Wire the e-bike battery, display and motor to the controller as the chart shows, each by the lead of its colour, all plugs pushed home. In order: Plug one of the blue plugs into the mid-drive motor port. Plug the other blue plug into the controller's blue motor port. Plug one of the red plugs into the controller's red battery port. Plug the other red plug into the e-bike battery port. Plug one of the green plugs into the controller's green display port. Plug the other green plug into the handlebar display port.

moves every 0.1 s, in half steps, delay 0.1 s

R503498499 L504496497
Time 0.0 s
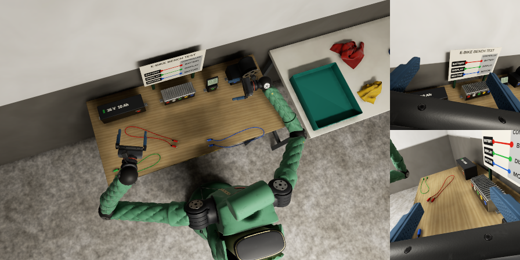C574 R582866418403518482482502598110e716928362 L446805333502512599599514497110e401907237

R503496499 L504494497
R504488497e494494504 L504490497e500494500
R504480497e494486504 L504482497e502486501
R504472497e493478501 L504472497e501478503
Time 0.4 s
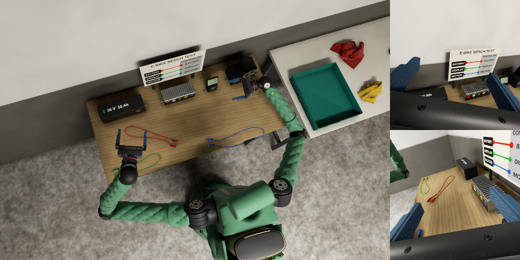C574 R582864418403518482482502598110e716926362 L446803333502512599599513497110e400905237

R501466498e493470501 L504464497e501470503
R501458498e492462503 L503456499e502462501
R503452499e494458504 L504452497e500456500
R504446497e493456505 L504444497e497446496
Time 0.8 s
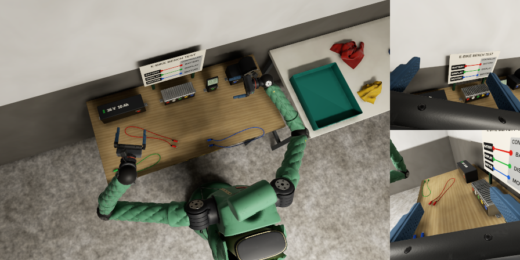C574 R582858417403518482482502598110e716920362 L446796333502512599599513497110e401899237

R504444497e492454507 L504442497e497444496
R503448499e493456505 L504446497e498450499
R503454499e494460504 L504454497e499458502
R503460499e492464503 L503458499e502464501
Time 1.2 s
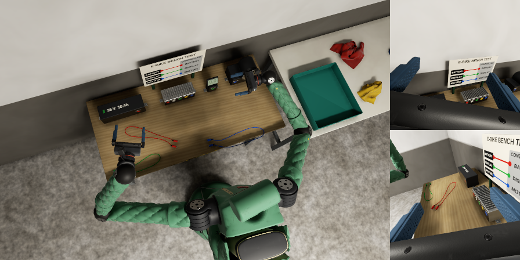C574 R582847418403518482482502598110e716910363 L446785333502512599599513497110e400887236

R503458499e493462501 L503458499e502464501
R504452497e494458504 L504450497e500456500
R504454497e494460504 L504452497e499458502
R504456497e492462503 L504454497e501460503
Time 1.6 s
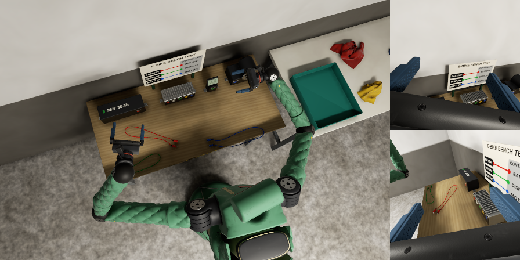C574 R582836418403518482482502598110e716898363 L446774333502512599599513497110e400876236

R503456499e492462503 L504456497e502462501
R503450499e491456505 L504450497e500456500
R504454497e494458504 L504454497e502458501
R504454497e494460504 L504454497e500458500
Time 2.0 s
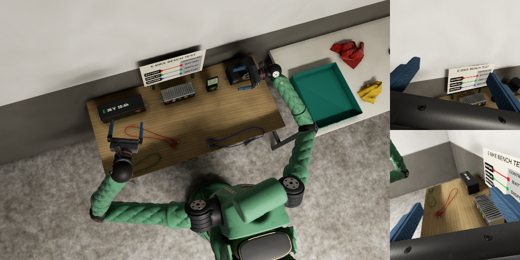C574 R582827418403518482482502598110e716889362 L446765333502512599599513497110e400867236

R504456497e492462503 L504454497e500460500
R503454499e492458503 L504452497e500458500
R501454498e492458503 L504452497e501458503
R504454497e492458503 L504452497e501458503
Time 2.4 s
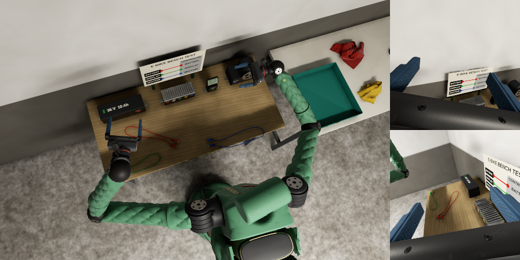C574 R582819418403518482482502598110e716882362 L446757333502512599599513497110e400860236

R504454497e494458504 L504452497e502458501
R504450497e493456505 L504450497e500454500
R504452497e491460505 L504454497e500458500
R503454499e491460505 L504454497e500458500
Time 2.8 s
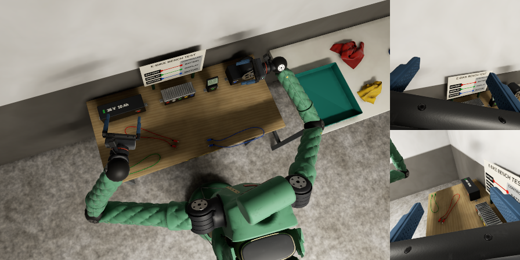C574 R582809417403518482482502598110e716872362 L446747333502512599599513497110e400850236

R503456499e491460505 L504454497e500460500
R504456497e492460503 L504456497e500460500
R504454497e492458503 L504454497e501458503
R504454497e491458505 L504452495e501456503
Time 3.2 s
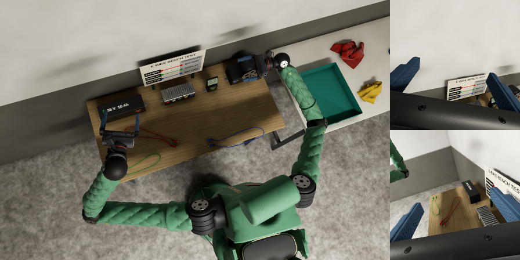C574 R582799417403518482482502598110e716861362 L446737333502512599599513497110e400839236

R504454497e491460505 L504452497e500456500
R504458497e492462503 L504458497e502462501
R503466499e493466501 L504466497e504474506
R503474499e493474501 L504474497e504482506
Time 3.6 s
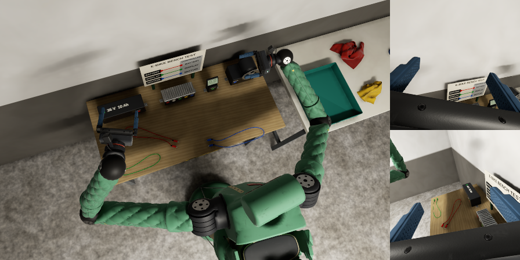C574 R582791417403518482482502598110e716854362 L446729333502512599599513497110e400832236

R503484499e492486503 L505484498e501488503
hold
L504494497
hold
hold
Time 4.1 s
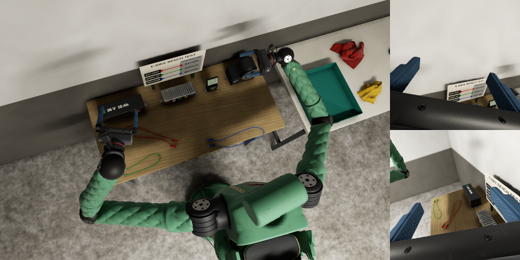C574 R582789418403518482482502598110e716850362 L446727333502512599599513497110e401830237

hold
B500503501
B499510503
R502496496 B499520507
B498531510
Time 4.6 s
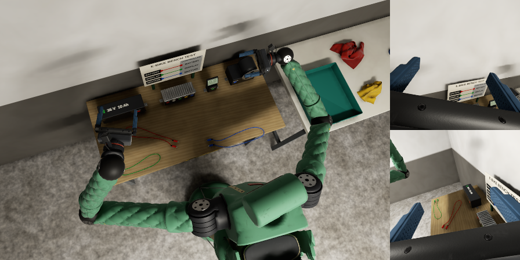C574 R579789417403517481481502598110e711850362 L444727332501512599599514497110e396830234

B498540513
B497547516
B497549517
B497550517
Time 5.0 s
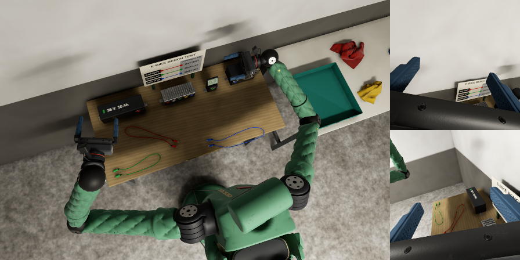C574 R557789412404518478478502597110e694850362 L425727322498512599599513501110e384831224

B497547516
B497543515
B498535512
R509498501 B499525509
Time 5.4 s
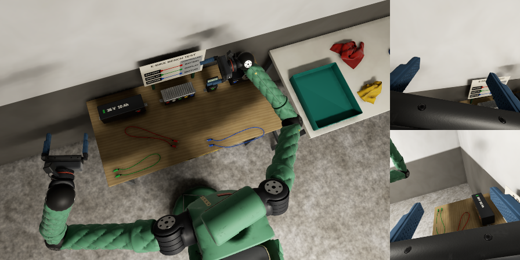C574 R526789402405518473473502596110e664850359 L398727305493512599599513506110e361829204

B499515506
hold
hold
hold
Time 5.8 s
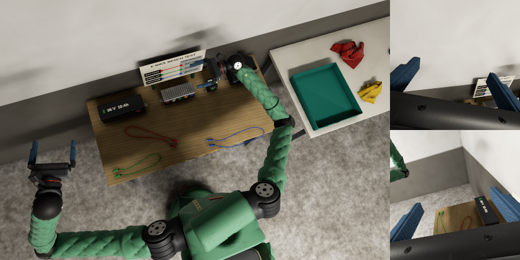C574 R519789400406518471471502596110e659850359 L393727302491512599599513507110e358828201

hold
hold
R508524486501500498496 L496500495
R528554477503500495490
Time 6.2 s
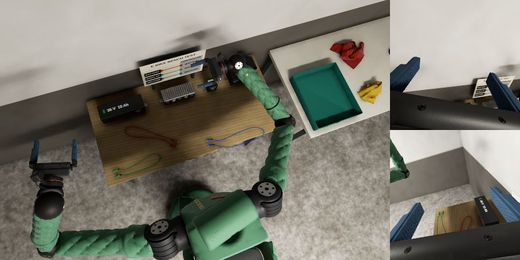C574 R519789400406518471471502596110e660851358 L393727302491512599599513507110e358830201

R543576472503500492500
R548584468503500492493
R549592467503500492500
R546594467504498490493
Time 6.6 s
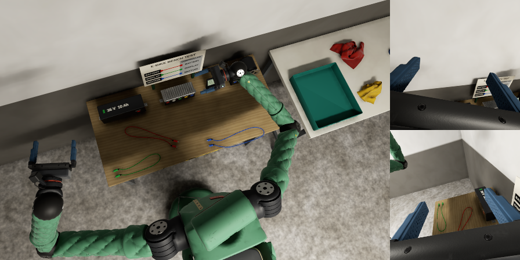C574 R527807394407523472472502596093e673855347 L394727302491512599599513507110e358829201

R544594466504498490500
R542594467504500490494
R543590465504500490500
R545594465504498490493
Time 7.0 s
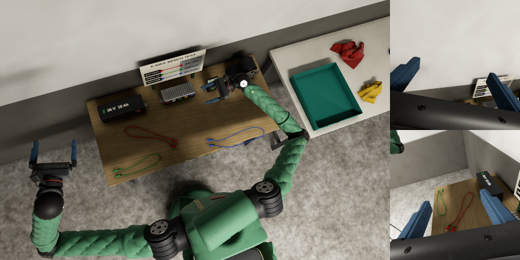C574 R535824388408529472472501596080e682858338 L393727302491512599599513507110e358830201

R547592466504498490500
R548594468504500490494
R546592467504500490500
R547594466504498490493
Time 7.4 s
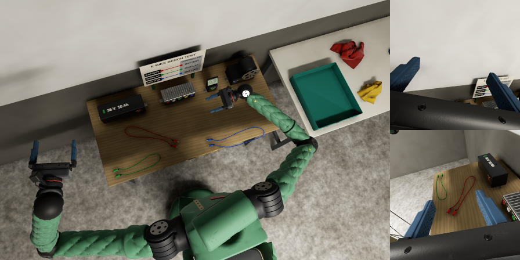C574 R545845381411536473471501596067e694858326 L393727302491512599599513507110e358829201

R546592467504498490500
R543592468504500490494
R544594466504500490500
R545592465504500490493
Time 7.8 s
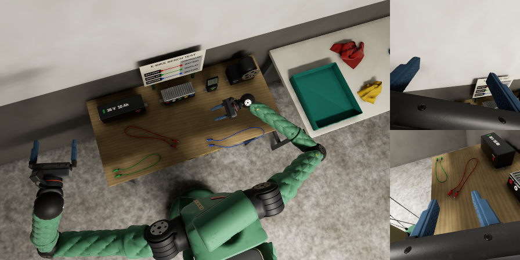C574 R554865375414543474471500596054e703855315 L393727302491512599599513507110e358829201

R547592466502498489500
R544592466504498490494
R544594466504500490500
R543590468504500490494
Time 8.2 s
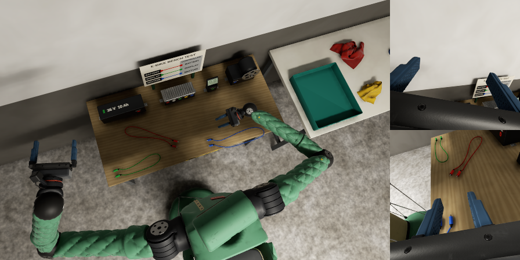C574 R565889367417550474470500595041e712851304 L394727302491512599599513507110e358829201

R542586470504500490500
R541582471504500490497
R535566474503498492500
R527552479
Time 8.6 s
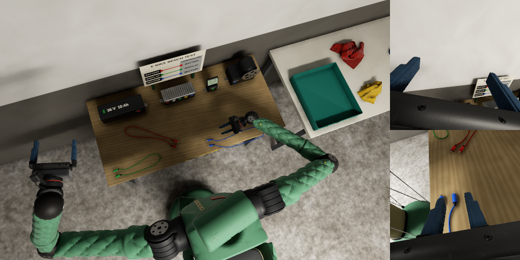C574 R573907360421556475470500595032e715849298 L394727302491512599599513507110e358829201

R515528488
R505508496501500498500
hold
hold
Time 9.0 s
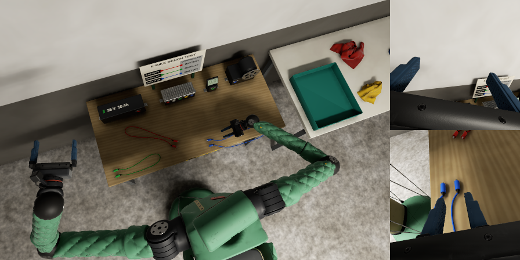C574 R576912359422557475470500595032e715850297 L394727302491512599599513507110e358829201

hold
hold
R502496497
R500494496
hold
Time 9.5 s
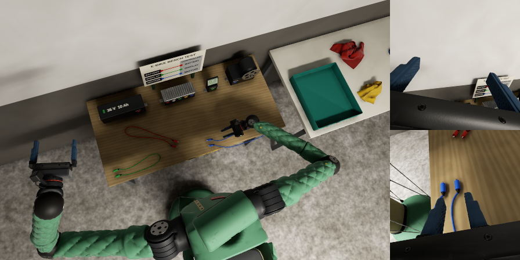C574 R576912358422557475470500595032e716849297 L394727302491512599599513507110e358829201

hold
hold
R483512494500502500500
R462526488
R448536485500502500500
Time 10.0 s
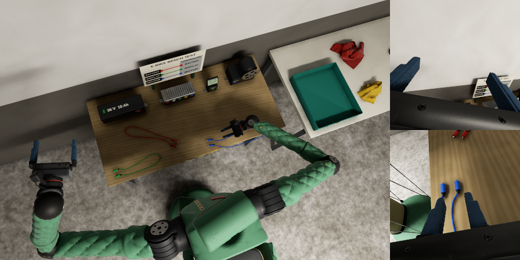C574 R573914357422557476470500595032e713853298 L394727302491512599599513507110e358829201

R442540483
R444542484500502500500
R453542485
R465540488
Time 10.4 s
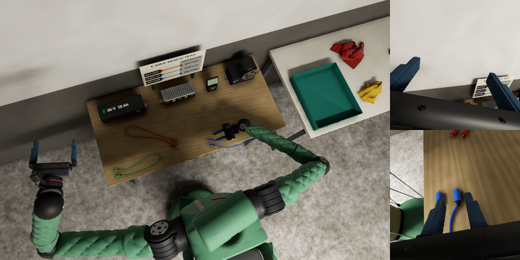C574 R562922355422557476471500596032e707863298 L393727302491512599599513507110e358829201

R475536491500502500500
R485530493
R491522495
hold
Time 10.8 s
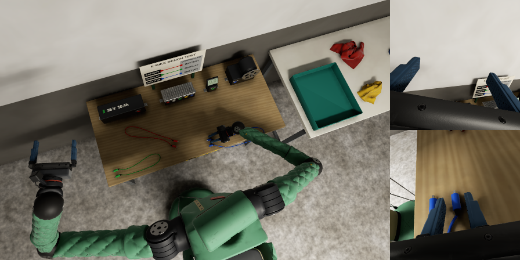C574 R556931353421557477472500596032e701872297 L393727302491512599599513507110e358829201

R501502498
hold
R501500498500500500468
hold
hold
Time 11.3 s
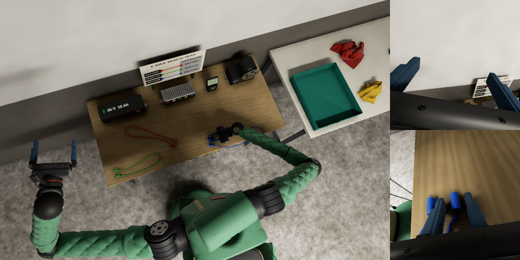C574 R556931353421557477472500596032e701872297 L393727302491512599599513507110e358829201

hold
hold
hold
hold
hold
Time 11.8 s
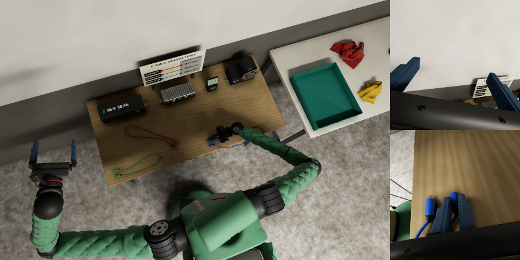C574 R555931353421557477472500596012e701872297 L393727302491512599599513507110e358829201

R506476506500504500500
R509452515500508500500
R515432528500518500500
R521428539500528500500
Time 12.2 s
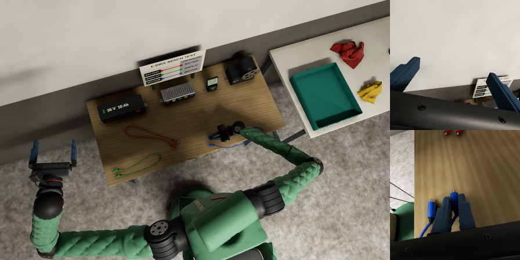C574 R557923356420558483479500598012e705867298 L393727302491512599599513507110e358829201

R531432552500536500500
R542444566501538503500
R550464575501538503500
R554482580500538500500
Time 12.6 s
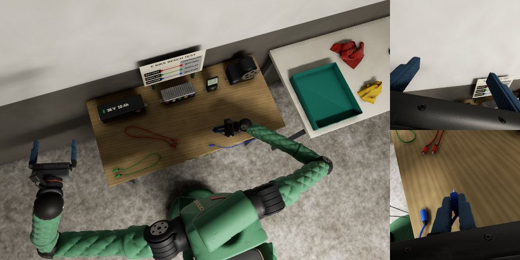C574 R565912370418557504506500600012e712856298 L393727302491512599599513507110e358829201

R555496581500538500500
R558502581500538500500
R560504582500538500500
R558504581501538498500
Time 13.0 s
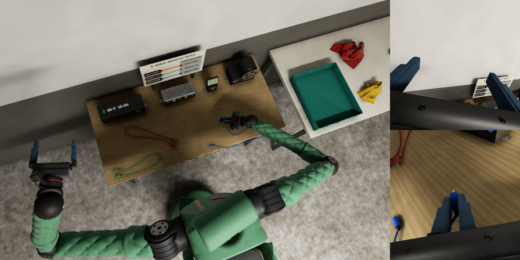C574 R575912386422557524530501596012e715851297 L393727302491512599599513507110e358829201

R561504580503538499500
R561504580503538499500
R562502583500538500500
R559502579500538500500
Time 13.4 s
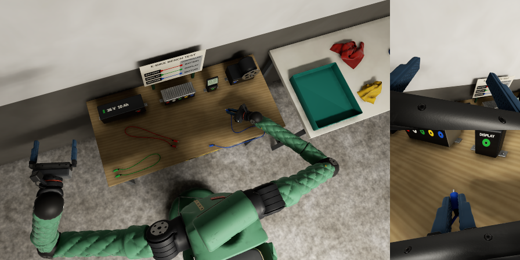C574 R588913403431557544554500584012e715852295 L394727302491512599599513507110e358829201

R561504580500538500500
R561504580501538498500
R559506579501538498500
R555508581501540498500
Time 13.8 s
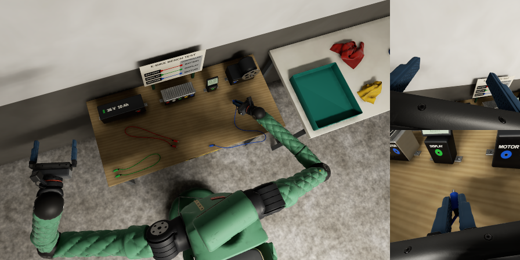C574 R602914423448557563577500564012e707869288 L394727302491512599599513507110e358829201

R545514587500540500500
R529518586500538500500
R514522577501532498500
R502524569501528498500e406570531
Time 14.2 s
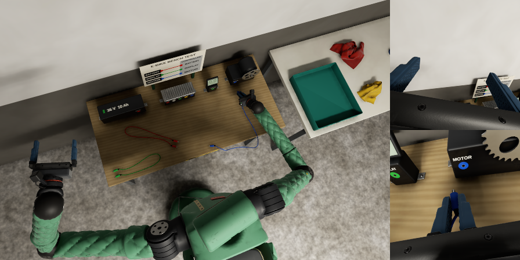C574 R609918439464558573590501544012e694884288 L394727302491512599599513507110e358829201

R492520554e430544534
R489514538500506500500e454524533
R494506517e475512522
Re487504513
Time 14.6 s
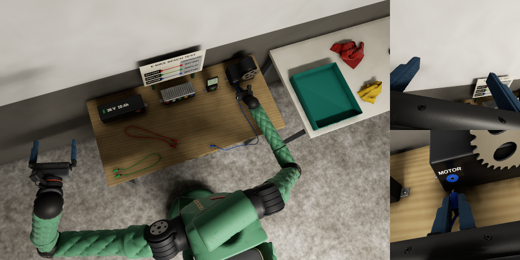C574 R607922450472558577594500534012e680894294 L393727302491512599599513507110e358829201

R501496498
hold
hold
hold
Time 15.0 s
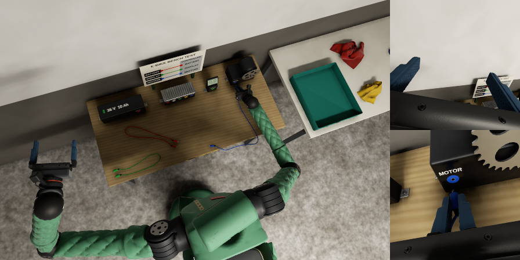C574 R607922450472558577594500534012e680894294 L393727302491512599599513507110e358829201

hold
R502500501
hold
R501498498
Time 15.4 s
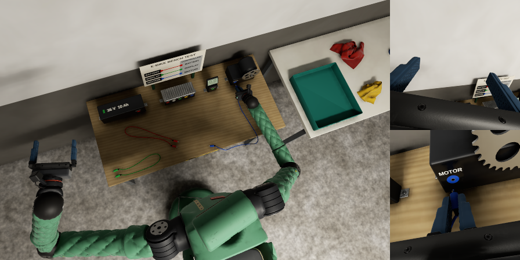C574 R607923450472558577594500534012e679894295 L393727302491512599599513507110e358829201

hold
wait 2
R500494512500502500500
R495492523
R495494523
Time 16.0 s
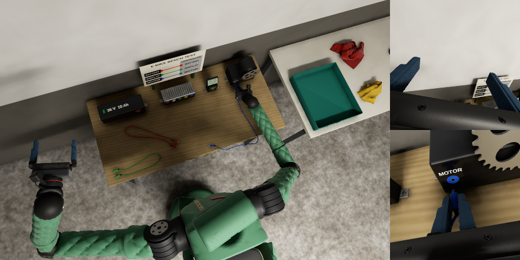C574 R607922451472558577594500534012e679894295 L393727302491512599599513507110e358829201

R497498517
R497498512502500501500
R497496512
R495498516502500501500
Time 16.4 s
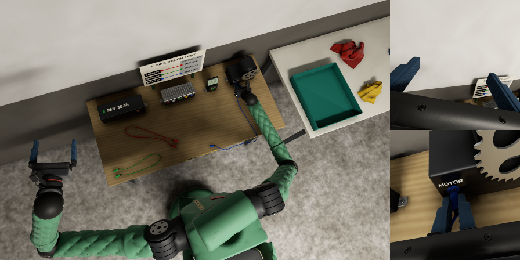C574 R606922455473557577594500534012e676895299 L393727302491512599599513507110e358829201

R492498521503500502500
R491498525
R490498527506500501500
R492498528 L502498501
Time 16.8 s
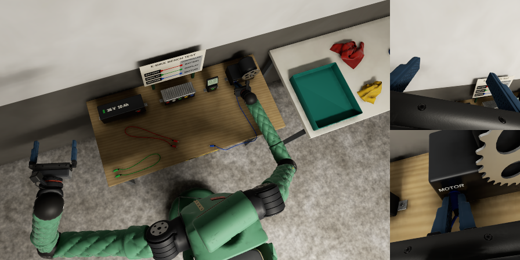C574 R605922457472558577594500533012e674895301 L394727301491512599599513507110e358829202

hold
hold
hold
R496498514503500502500
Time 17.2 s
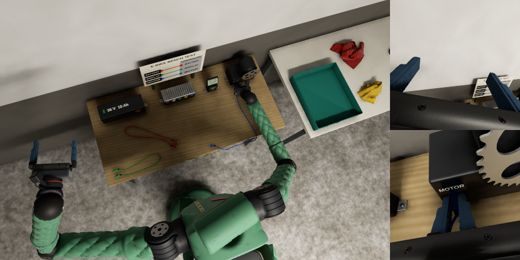C574 R605922457473557577594500533012e674895301 L393727301491512599599513507110e358829201

R501498503502500501500
R502498497
R501498491500500500500
R501498491
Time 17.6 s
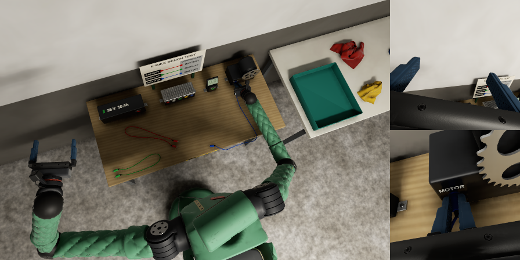C574 R605922457473557578594500533012e674895301 L393727302491512599599513507110e358829201

hold
hold
hold
R501498491497498501516
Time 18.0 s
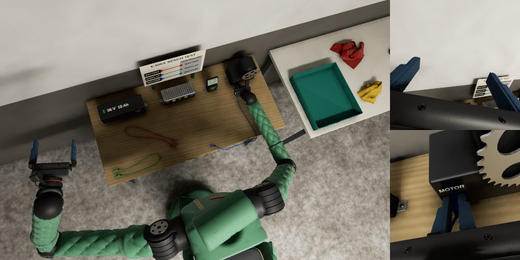C574 R605922457473557578594500533012e674895300 L393727302491512599599513507110e358829201

hold
hold
hold
R504494498e502494508
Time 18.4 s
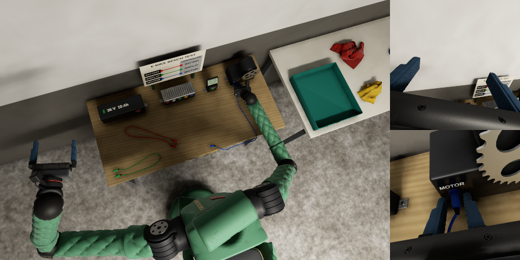C574 R605922456473558577594500534028e675895300 L393727301491512599599513507110e358829201

R506470483500496500500e523484500
R510446461502492501500e547468492
R507436436502480501500e580444484
R498444416500466500504e599418484
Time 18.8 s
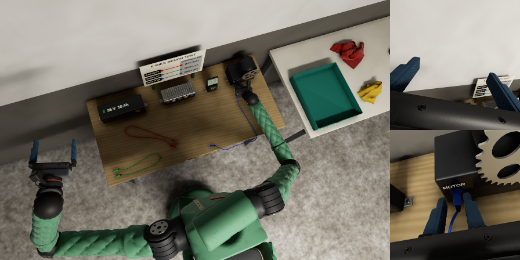C574 R606915451469557576593500538028e686888297 L393727302491512599599513507110e358829201

R487466403500460500500e598410483
R479486397499460502500e590408483
R471500391499460502500e583404488
R470502392499460502500e575398497
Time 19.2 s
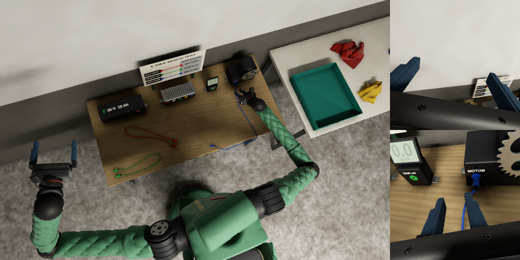C574 R604909433452557566581500559032e702873293 L394727301491512599599513507110e358829201

R471502391499458502500e565394505
R473502392500458500500e555398510
R473502387500458500500e544406513
R473502387499460502500
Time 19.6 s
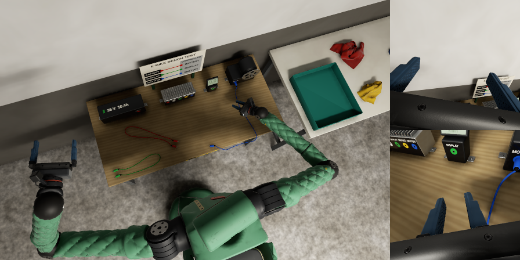C574 R597909407433557547557500582032e719846292 L394727302491512599599513507110e358829201

R473502387499460502500
R474502390500460500500
R474502385500458500500
R476502386499458502500
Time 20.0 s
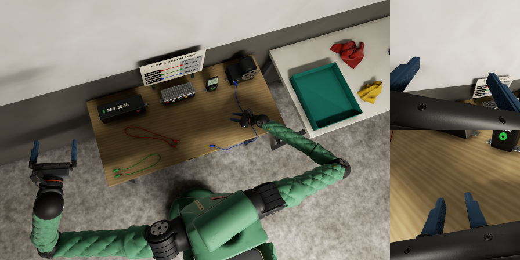C574 R591910384422557526532500595032e724837290 L394727302491512599599513507110e358829201

R477502389499460502500
R476502386500460500500
R479502393500462500500
R481502401500464500500
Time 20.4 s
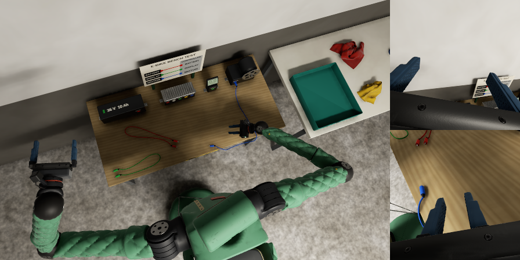C574 R586911360418557502503501600032e725837286 L394727302491512599599513507110e358829201

R483500417499470502500
R489500434499476502500
R495500462
R500498486
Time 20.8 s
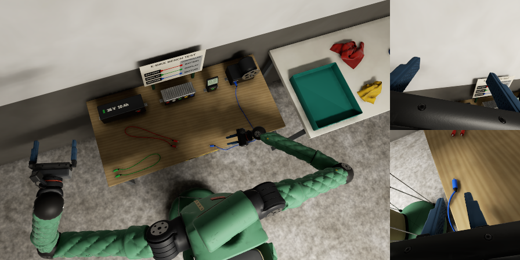C574 R582912344419557486483501599032e725837285 L393727302491512599599513507110e358829201

hold
hold
R480512497
R458528495501504498500
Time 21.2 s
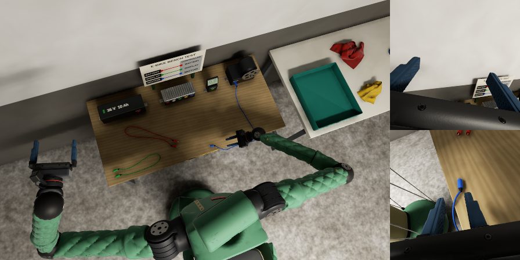C574 R582912344419557486483501599032e725837285 L393727302491512599599513507110e358829201

R444536496503506499500
R437540496502508501500
R439544495500508500500e455590493
R447542495501506498500e455580493
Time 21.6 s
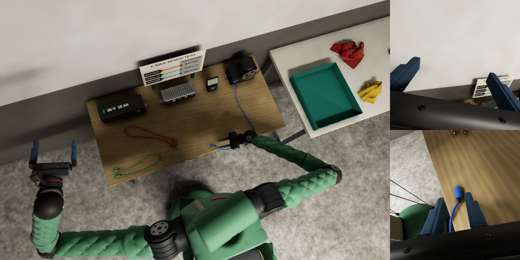C574 R568922343419557490488500599032e716857284 L393727302491512599599513507110e358829201

R458542495501504498500e461566495
R472538497
R483532497500502500500
R489520498
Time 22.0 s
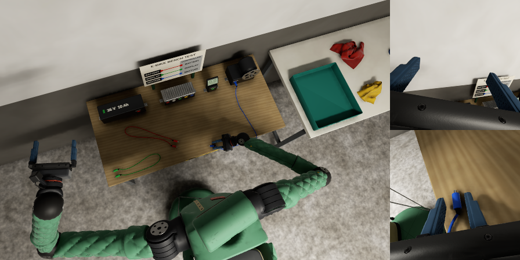C574 R561929342419558492490500599032e711866283 L393727302491512599599513507110e358829201

R497512498
hold
hold
R503502499500500500468
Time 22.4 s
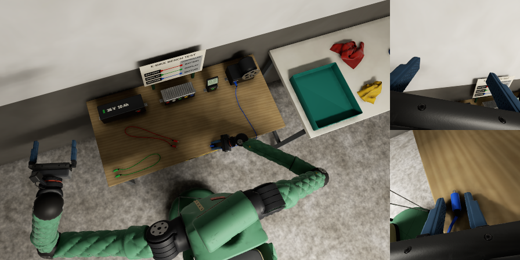C574 R560931342419557492490500600032e709869283 L393727301491512599599513507110e358829201

hold
hold
hold
hold
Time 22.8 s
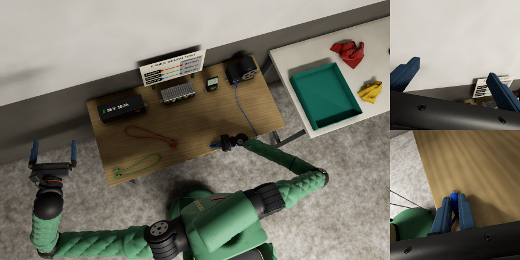C574 R560931342418557492490500600013e709869282 L393727302491512599599513507110e358829201

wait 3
R498478503500504500500
R494454513498510499500
R492436524494520501500
R489434529492528502500
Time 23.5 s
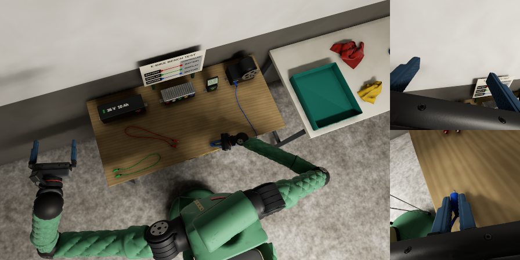C574 R559925345418558496496501600013e710868284 L393727302491512599599513507110e358829201

R485438540489534503500
R479446553489536503500
R474460564491536504500
R469476573491536504500
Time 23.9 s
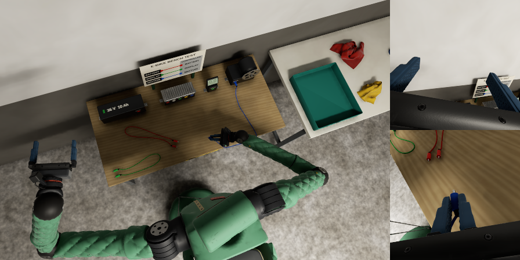C574 R554913356419557514523510597013e706872283 L393727302491512599599513507110e358829201

R469492577490536505500
R469502577490538505500
R470504575491538506500
R470504575491538506500
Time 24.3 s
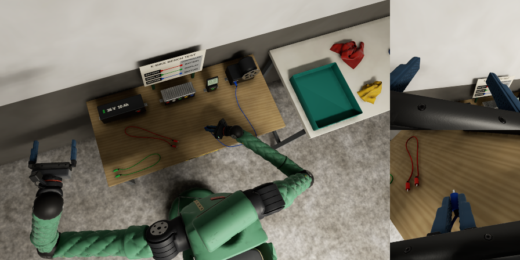C574 R547913373422555531547519586013e690890280 L393727302491512599599513507110e358829201

R470504575491536506500
R470506575491536506500
R473506575491536506500
R471506576491536506500
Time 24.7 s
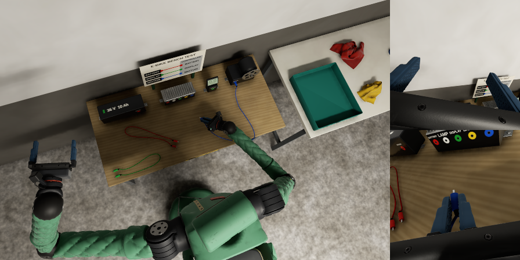C574 R540914389430554546567527569013e668907277 L393727302491512599599513507110e358829201

R473508575493536507500
R474510573495536509500
R476514572495538509500
R477518571495536509500
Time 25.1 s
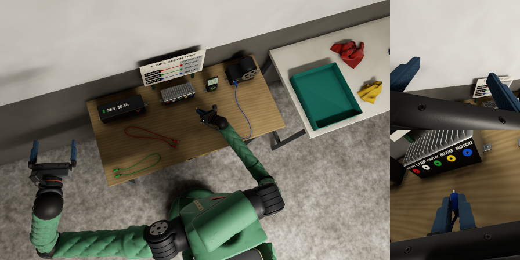C574 R534916403439553559579534551013e648916276 L393727302491512599599513507110e358829201

R480522567495532509500
R484520560496526507500e403518513
R488518546498516503500
R491514534
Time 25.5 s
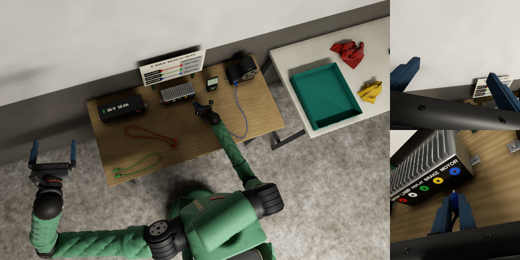C574 R529921418450552569586540531013e622923277 L393727302491512599599513507110e358829201

R496508518
hold
hold
hold
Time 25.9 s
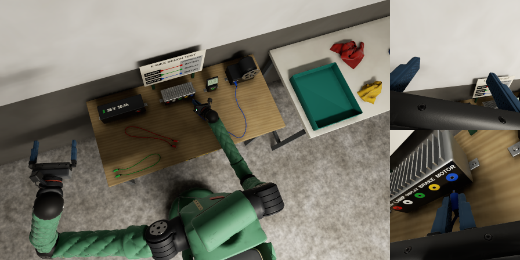C574 R529922421451552569586540531013e621923278 L393727302491512599599513507110e358828201

hold
hold
R497496520499502502500
R495494535
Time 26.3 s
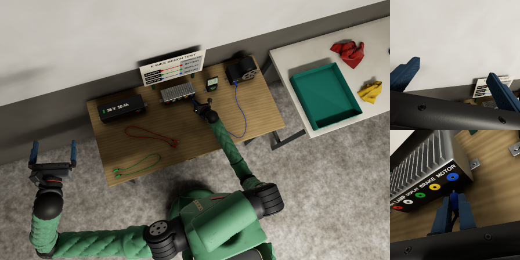C574 R528922422451552570586540531013e620923280 L393727302491512599599513507110e358829201

R494494532
R497496520
R499496513
R497498512
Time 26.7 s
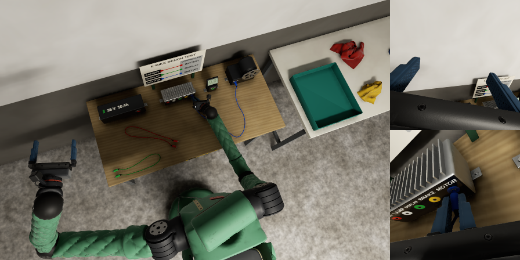C574 R527922428451553569586541530013e618922284 L393727302491512599599513507110e358829201

R497498517503502499500
R492498524504502500500
R491498530e471498520
R491498530505502503500e464500513
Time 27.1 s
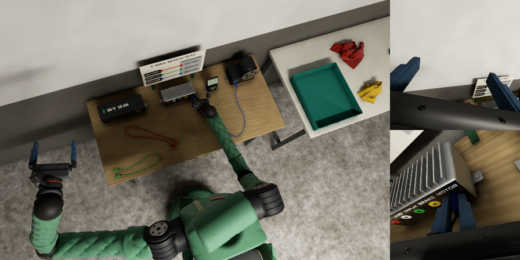C574 R526922429451553569586540530013e616922286 L393727301491512599599513507110e358829201

Re465500511
R493498531
hold
hold
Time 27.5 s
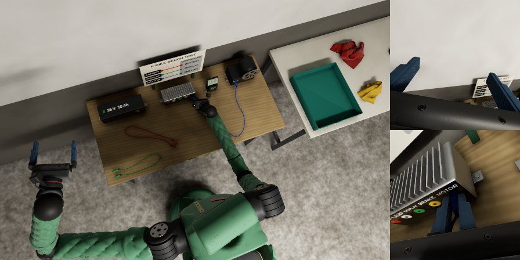C574 R526922429451553569586540531013e615922286 L393727301491512599599513507110e358829201

R496498518504502500500
R499498509502502501500
R502498501
R502498497
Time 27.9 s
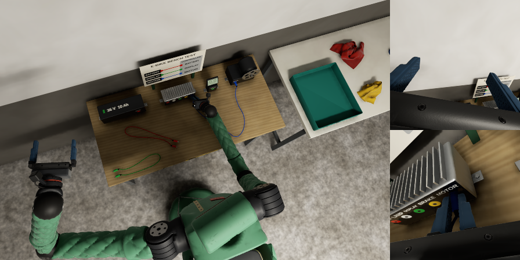C574 R526922429451553569586540531013e615922286 L393727302491512599599513507110e358829201

R503498495
R502498497500500500500
hold
hold
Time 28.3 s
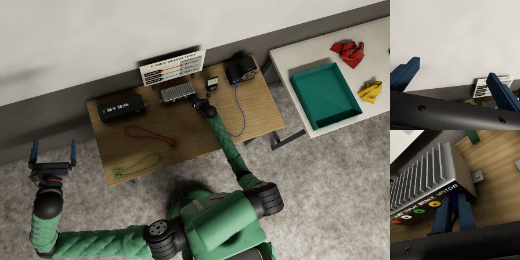C574 R526922429451552570586540530013e615922284 L393727302491512599599513507110e358829201

R503498495500500500516
hold
hold
hold
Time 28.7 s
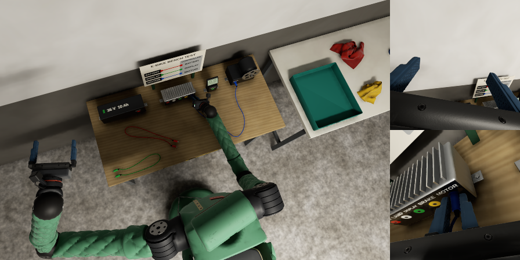C574 R526922429451552570586540530029e615922284 L393727302491512599599513507110e358829201

R505492496 L507500500500502500490
R520472487 L521524511496510500500
R537448474501498498500 L536550525489520498483
R556434466501492494500 L548572532486528496500
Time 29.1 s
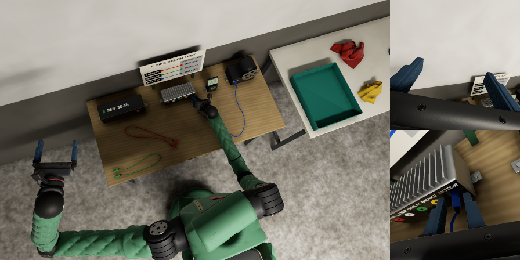C574 R530916426451552570587540531029e618922283 L397733304499516599599513499087e359832203

R571430464504488490504 L556582535483532497488
R587434467507486488500 L561590538480536497500
R594440469507486488500 L563590539481536500490
R601444473506486490500 L561592538483536501500
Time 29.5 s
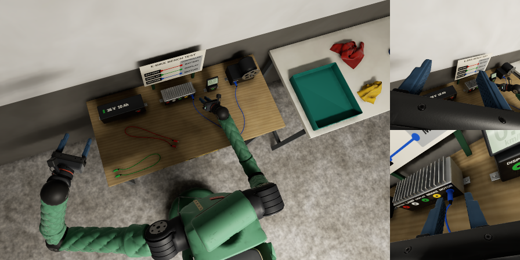C574 R544905420450553568586532539033e633920283 L407749312520526594597509477066e362841206

R601448473506486490500 L560592537483536501491e524554526
R598450474506486490500 L558592536483536501500
R597450473506486490500 L560592537483536504492
R601446473507486488500 L560596537485538505500
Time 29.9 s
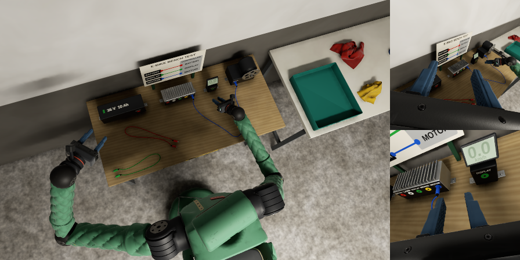C574 R565894414447554565584523549033e658911282 L419770320543538582587506451048e367852211

R601448473507486488500 L560594537485538505494e522538533
R602448472506486490500 L560594537487538506500e522538540
R601450473506486490500 L558594536489536507495e523534543
R598450474506486490500 L557592533490536508500e525534544
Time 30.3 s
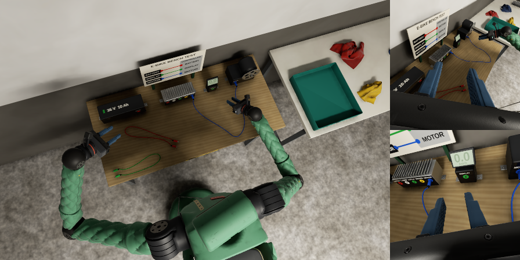C574 R587883409445556562580514558033e684896278 L432791329562547563570503428037e371860217

R598450474506486490500 L554592534490536508497e527532547
R596452475506486490500 L554592534491536506500
R589454475506488490500 L553590533493536507500
R575458478507490493500 L550590533496536507500
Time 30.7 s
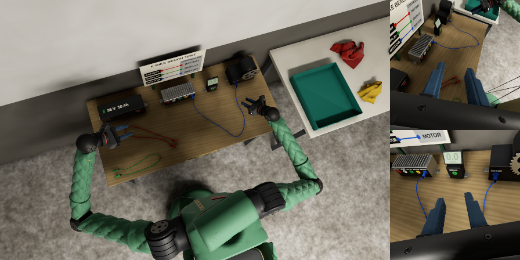C574 R610872403443557559574503567033e707876269 L445813338575555538545501411034e378869228

R555470483505492496500 L547584531497534505500
R529484492502496497500 L536566525498528503500e531528545
L527550517498520503500e526522537
R499496497 L514528508499510502500
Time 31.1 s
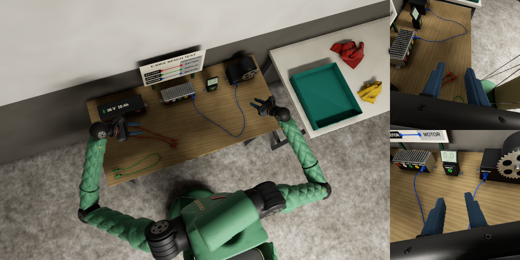C574 R617868401443558558571500570033e711871265 L453829344579557520525500403034e384875236

hold
hold
hold
hold
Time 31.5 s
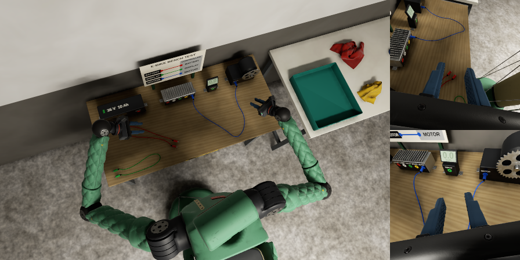C574 R618868401443558558571500570033e711871264 L454830344579558519524500403034e385875237

hold
R497496498 L498496496
L494496494
hold
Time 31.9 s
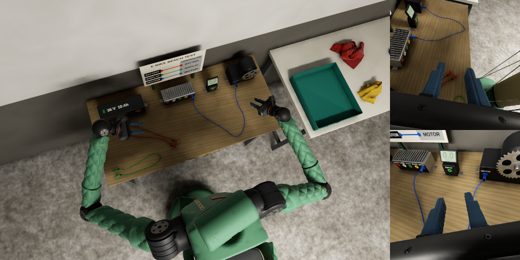C574 R617868401443558558571500570033e711871265 L454830344579558519524500403034e385875237

R498496496
hold
hold
hold
L503498499500502500500
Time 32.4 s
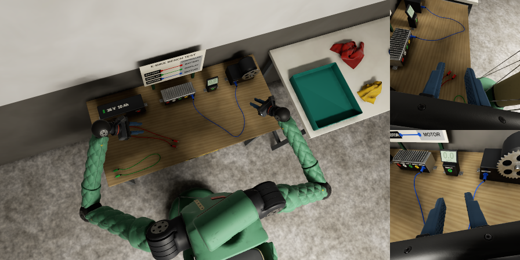C574 R617868401443558558571500570033e711871265 L454830344579558519524500403034e385875237

L509500501501504498500e500496512
L517502503503506499500e497492512
L522504506503508499500e497490517
L530508509501510498500e497488524
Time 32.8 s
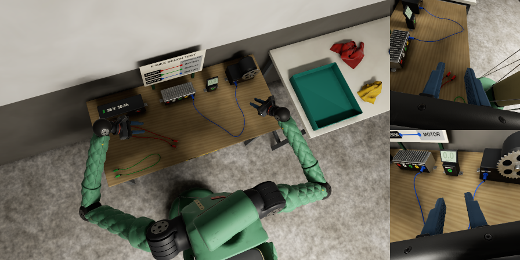C574 R617868401443558558571500570033e711871265 L456831345580557517520501402034e384873239

L537512513502512497500e496486526
L543514515502514497500e495482527
L549516516503516495500e494476532
L552522515503518495500e492474532
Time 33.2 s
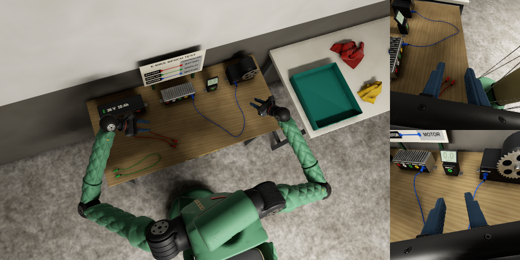C574 R617868401443558558571500570033e711871265 L464833348582556511512501401034e383871242

L553528514502518497500e492472535
L555532513502518497500e491470537
L556536511502518497500e490466539
L554544512500516496500e490464536
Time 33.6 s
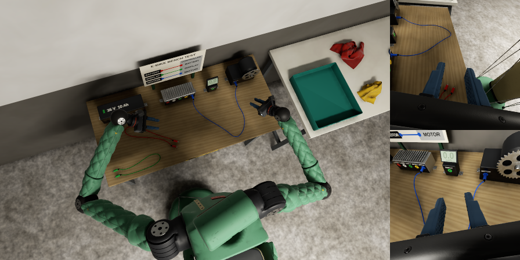C574 R617868401443558558571500570033e711871265 L477841352585553499497503400034e380863250

L552550511500514496500e491462537
L549556509500514496500e491460537
L543560506500512496500e490456536
L536564503499510497500e491456534
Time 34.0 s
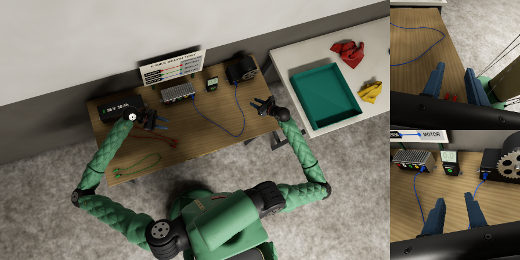C574 R617868401443558558571500570033e711871265 L489852355586550489486503401034e377854257

L528570501498508499500e492456532
L519574500500508500500e493456531
L510576499499504502500e492456528
L501578498499502502500e490452527
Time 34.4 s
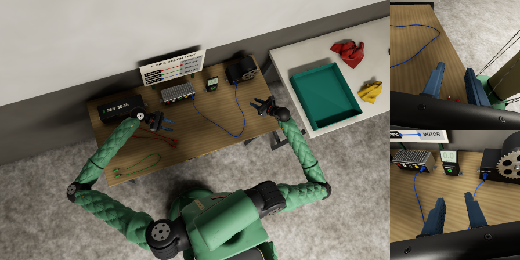C574 R617868401443558558571500570033e711871265 L494866356586549483480502402034e375846261

L493576496500502504500e491454525
L484578495500500504500e494456525
L478574494500498504500e495460520
L471574494501498506500e494460517
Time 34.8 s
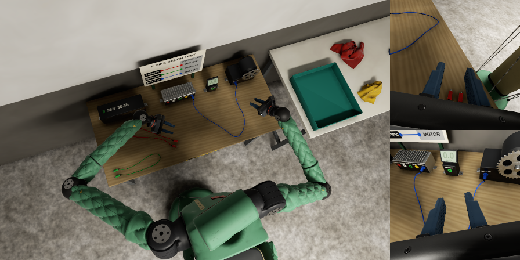C574 R617868401443558558571500570033e711871265 L493883356584551482479501402034e373836265

L468566492502498508500e495464516
L463562491502496508500e496466514
L461556490500496507500e497470512
L463548491500498507500e498476511
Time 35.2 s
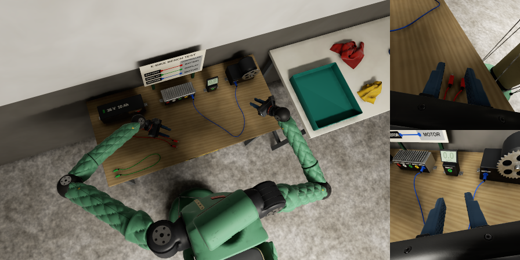C574 R617868401443558558571500570033e711871264 L486900355582555484481500402034e370826267

L465542492501498506500e500478512
L468536492501498506500e500480512
L472528492501498506500e499484506
L481520493501498506500e502492508
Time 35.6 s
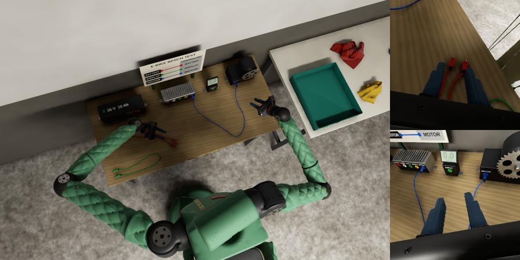C574 R617868401443558558571500570033e711872264 L479909353580558486483500402034e369822267

L487510494e504494509
L493504496e504498509
L497500498
hold
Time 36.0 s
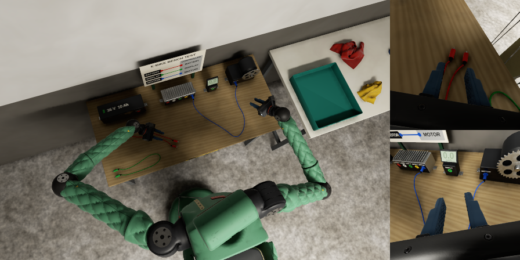C574 R617868401443558558571500570033e711871264 L476912353579560487483500401034e369820268

hold
hold
L519510495500502500500
L541524495500504500500
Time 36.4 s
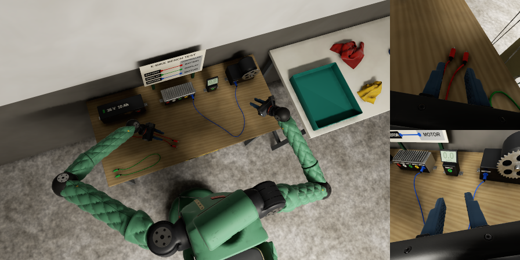C574 R617868401443558558571500570033e711872265 L476912353579560487483500401034e369820268

L556536493500506500500
L562540491500508500500
L557542491502508501500
L550540491503508499500e536530541
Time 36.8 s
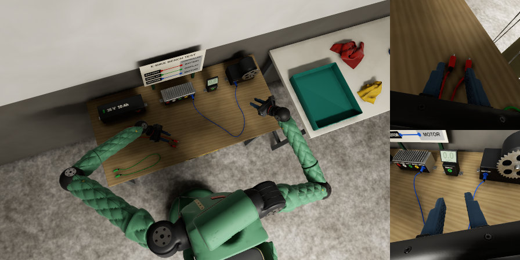C574 R617868401443558558571500570033e711872265 L490922352578560482477500403034e376827277

L537538490
L526534492500502500500
L516530493
L510522495
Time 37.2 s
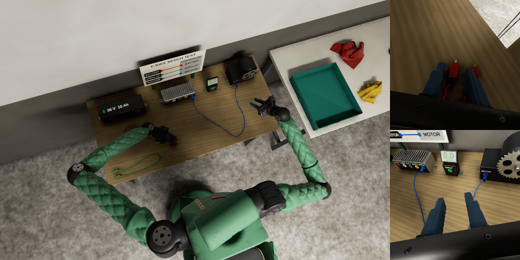C574 R617868401443558558571500570033e711871264 L497929350578560480475500403034e380832281

L505512496
hold
hold
L499498497500502500466
hold
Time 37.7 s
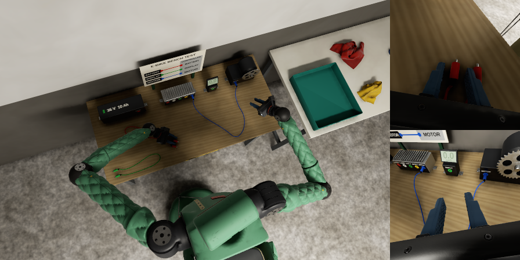C574 R617868401443558558571500570033e711871264 L498931350578560480475500403034e381834281

hold
hold
hold
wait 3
L498478503500494500500
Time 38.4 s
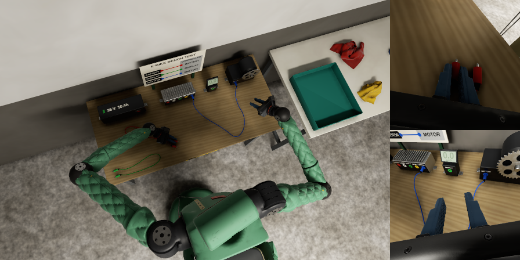C574 R617868401443558558571500570033e711871264 L498931350577560479474500403013e381834281

L499458509500486500500
L499454513500476500500
L499462513501468498500e480476483
L499466513501464498500e482478484
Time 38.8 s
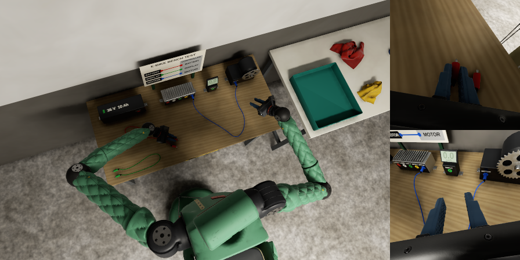C574 R617868401443558558571500570033e711871264 L498925353579560489487500401013e377829278

L497466520500462500500
L500470523500462500500
L499472525500462500500
L497474528500460500500
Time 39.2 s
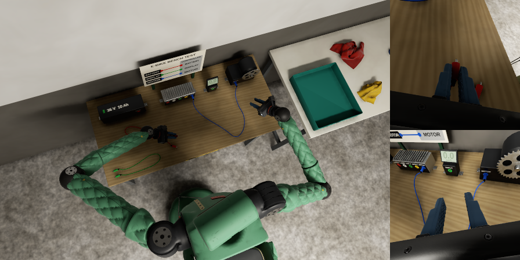C574 R617868401443558558571500570033e711871265 L498918357579560512515500401013e374822276

L497476531500462500500
L498482534502462501500
L497486536502462501500
L497488538500460500500
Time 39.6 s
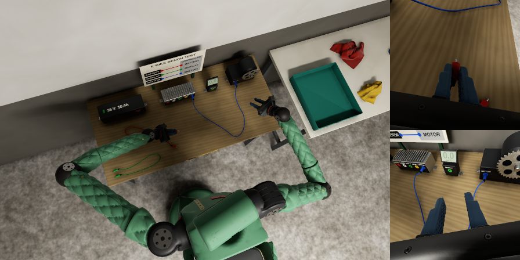C574 R617868401443558558571500570033e711871265 L497914365573560534542500409013e376807285

L497492536500462500500
L494496536500462500500e559428579
Re498500511 L493498538500460500500e553456563
L491500537500460500500e543484545
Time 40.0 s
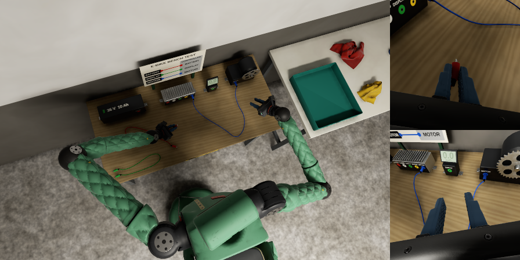C574 R617868401443558558571500570033e711871265 L496913372563559551563500422013e385792297

L491500534502460501500e528508531
L492502532502462501500e521524523
L492500535500462500500e515540514
L492504535500460500500e509552508
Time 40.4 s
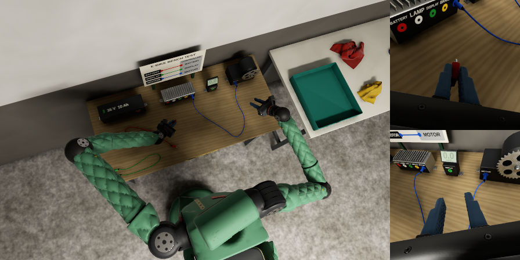C574 R617868401443558558571500570033e711872265 L494914381543559568585500447013e391794304

L493500534500462500500e504562500
L493504531500462500500e504570498
L490504531500460500500e515564507
L487504532502460501500e526550519
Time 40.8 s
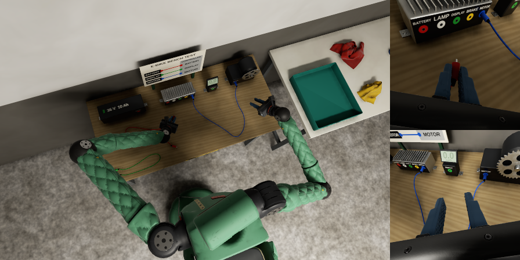C574 R617868401443558558571500570033e711872264 L493915388525560576595500469013e391803303

L487502532502462501500e536532529
L488504530500462500500
L487506529500462500500
L486506527502462501500
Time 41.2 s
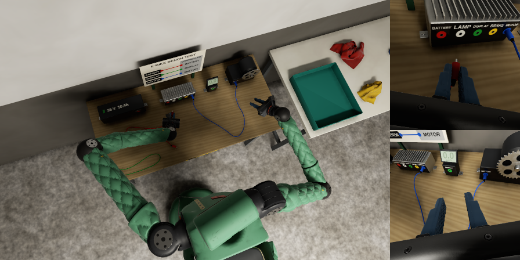C574 R617868401443558558571500570033e711872265 L490917396499560580600500501013e398812309

L486506527502462501500
L486506527500464500500
L486510527500470500500
L485512528501482498500
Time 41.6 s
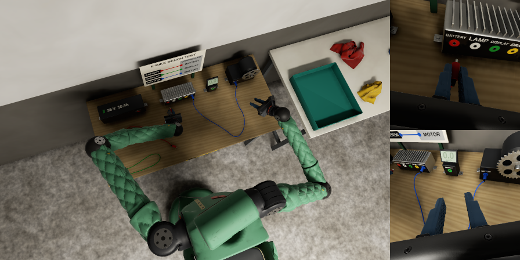C574 R617868401443558558571500570033e711872265 L488919402478560577596500528013e405819313

L487510529502492501500
L492506516
hold
hold
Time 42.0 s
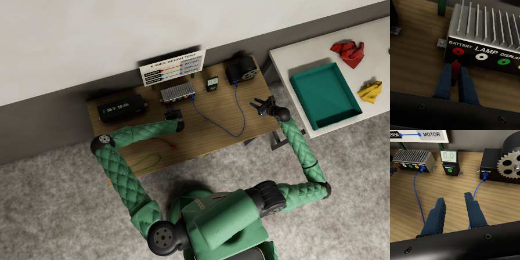C574 R617868401443558558571500570033e711872264 L486922408473560576594500534013e407821314

L498496496
hold
hold
L496498510498500499500
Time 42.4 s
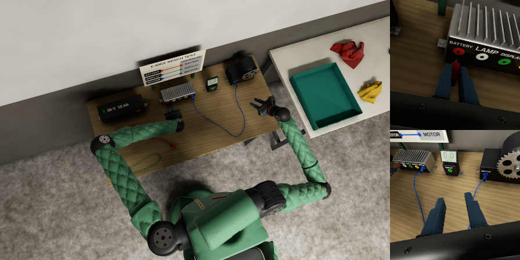C574 R617868401443558558571500570033e711872264 L486922408473560576594500533013e407820314

L496498518
L495496520
L495496516
L494496513
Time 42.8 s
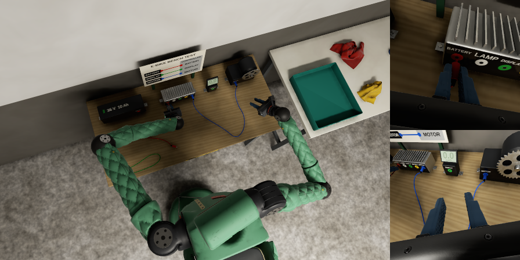C574 R617868401443558558571500570033e711872265 L485922412473560575594500534013e408820315

L493498512503500499500e514498511
L492498516e514498511
L491498523e514506508
L489498529503500502500
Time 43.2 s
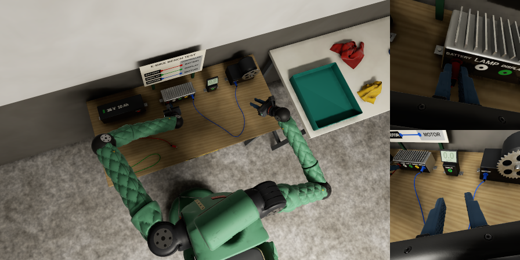C574 R617868401443558558571500570033e711872265 L484922414473560575594500534013e409819316

L488498530506500501500
L488498530
hold
hold
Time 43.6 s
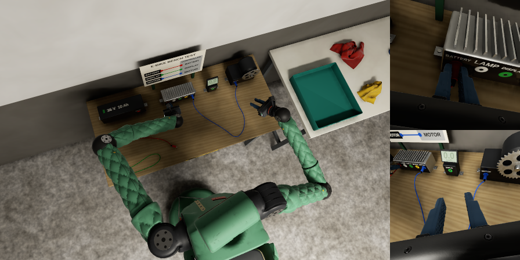C574 R617868400443557558571500570033e711871265 L484922414473561575594500534013e409820316

L491498518504500500500
L496498507
L498496499503500499500
L500496496
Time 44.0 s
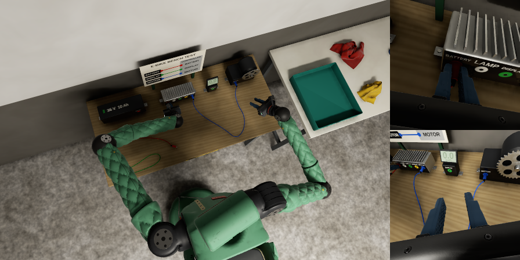C574 R617868402443558558571500570033e711871265 L484922414473560575594500534013e409820316

L501496494500502500500
hold
hold
hold
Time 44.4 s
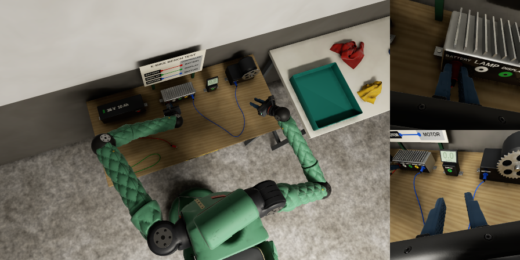C574 R617868401443558558571500570033e711872264 L484922414473560575594500533013e408820316

L501496494500500500516
hold
hold
hold
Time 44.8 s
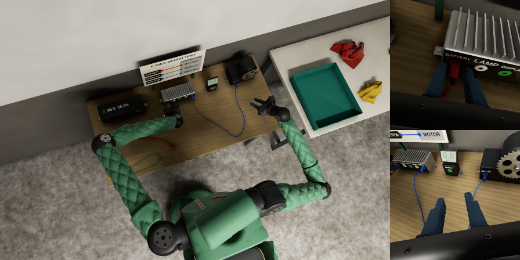C574 R617868401443558558571500570033e711872264 L484922413473560575594500533029e408820316

L500494496
L505474484500506500500
L509454470500512500500
L509450466501524498500e471458487
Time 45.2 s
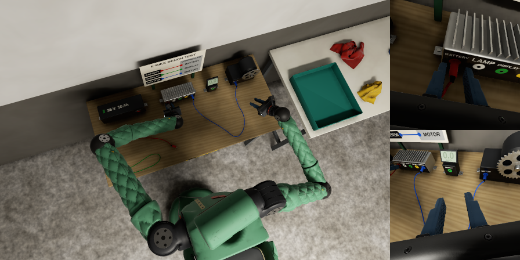C574 R617868401443558558571500570033e711872264 L485918411476560576595500531029e407818315

L510460469501534498500
L507470466500540500500
L505476465500540500500
L502482463500540500500
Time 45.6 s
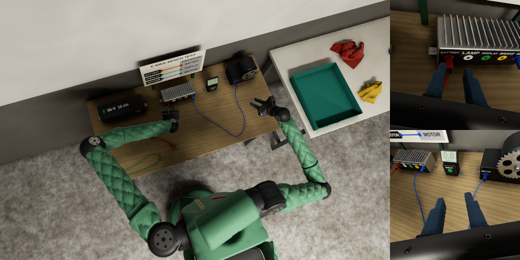C574 R617868401443558558571500570033e711872264 L487910404498560580600500503029e396807308

L499486460500540500500
L497490458500540500500
L496494457500540500503
L493498458500540500500
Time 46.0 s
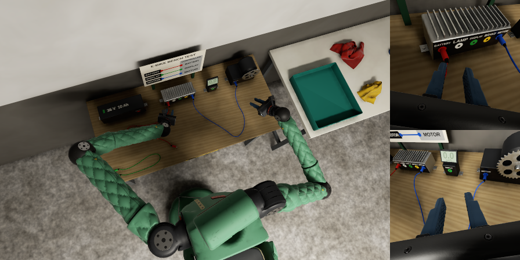C574 R617868401443558558571500570033e711872264 L487909396520560577597500474032e387802300

L491500457500540500500
L491500457501540498500
L491502454500540500500
L492502455500538500500
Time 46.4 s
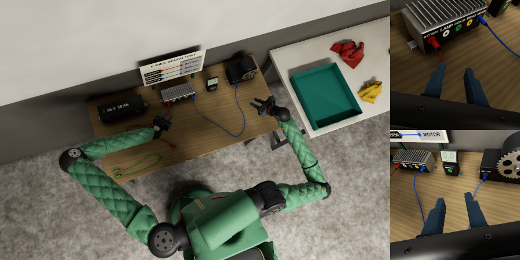C574 R617868401443558558571500570033e711872264 L485909388540560570587500450032e381800293

L491500457498540499500
L490500456498540499500
L490498456500540500500
L491500454500538500500
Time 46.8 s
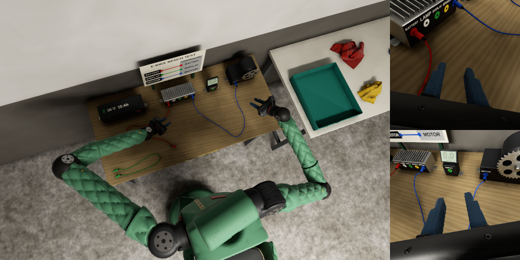C574 R617868401443558558571500570033e711872264 L484910379558560555569500427032e376798286

L491500454500538500500
L488500455500540500500
L489500453500540500500
L489500453500540500500
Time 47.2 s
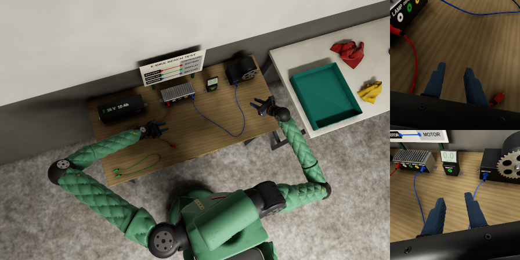C574 R617868401443558558571500570033e711872264 L482910368572561533541500409032e372799279

L489500453500540500500
L487500452500540500500
L487500452498538499500
L486500454498538499500e505504508
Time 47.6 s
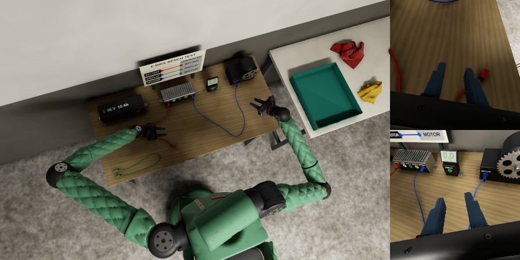C574 R617868401443558558571500570033e711872264 L479911359578561514517501401032e370800277

L485500453500540500500e507504511
L486500454500540500500e509504515
L487502457500536500500e509506515
L488500462500528500500e504516505
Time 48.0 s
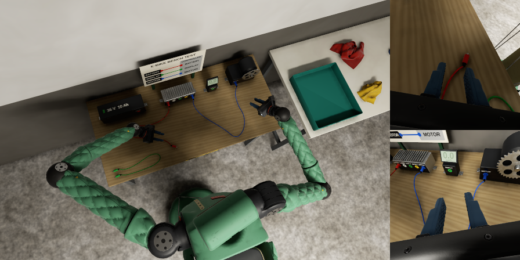C574 R617868401443558558571500570033e711871264 L476911349579561489486500401032e371800277

L489500468500522500500e501524498
L493498481500512500500e499516497
hold
hold
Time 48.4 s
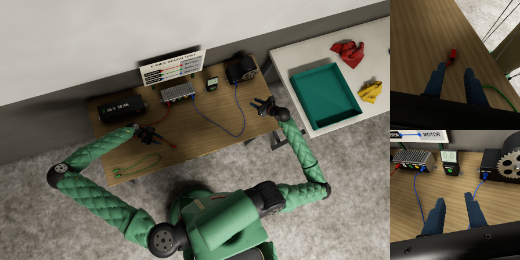C574 R617868401443558558571500570033e711872264 L475912345577561481476500403032e370802276

hold
L499498497
hold
L509506494
L527518491500502500500
L545530488
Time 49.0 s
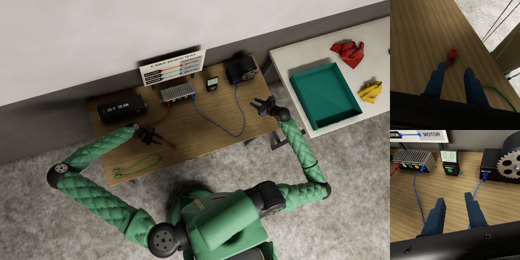C574 R617868401443558558571500570033e711872264 L476913345577561481476500403032e371804277

L555538487500502500500
L558542486
L554542484500502500500e531536538
L543540487e528532534
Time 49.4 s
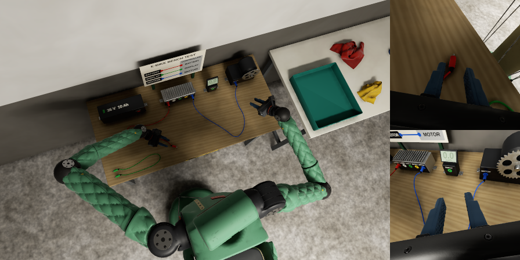C574 R617868401443558558571500570033e711872265 L487920343577561479474500403032e375809283

L530538490e525532527
L520534491
L513524494
L506516494
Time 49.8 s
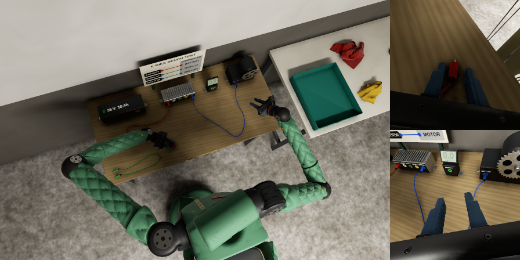C574 R617868401443558558571500570033e711872264 L494930341577560479473500404032e380816288

hold
L499498497
L499498497500500500469
hold
hold
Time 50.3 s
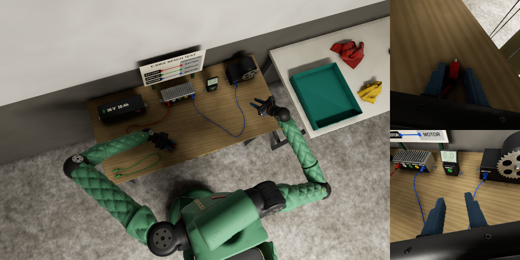C574 R617868401443558558571500570033e711872264 L495931341577561479474500404032e380816288

hold
hold
hold
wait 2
L496476502501496498500
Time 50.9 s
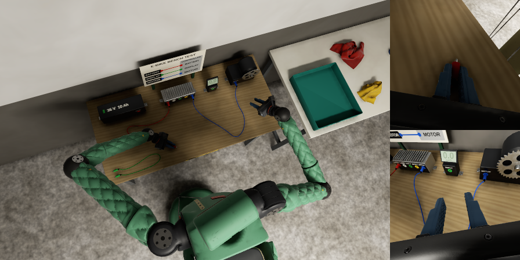C574 R617868401443558558571500570033e711872264 L495931341577560479474500404013e380816288

L491456506501488498500
L489450510502478501500
L491454511500468500500
L489458514500464500500e477474472
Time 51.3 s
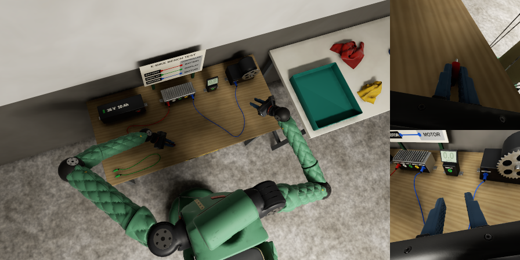C574 R617868401443558558571500570033e711872264 L494923342579561488485500401013e377812284

L484458518500462500500e479472473
L478462520500460500500e478478467
L475466522501460498500e480480469
L467472522501460498500e481482470
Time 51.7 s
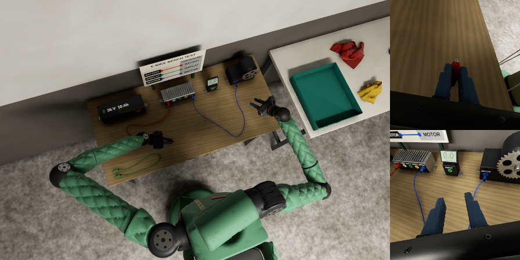C574 R617868401443558558571500570033e711872264 L490916347579561511514500401013e371806277

L464476525500462500500e485486474
L463484526500462500500e485492474
L460490527502462501500e492494483
L457494528502462501500e490494482
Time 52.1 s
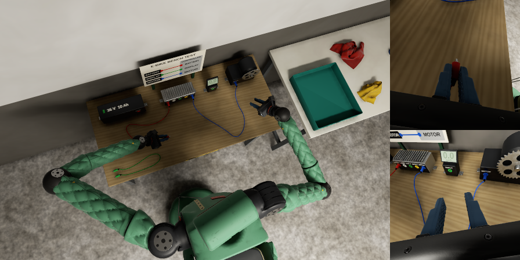C574 R617868401443558558571500570033e711872265 L481912353571560535544500410013e367800269

L457498528500462500500e494500487
L458500526501462498500e495502490
L456502525500460500500e499506494
L455502524500460500500e501506498
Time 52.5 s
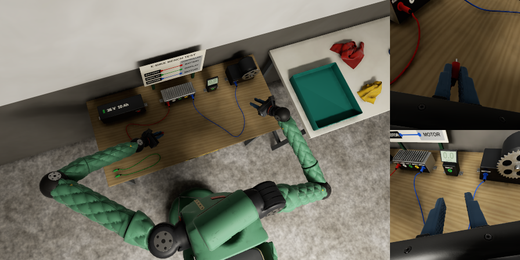C574 R617868401443558558571500570033e711872265 L473912359561560552565500424013e365800266

L455502524500460500500e502506501
L456502525502462501500
L456502525502462501500
L455502524500460500500
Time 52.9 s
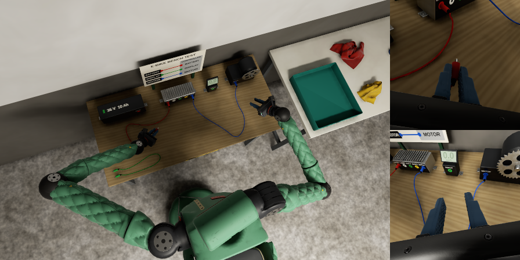C574 R617868401443558558571500570033e711872265 L464913365543560567584500446013e365800265

L455502524500460500500e500528496
L456502525500462500500e502534497
L455504524500462500500
L455504526502460501500
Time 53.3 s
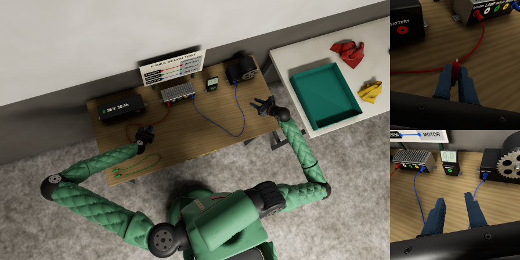C574 R617868401443558558571500570033e711872265 L453914371520560577597499475013e365805264

L460508527502460501500
L463508529500462500500
L465508530500462500500
L465510530500460500500
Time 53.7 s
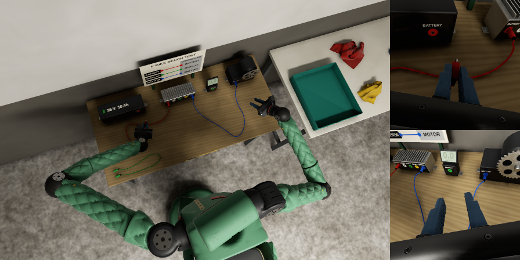C574 R617868401443558558571500570033e711872265 L445916378497560580600500504013e367810268

L469512530500462500500
L472512530500466500500
L478512529502470501500
L478512531502480501500e525514539
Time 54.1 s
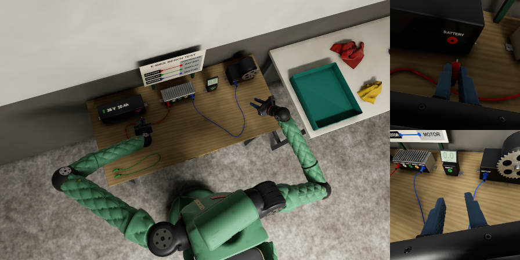C574 R617868401443558558571500570033e711872265 L439919385477560576596500529013e372815275

L484512530500492500500
L491506518
hold
hold
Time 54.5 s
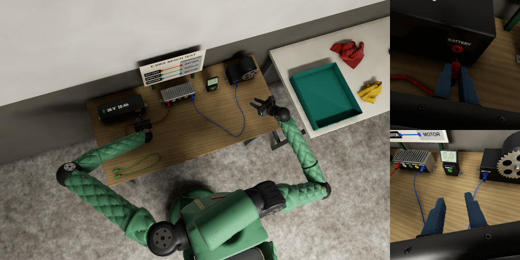C574 R617868401443558558571500570033e711872265 L437922389474560575594500533013e374816279

hold
L499498497
hold
L497500505
L490500520500498500500
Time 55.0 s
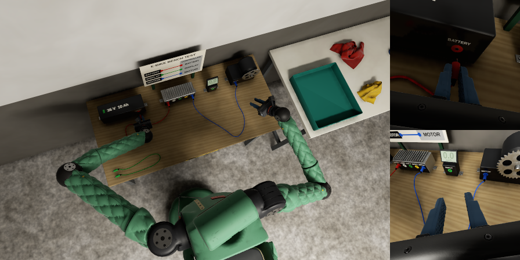C574 R617868401443558558571500570033e711872264 L437922389474560576595500533013e374816279

L488500523
L490498520
L493498512
L493496512
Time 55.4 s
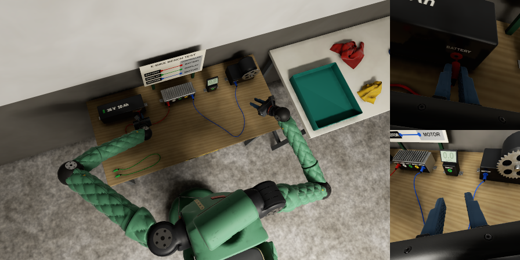C574 R617868401443558558571500570033e711872265 L436922394473560575594500533013e375816281

L492496514502500501500
L492498521
L491498525504500500500
L488498530
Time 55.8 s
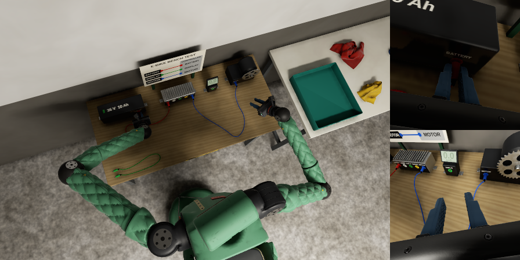C574 R617868401443558558571500570033e711872265 L434922396473560575594500534013e376816282

L489498529506500501500
hold
hold
L492498516504502500500
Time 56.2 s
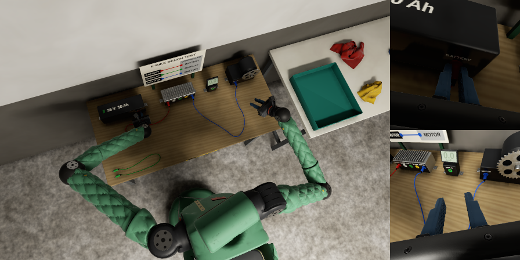C574 R617868401443557558571500570033e711872265 L434922396473561575594500534013e377816282

L497498505503502499500
L500498500
L501498494502500501500
L503498495
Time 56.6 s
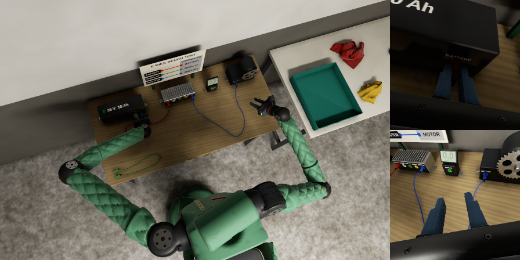C574 R617868402443558558571500570033e711872265 L434922396473560575594500534013e376816282

hold
L503498495
hold
L503498495499502497516
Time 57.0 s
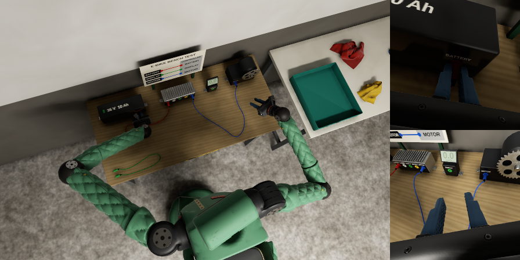C574 R617868401443558558571500570033e711872264 L434922396473560575594500534013e376816282

hold
hold
L499496494500500500500
L499494494e505494510
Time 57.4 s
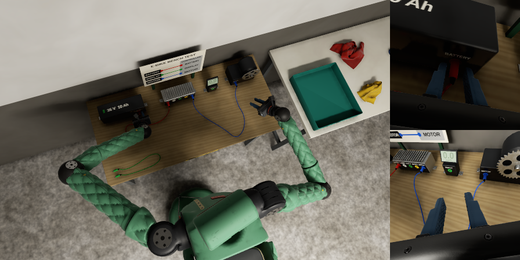C574 R617868401443558558571500570033e711872264 L435922396474560575594500533029e376816281

L502472482500496500500
L507450466500490500500
L503442453500480500500
L500452446500470500500
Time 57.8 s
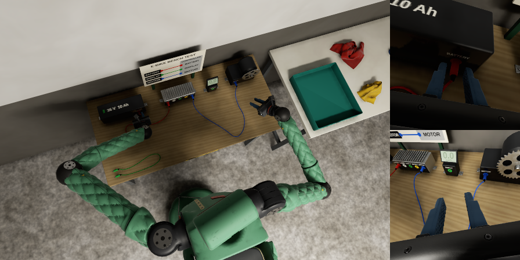C574 R617868401443558558571500570033e711872264 L435917392471561574593500536029e374813280

L495466440500464500500
L490476433500462500503
L482490430500462500500e503514499
L480496429500462500500
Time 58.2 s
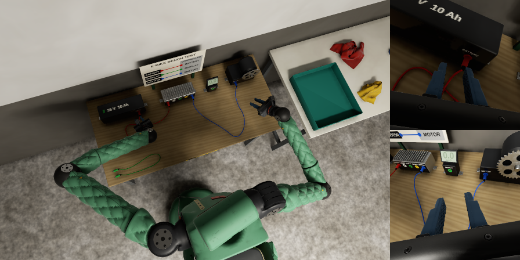C574 R617868401443558558571500570033e711872265 L434909378452561563580500561029e372814277

L483500428500462500500
L483502426499462502500
L483502426499464502500
L481500427500462500500
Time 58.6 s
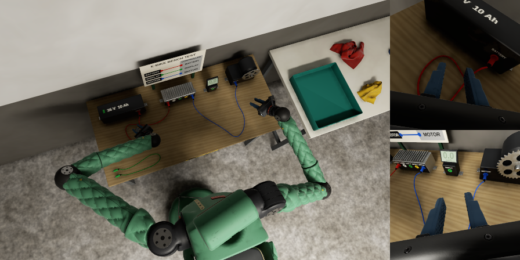C574 R617868401443558558571500570033e711872265 L431909363437561548560500580032e372818274

L483502426500462500500e499522490
L483502426500462500500e501522491
L484502424500462500500e500526486
L484502427500462500500e499528483
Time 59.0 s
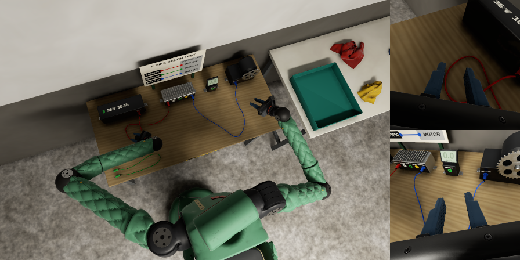C574 R617868401443558558571500570033e711872265 L427910347426561529536500593032e371823270

L485502425500462500500e497524482
L485502425498462499500e498528477
L485502425498462499500e495516481
L485500425500462500500e497480505
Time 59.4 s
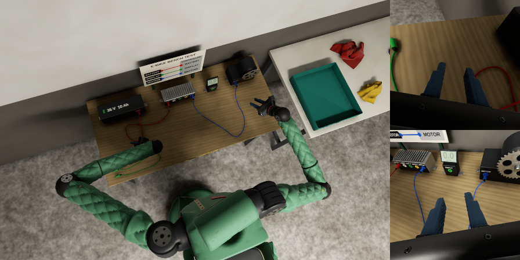C574 R617868401443558558571500570033e711872265 L425911334422562510512500599032e370827266

L487500426500464500500e500454523
L490500428500464500500e497454520
L490502428500464500500e496468507
L490502433498466499500e493480496
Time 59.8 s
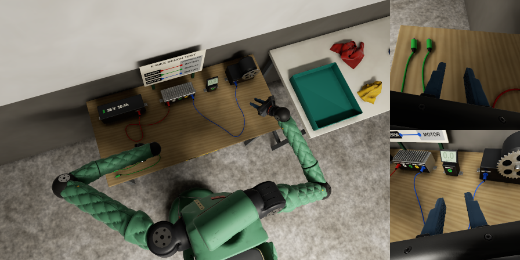C574 R617868401443558558571500570033e711871265 L422911316422561486482500598032e368819267

L490502440498472499500e494488491
L492500455500480500500e495494492
L495498474500488500500
hold
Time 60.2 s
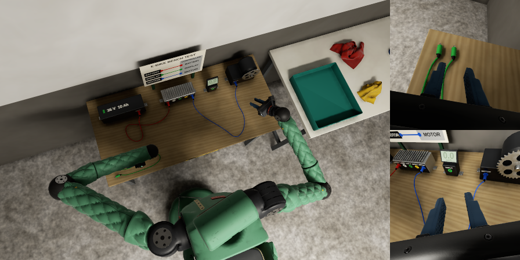C574 R617868401443558558571500570033e711872265 L421912306426561473466500594032e367817264

hold
hold
L480514495e503480514
L460528489500498500500e497474505
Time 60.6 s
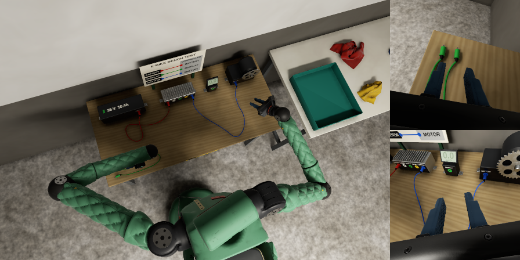C574 R617868401443558558571500570033e711872265 L420912305427561471464500593032e366816264

L446534485e493486489
L441540482500498500500
L442542483500496500500
L448544485
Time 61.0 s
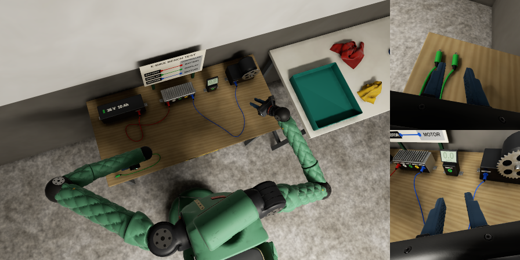C574 R617868401443558558571500570033e711871265 L409920302427561470462500592032e364814259

L462540488
L474538489e500526486
L483530489
L488522493
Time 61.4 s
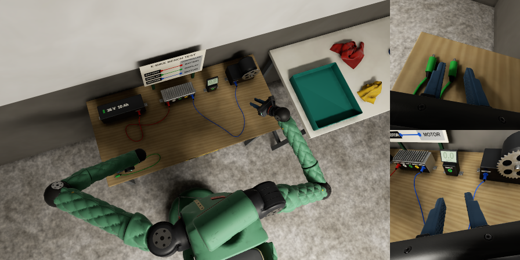C574 R617868401443558558571500570033e711872265 L401929300427561469461501592032e363818255

L495510497
hold
hold
L499498497500500500469
hold
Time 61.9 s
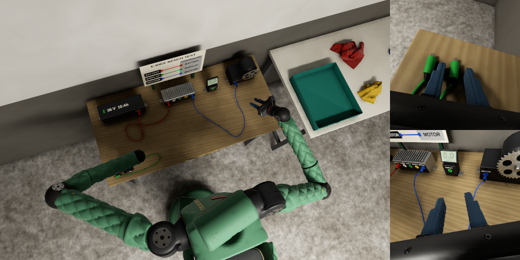C574 R617868401443558558571500570033e711872265 L400931300427561469461500592032e363819255

hold
hold
hold
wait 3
L506474509500502500500
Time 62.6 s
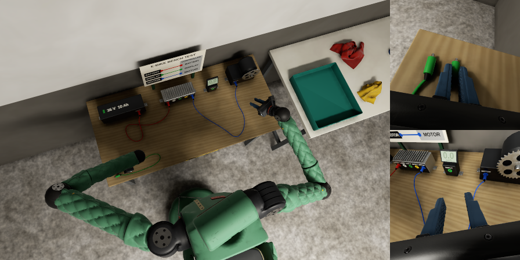C574 R617868401443558558571500570033e711872265 L400931300427561469461501592012e363819255

L518450520500508500500
L531428533500518500500
L539422543502526501500
L554430557502532501500e516466554
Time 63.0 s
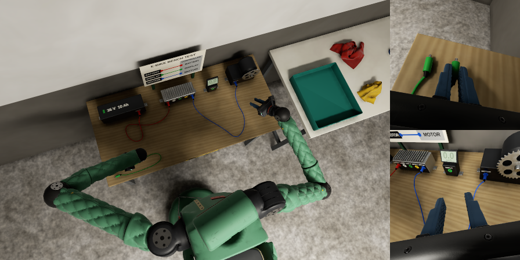C574 R617868401443558558571500570033e711872265 L405920305425561476470500595012e363813258

L568448565500534500500e530474577
L579468577500534500500e542488592
L583486579500534500500e550500594
L584498578500534500500e555506593
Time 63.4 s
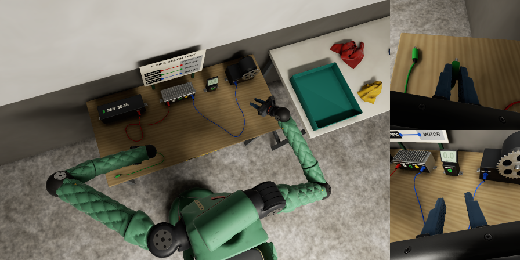C574 R617868401443558558571500570033e711872265 L420911321421561495494500600012e371810276

L585502576500534500500e557506590
L586502574500534500500e561504587
L587502575501534498500e565500585
L590502579501534498500
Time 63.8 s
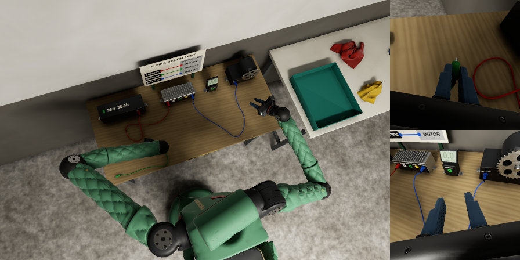C574 R617868401443558558571500570033e711872265 L438911337422561515519501598012e384810294

L590502579501536498500
L586502577500536500500
L588502578502534501500e570496569
L587502575501534498500e567490563
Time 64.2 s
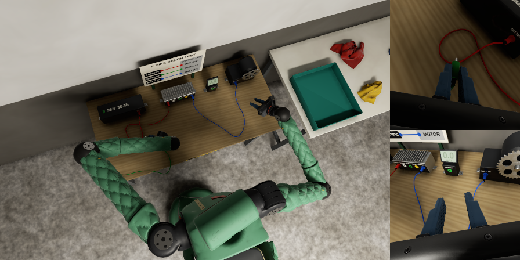C574 R617868401443558558571500570033e711872265 L458912355428561534543501590012e397810309

L591500577501536498500e569490559
L587500573501534498500e564490552
L589500576501534498500
L589500576500534500500
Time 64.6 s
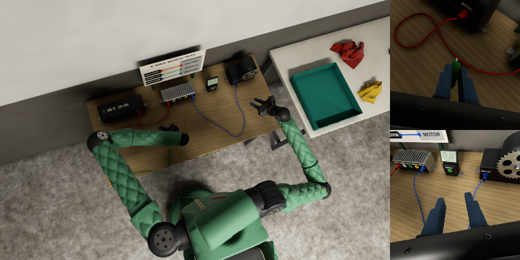C574 R617868401443558558571500570033e711871265 L475913370438561549562500578012e408808318

L590500575500534500500
L590500575501534498500e565490540
L587502575501534498500
L579506584501536498500
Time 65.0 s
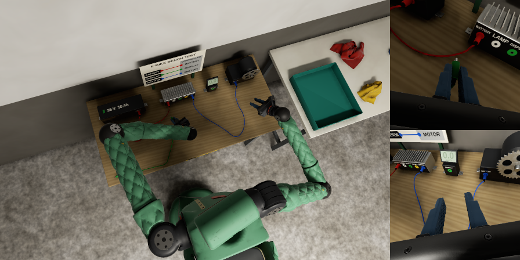C574 R617868401443558558571500570033e711871265 L497914389454561565581500558012e425806329

L562514586501534498500
L536520586501530498500e518534504
L510524575500524500500e503548495
L490522557500514500500
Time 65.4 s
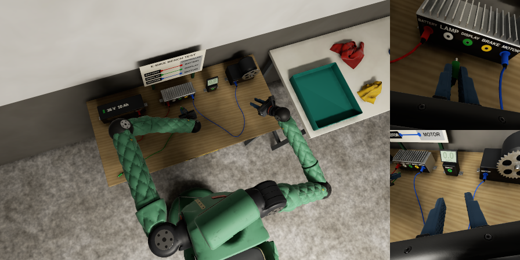C574 R617868401443558558571500570033e711872265 L508918407470561573592500538012e430810330

L486516541501506498500
L490508520
hold
hold
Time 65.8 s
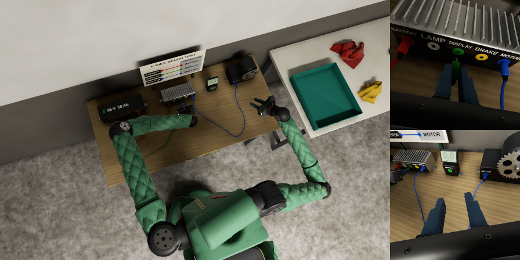C574 R617868401443558558571500570033e711872264 L507922415473561575594500534012e430812330

hold
L495498504500500500500
L494498513
L493498515
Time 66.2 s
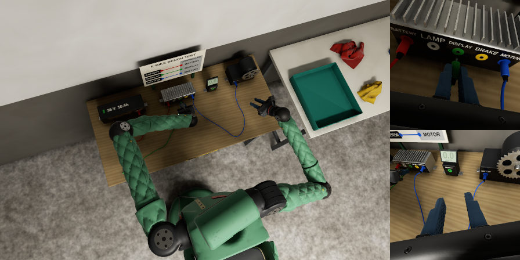C574 R617868401443558558571500570033e711872265 L507922416473561575594500534012e430812330

L495498511
L495496511
L494496513
L492496516502500501500
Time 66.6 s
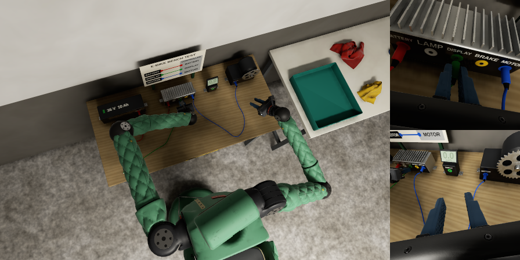C574 R617868401443558558571500570033e711872265 L506922419473561575594500534012e430813330

L488498523
L487498529506502501500
L485498535
L484498533506500501500
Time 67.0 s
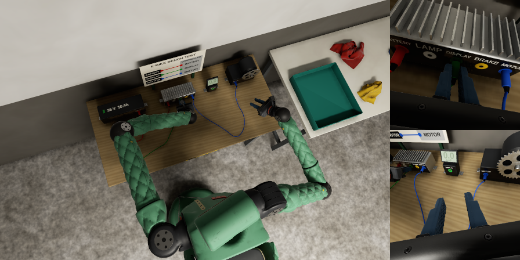C574 R617868400443557558571500570033e711871265 L505922421474561575594500533012e431813331

hold
hold
L491498515504500500500
L494496506503500499500e509498505
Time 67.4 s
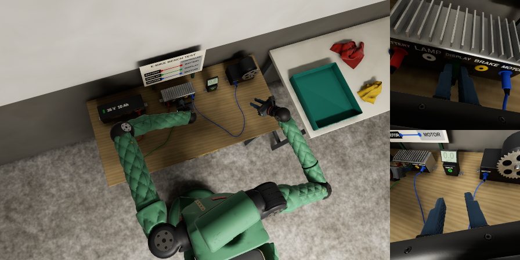C574 R617868401443558558571500570033e711871265 L505922421473561575594500533012e431813331

L498496499e509496505
L500496493500500500500e506506501
L500496493e506506501
hold
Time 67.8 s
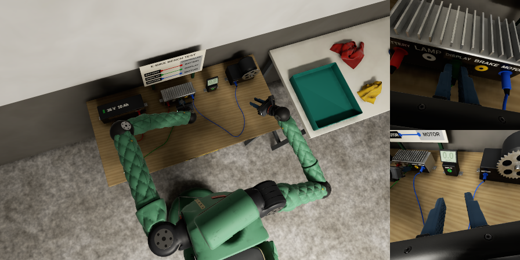C574 R617868402443558558571500570033e711871265 L505922421474561575594500533012e431812331

hold
hold
L500496493500500500516
hold
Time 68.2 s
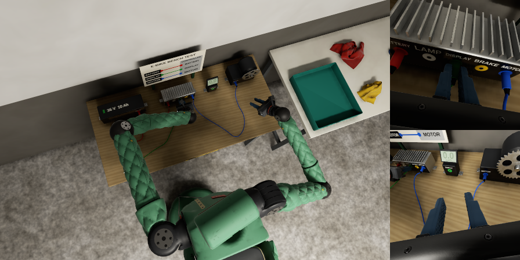C574 R617868401443558558571500570033e711872265 L505922421474561575594500533012e431812331

hold
hold
L499494494
L503472480500496500500
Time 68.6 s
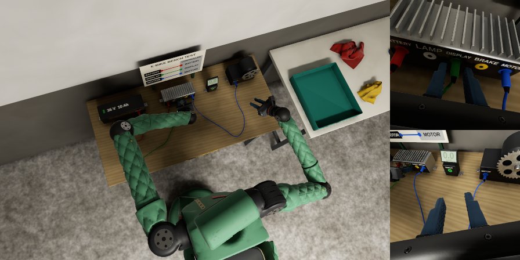C574 R617868401443558558571500570033e711872265 L505922420474561575594500533028e430812331

L505446465500490500500
L497436448500478500500
L483448440500468500503
L467466435500462500500
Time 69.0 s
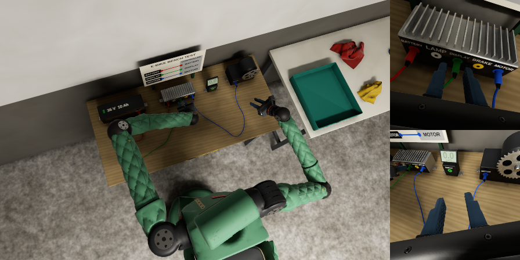C574 R617868401443558558571500570033e711872265 L506913414468561572591500541028e428808330

L454480434500460500500e488508493
L443494432500460500500e483514489
L441498433500460500500
L442502434500460500500
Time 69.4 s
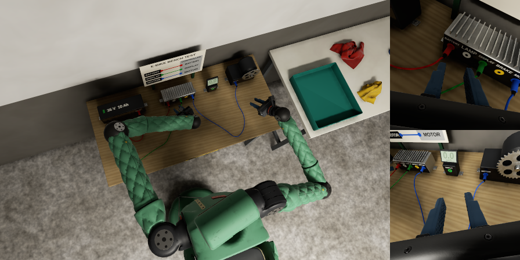C574 R617868401443558558571500570033e711872265 L495909399447561559574500567031e423809327

L443500432500460500500
L442502431500460500500
L442500431500460500500
L443500432499460502500e478528479
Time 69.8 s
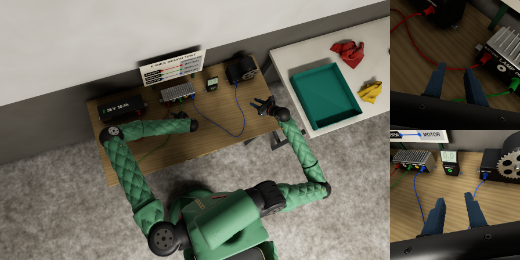C574 R617868401443558558571500570033e711872265 L485909386434562544555500583031e417814323

L444500430499460502500e479522480
L446502431500462500500e481496488
L444502430500462500500e486474496
L447498434500462500500e492462502
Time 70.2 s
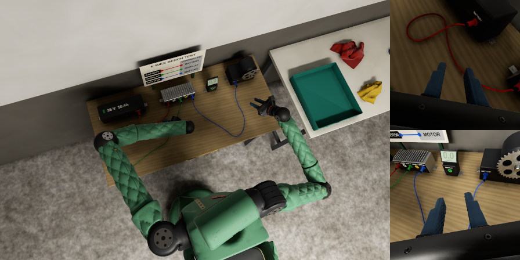C574 R617868401443558558571500570033e711872265 L472910370424561521526500597031e410814318

L448498432500460500500e490460501
L448500432500460500500e484474492
L449500431498460499500e480478487
L447500430498460499500e470486479
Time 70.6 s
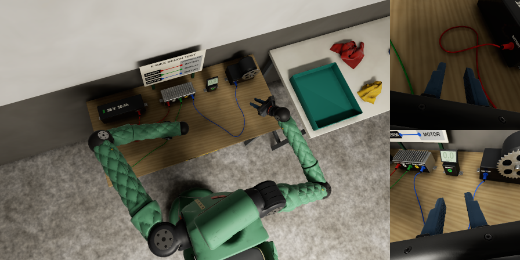C574 R617868401443558558571500570033e711872265 L462910358421561501501500600031e407809317

L447500430500460500500e470490477
L450500433500462500500e470486477
L451498432500462500500e466488472
L452502433500462500500
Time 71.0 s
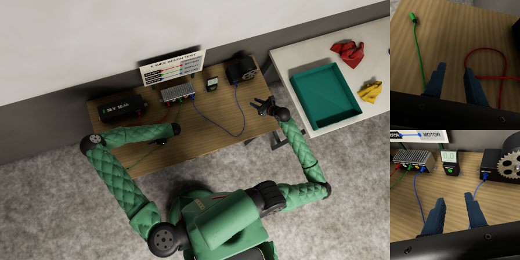C574 R617868401443558558571500570033e711872264 L450911342425562476469500595031e397804309

L452500433500460500500
L451502432498460499500
L452502433498462499500
L454500434500462500500
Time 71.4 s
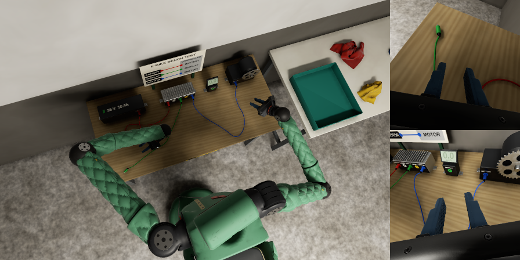C574 R617868401443558558571500570033e711872265 L441911330433562458447500585031e388806300

L460500440500466500500e460506447
L466500448500472500500e470502458
L473500460500480500500
L484498476500488500500
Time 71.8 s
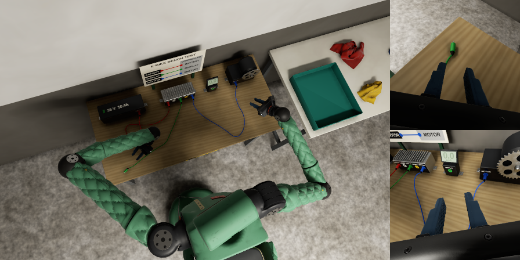C574 R617868401443558558571500570033e711872264 L433912317446562443427500569031e378807287

hold
L498498499
hold
L496500495
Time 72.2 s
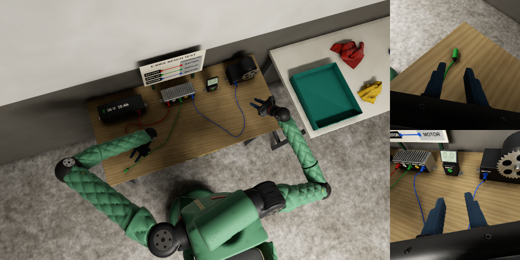C574 R617868401443558558571500570033e711872265 L431912314449562440424500565031e375807283

L484512483
L472526469
L461536457
L457540455
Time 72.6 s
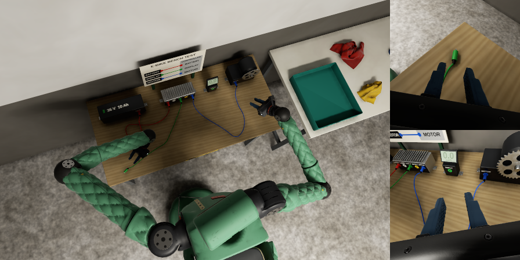C574 R617868401443558558571500570033e711872265 L428915311449562440424500565031e374808281

L459542456
L465542462
L471540470e497516489
L479538477e502518497
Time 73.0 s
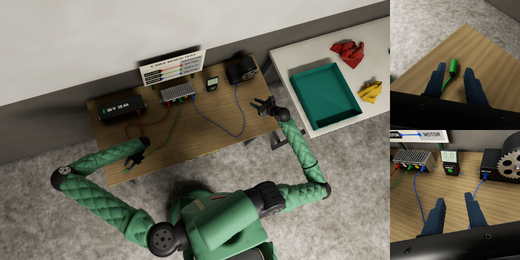C574 R617868401443558558571500570033e711872264 L419925302449562440424500565031e370813273

L488530485e503514502
L493524489
L495510492
hold
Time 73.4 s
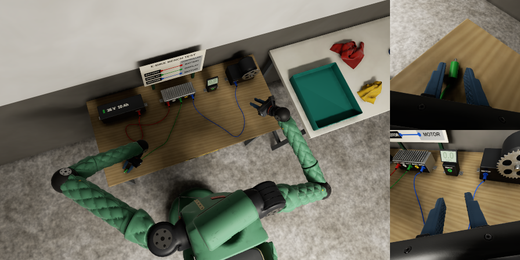C574 R617868401443558558571500570033e711872265 L416931299449561440424500565031e370815272

L499498497
L500498500502500501469
hold
L499498497500500500500
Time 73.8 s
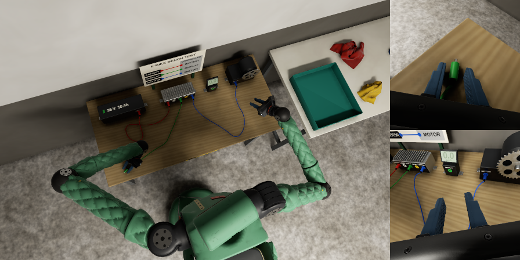C574 R617868401443558558571500570033e711872265 L416931299449562440424500565018e370815272

hold
hold
hold
L511476509500502500500
L522454521500508500500
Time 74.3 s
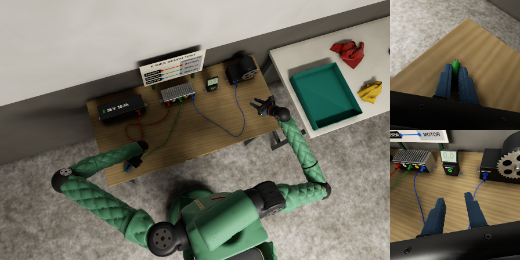C574 R617868401443558558571500570033e711872265 L417931299449561440424500565012e370814273

L534434533502518501500
L543426541503526502500e523462550
L556430551502530504500e536466567
L565444559501532503500e549476580
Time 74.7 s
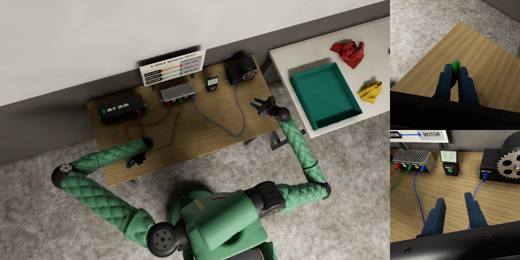C574 R617868401443558558571500570033e711872264 L423919306442562448432498574012e372809278

L575464565502534501500e562486590
L580482568503534502500
L584492569503532502500
L586498570503532502500
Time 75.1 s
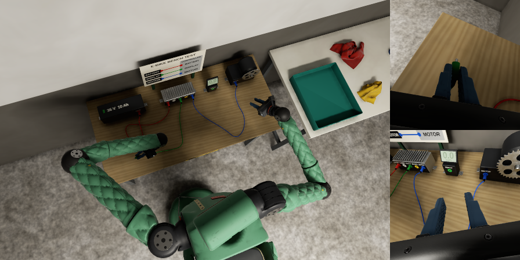C574 R617868401443558558571500570033e711872265 L441911322428561467455496589012e388806300

L584502569504534500500
L588502571504536500500e590498582
L587500568504534500500
L588500571503534499500
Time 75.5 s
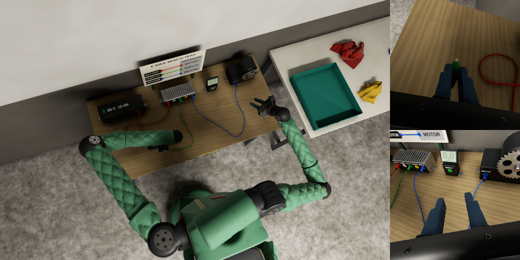C574 R617868401443558558571500570033e711872265 L458911336422561484475494597012e401806313

L586502570503532499500
L588500571506534499500e589494558
L589500569506534499500e589490553
L591500570504534500500e594496549
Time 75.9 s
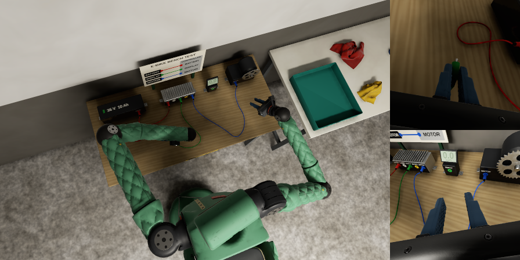C574 R617868401443558558571500570033e711872265 L479912354421561508503491600012e424805329

L591500570503534499500e587494542
L590502567504534498500e587498538
L592500569504534498500e585496534
L591500570504534498500e581494529
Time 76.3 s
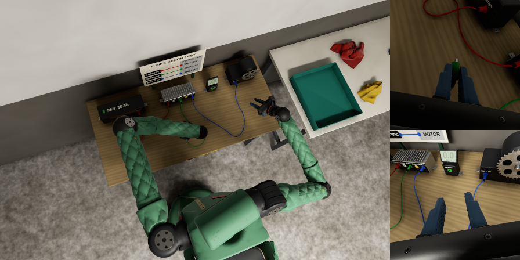C574 R617868401443558558571500570033e711872265 L497913367425561526524489596012e438804335

L591500570504534498500e579494525
L592500569504534498500e576500521
L590500567504534498500e576502519
L592500569504534498500e577498517
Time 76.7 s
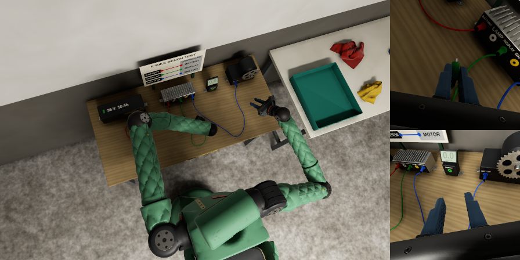C574 R617868401443558558571500570033e711871265 L519913385436561547550487586012e458802341

L594500568504534498500e557518510
L593500567503534495500e532546501
L593500567503534495500e525566497
L592498569502534497500e534558498
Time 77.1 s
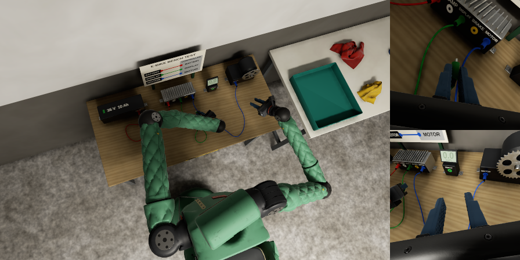C574 R617868401443558558571500570033e711871265 L540914400450561562569484571012e467808342

L593500567504534498500e534562495
L592500569505536496500
L583510575503536495500e538552495
L566512583502534497500e529552492
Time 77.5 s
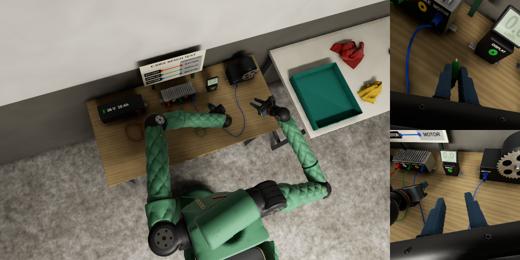C574 R617868401443558558571500570033e711872265 L557915413466560572582482554012e472815342

L535522580502528497500
L510524575502524497500
L495522558500514496500
L487516539499506497500
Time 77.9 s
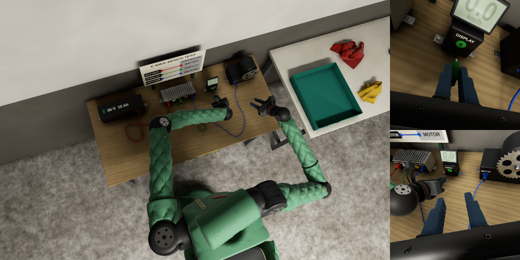C574 R617868401443558558571500570033e711872265 L567919430483560578591480535012e476823341

L488508519
hold
hold
hold
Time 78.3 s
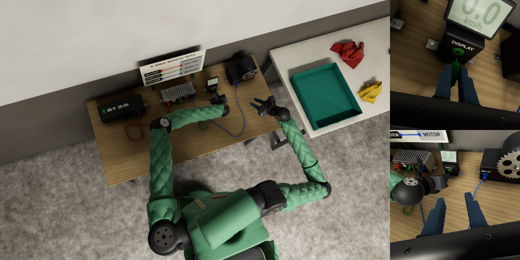C574 R617868401443558558571500570033e711872265 L566922436486560578592479533012e477824341

L497496505
L494496513
L493496515
L494496510
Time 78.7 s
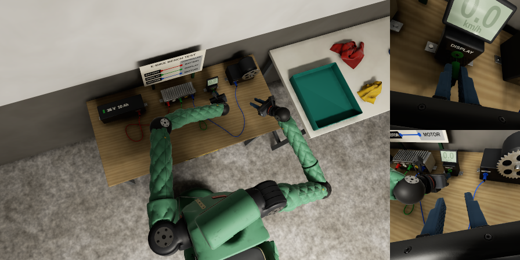C574 R617868401443558558571500570033e711872265 L565922439486560578592479533012e477825341

L494496510502500501500
L493496515e510524492
L491496518503500499500e510534492
L488496523504500500500e511534490
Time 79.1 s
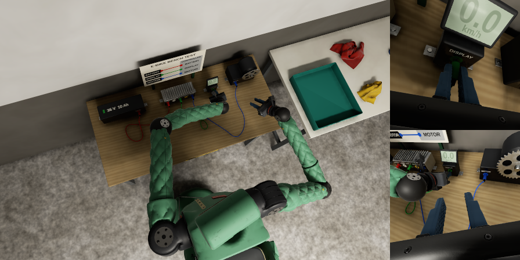C574 R617868401443558558571500570033e711872265 L564922441486561578592479533012e477827340

L486498531506500501500
L484498537
L485498535506500501500
hold
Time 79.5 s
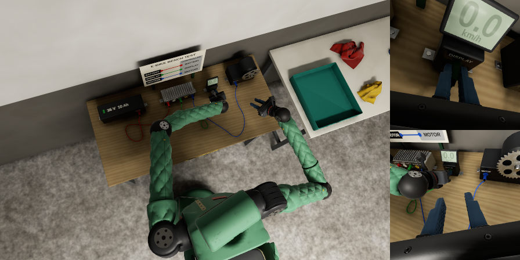C574 R617868400443557558571500570033e711871265 L564922442485560578592480533012e477830339

hold
hold
L492496516504500500500
L494496506503500499500
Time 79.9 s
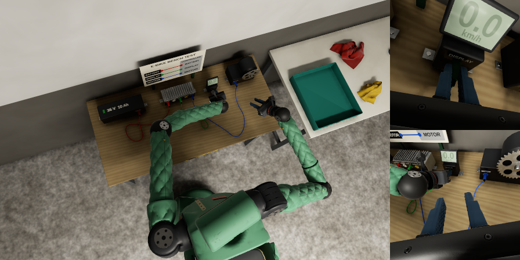C574 R617868401443558558571500570033e711871265 L564922442485560578592480533012e477830339

L498496499
L500496493
L500496493500500500500
hold
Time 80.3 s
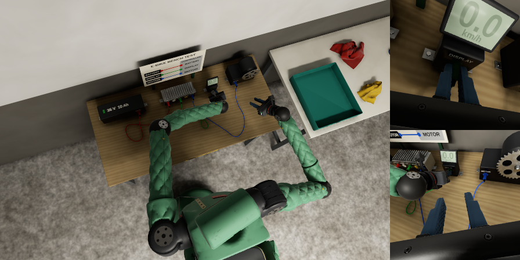C574 R617868402443558558571500570033e711871265 L564922442486560579592479533012e476829339

hold
L500496493500500500500
L500496493500500500516
hold
hold
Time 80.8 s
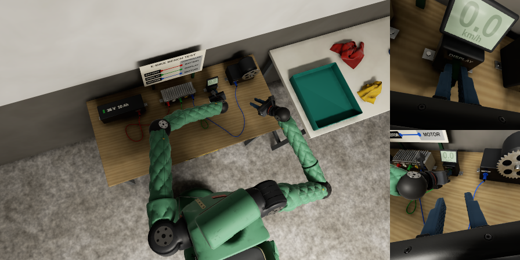C574 R617868401443558558571500570033e711871265 L564922442486560579592479533012e476829339

hold
L499490494
L499468478
L495444459499500502500
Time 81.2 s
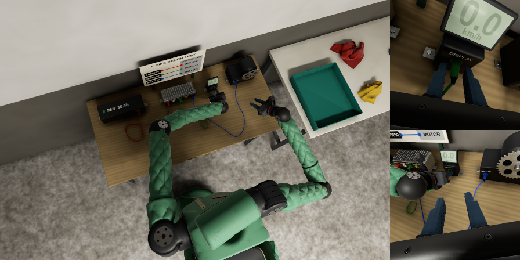C574 R617868401443558558571500570033e711871265 L564921441486560579592479533028e475829339

L476430440500500504500
L456432426501500506504e441450504
L434448424500500507500e431454497
L419464426499500506500e424466490
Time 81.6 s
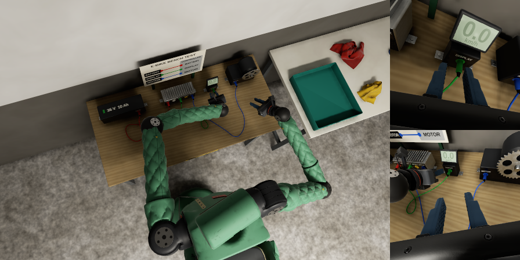C574 R617868401443558558571500570033e711872265 L558907428484559579593482532032e460817340

L409474427499498506500e418468484
L407478426499498506500
L407476426499500509500
L408478424499500509500
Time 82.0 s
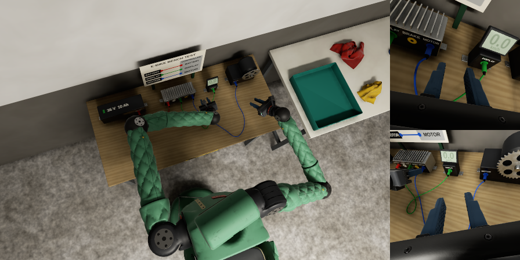C574 R617868401443558558571500570033e711871265 L540902413481559578593486533032e441810335

L409476427500500507500
L405478425499500506500e423466469
L407478426497498508500
L407476426497498508500
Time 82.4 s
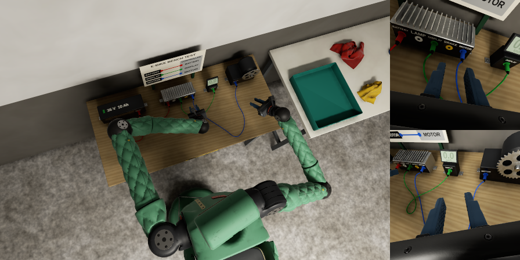C574 R617868401443558558571500570033e711872265 L521897398479558578594491532032e423802328

L407478426497498508500
L410478428500500507500e430472457
L412480429500500507500e433468456
L418478435499498506500e442472457
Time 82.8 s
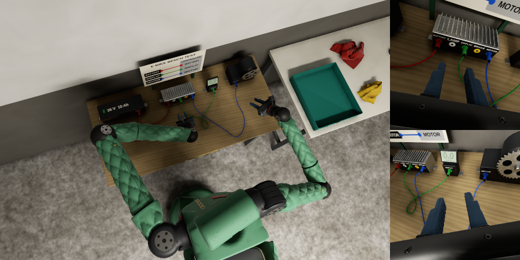C574 R617868401443558558571500570033e711872265 L504894384476558578594496533032e411797321

L430484442499498506500e449476461
L450484460e464482471
L471494475
hold
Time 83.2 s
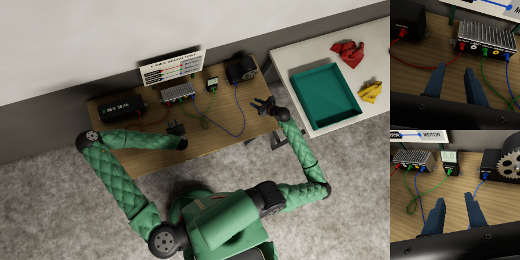C574 R617868401443558558571500570033e711871264 L489890372473557577594500533032e398791311

hold
hold
hold
hold
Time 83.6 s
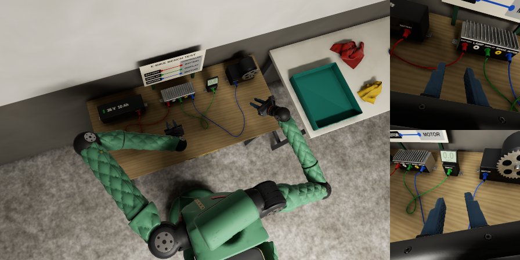C574 R617868401443558558571500570033e711871265 L488890372473557577594500533032e398791311

hold
hold
hold
hold
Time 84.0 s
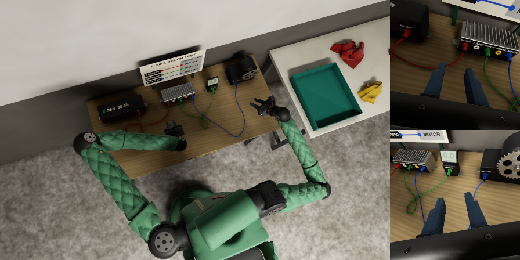C574 R617868401443558558571500570033e711871265 L488890372473557577594500533032e398791311

hold
hold
hold
hold
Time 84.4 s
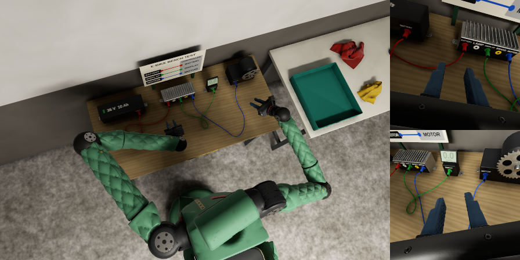C574 R617868401443558558571500570033e711871265 L488890372473557577594500533032e398791311

hold
hold
hold
hold
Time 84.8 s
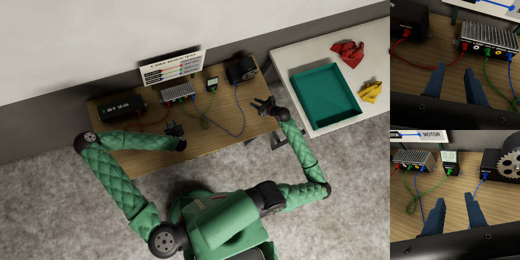C574 R617868401443558558571500570033e711871265 L488890372473557577594500533032e398791311

done
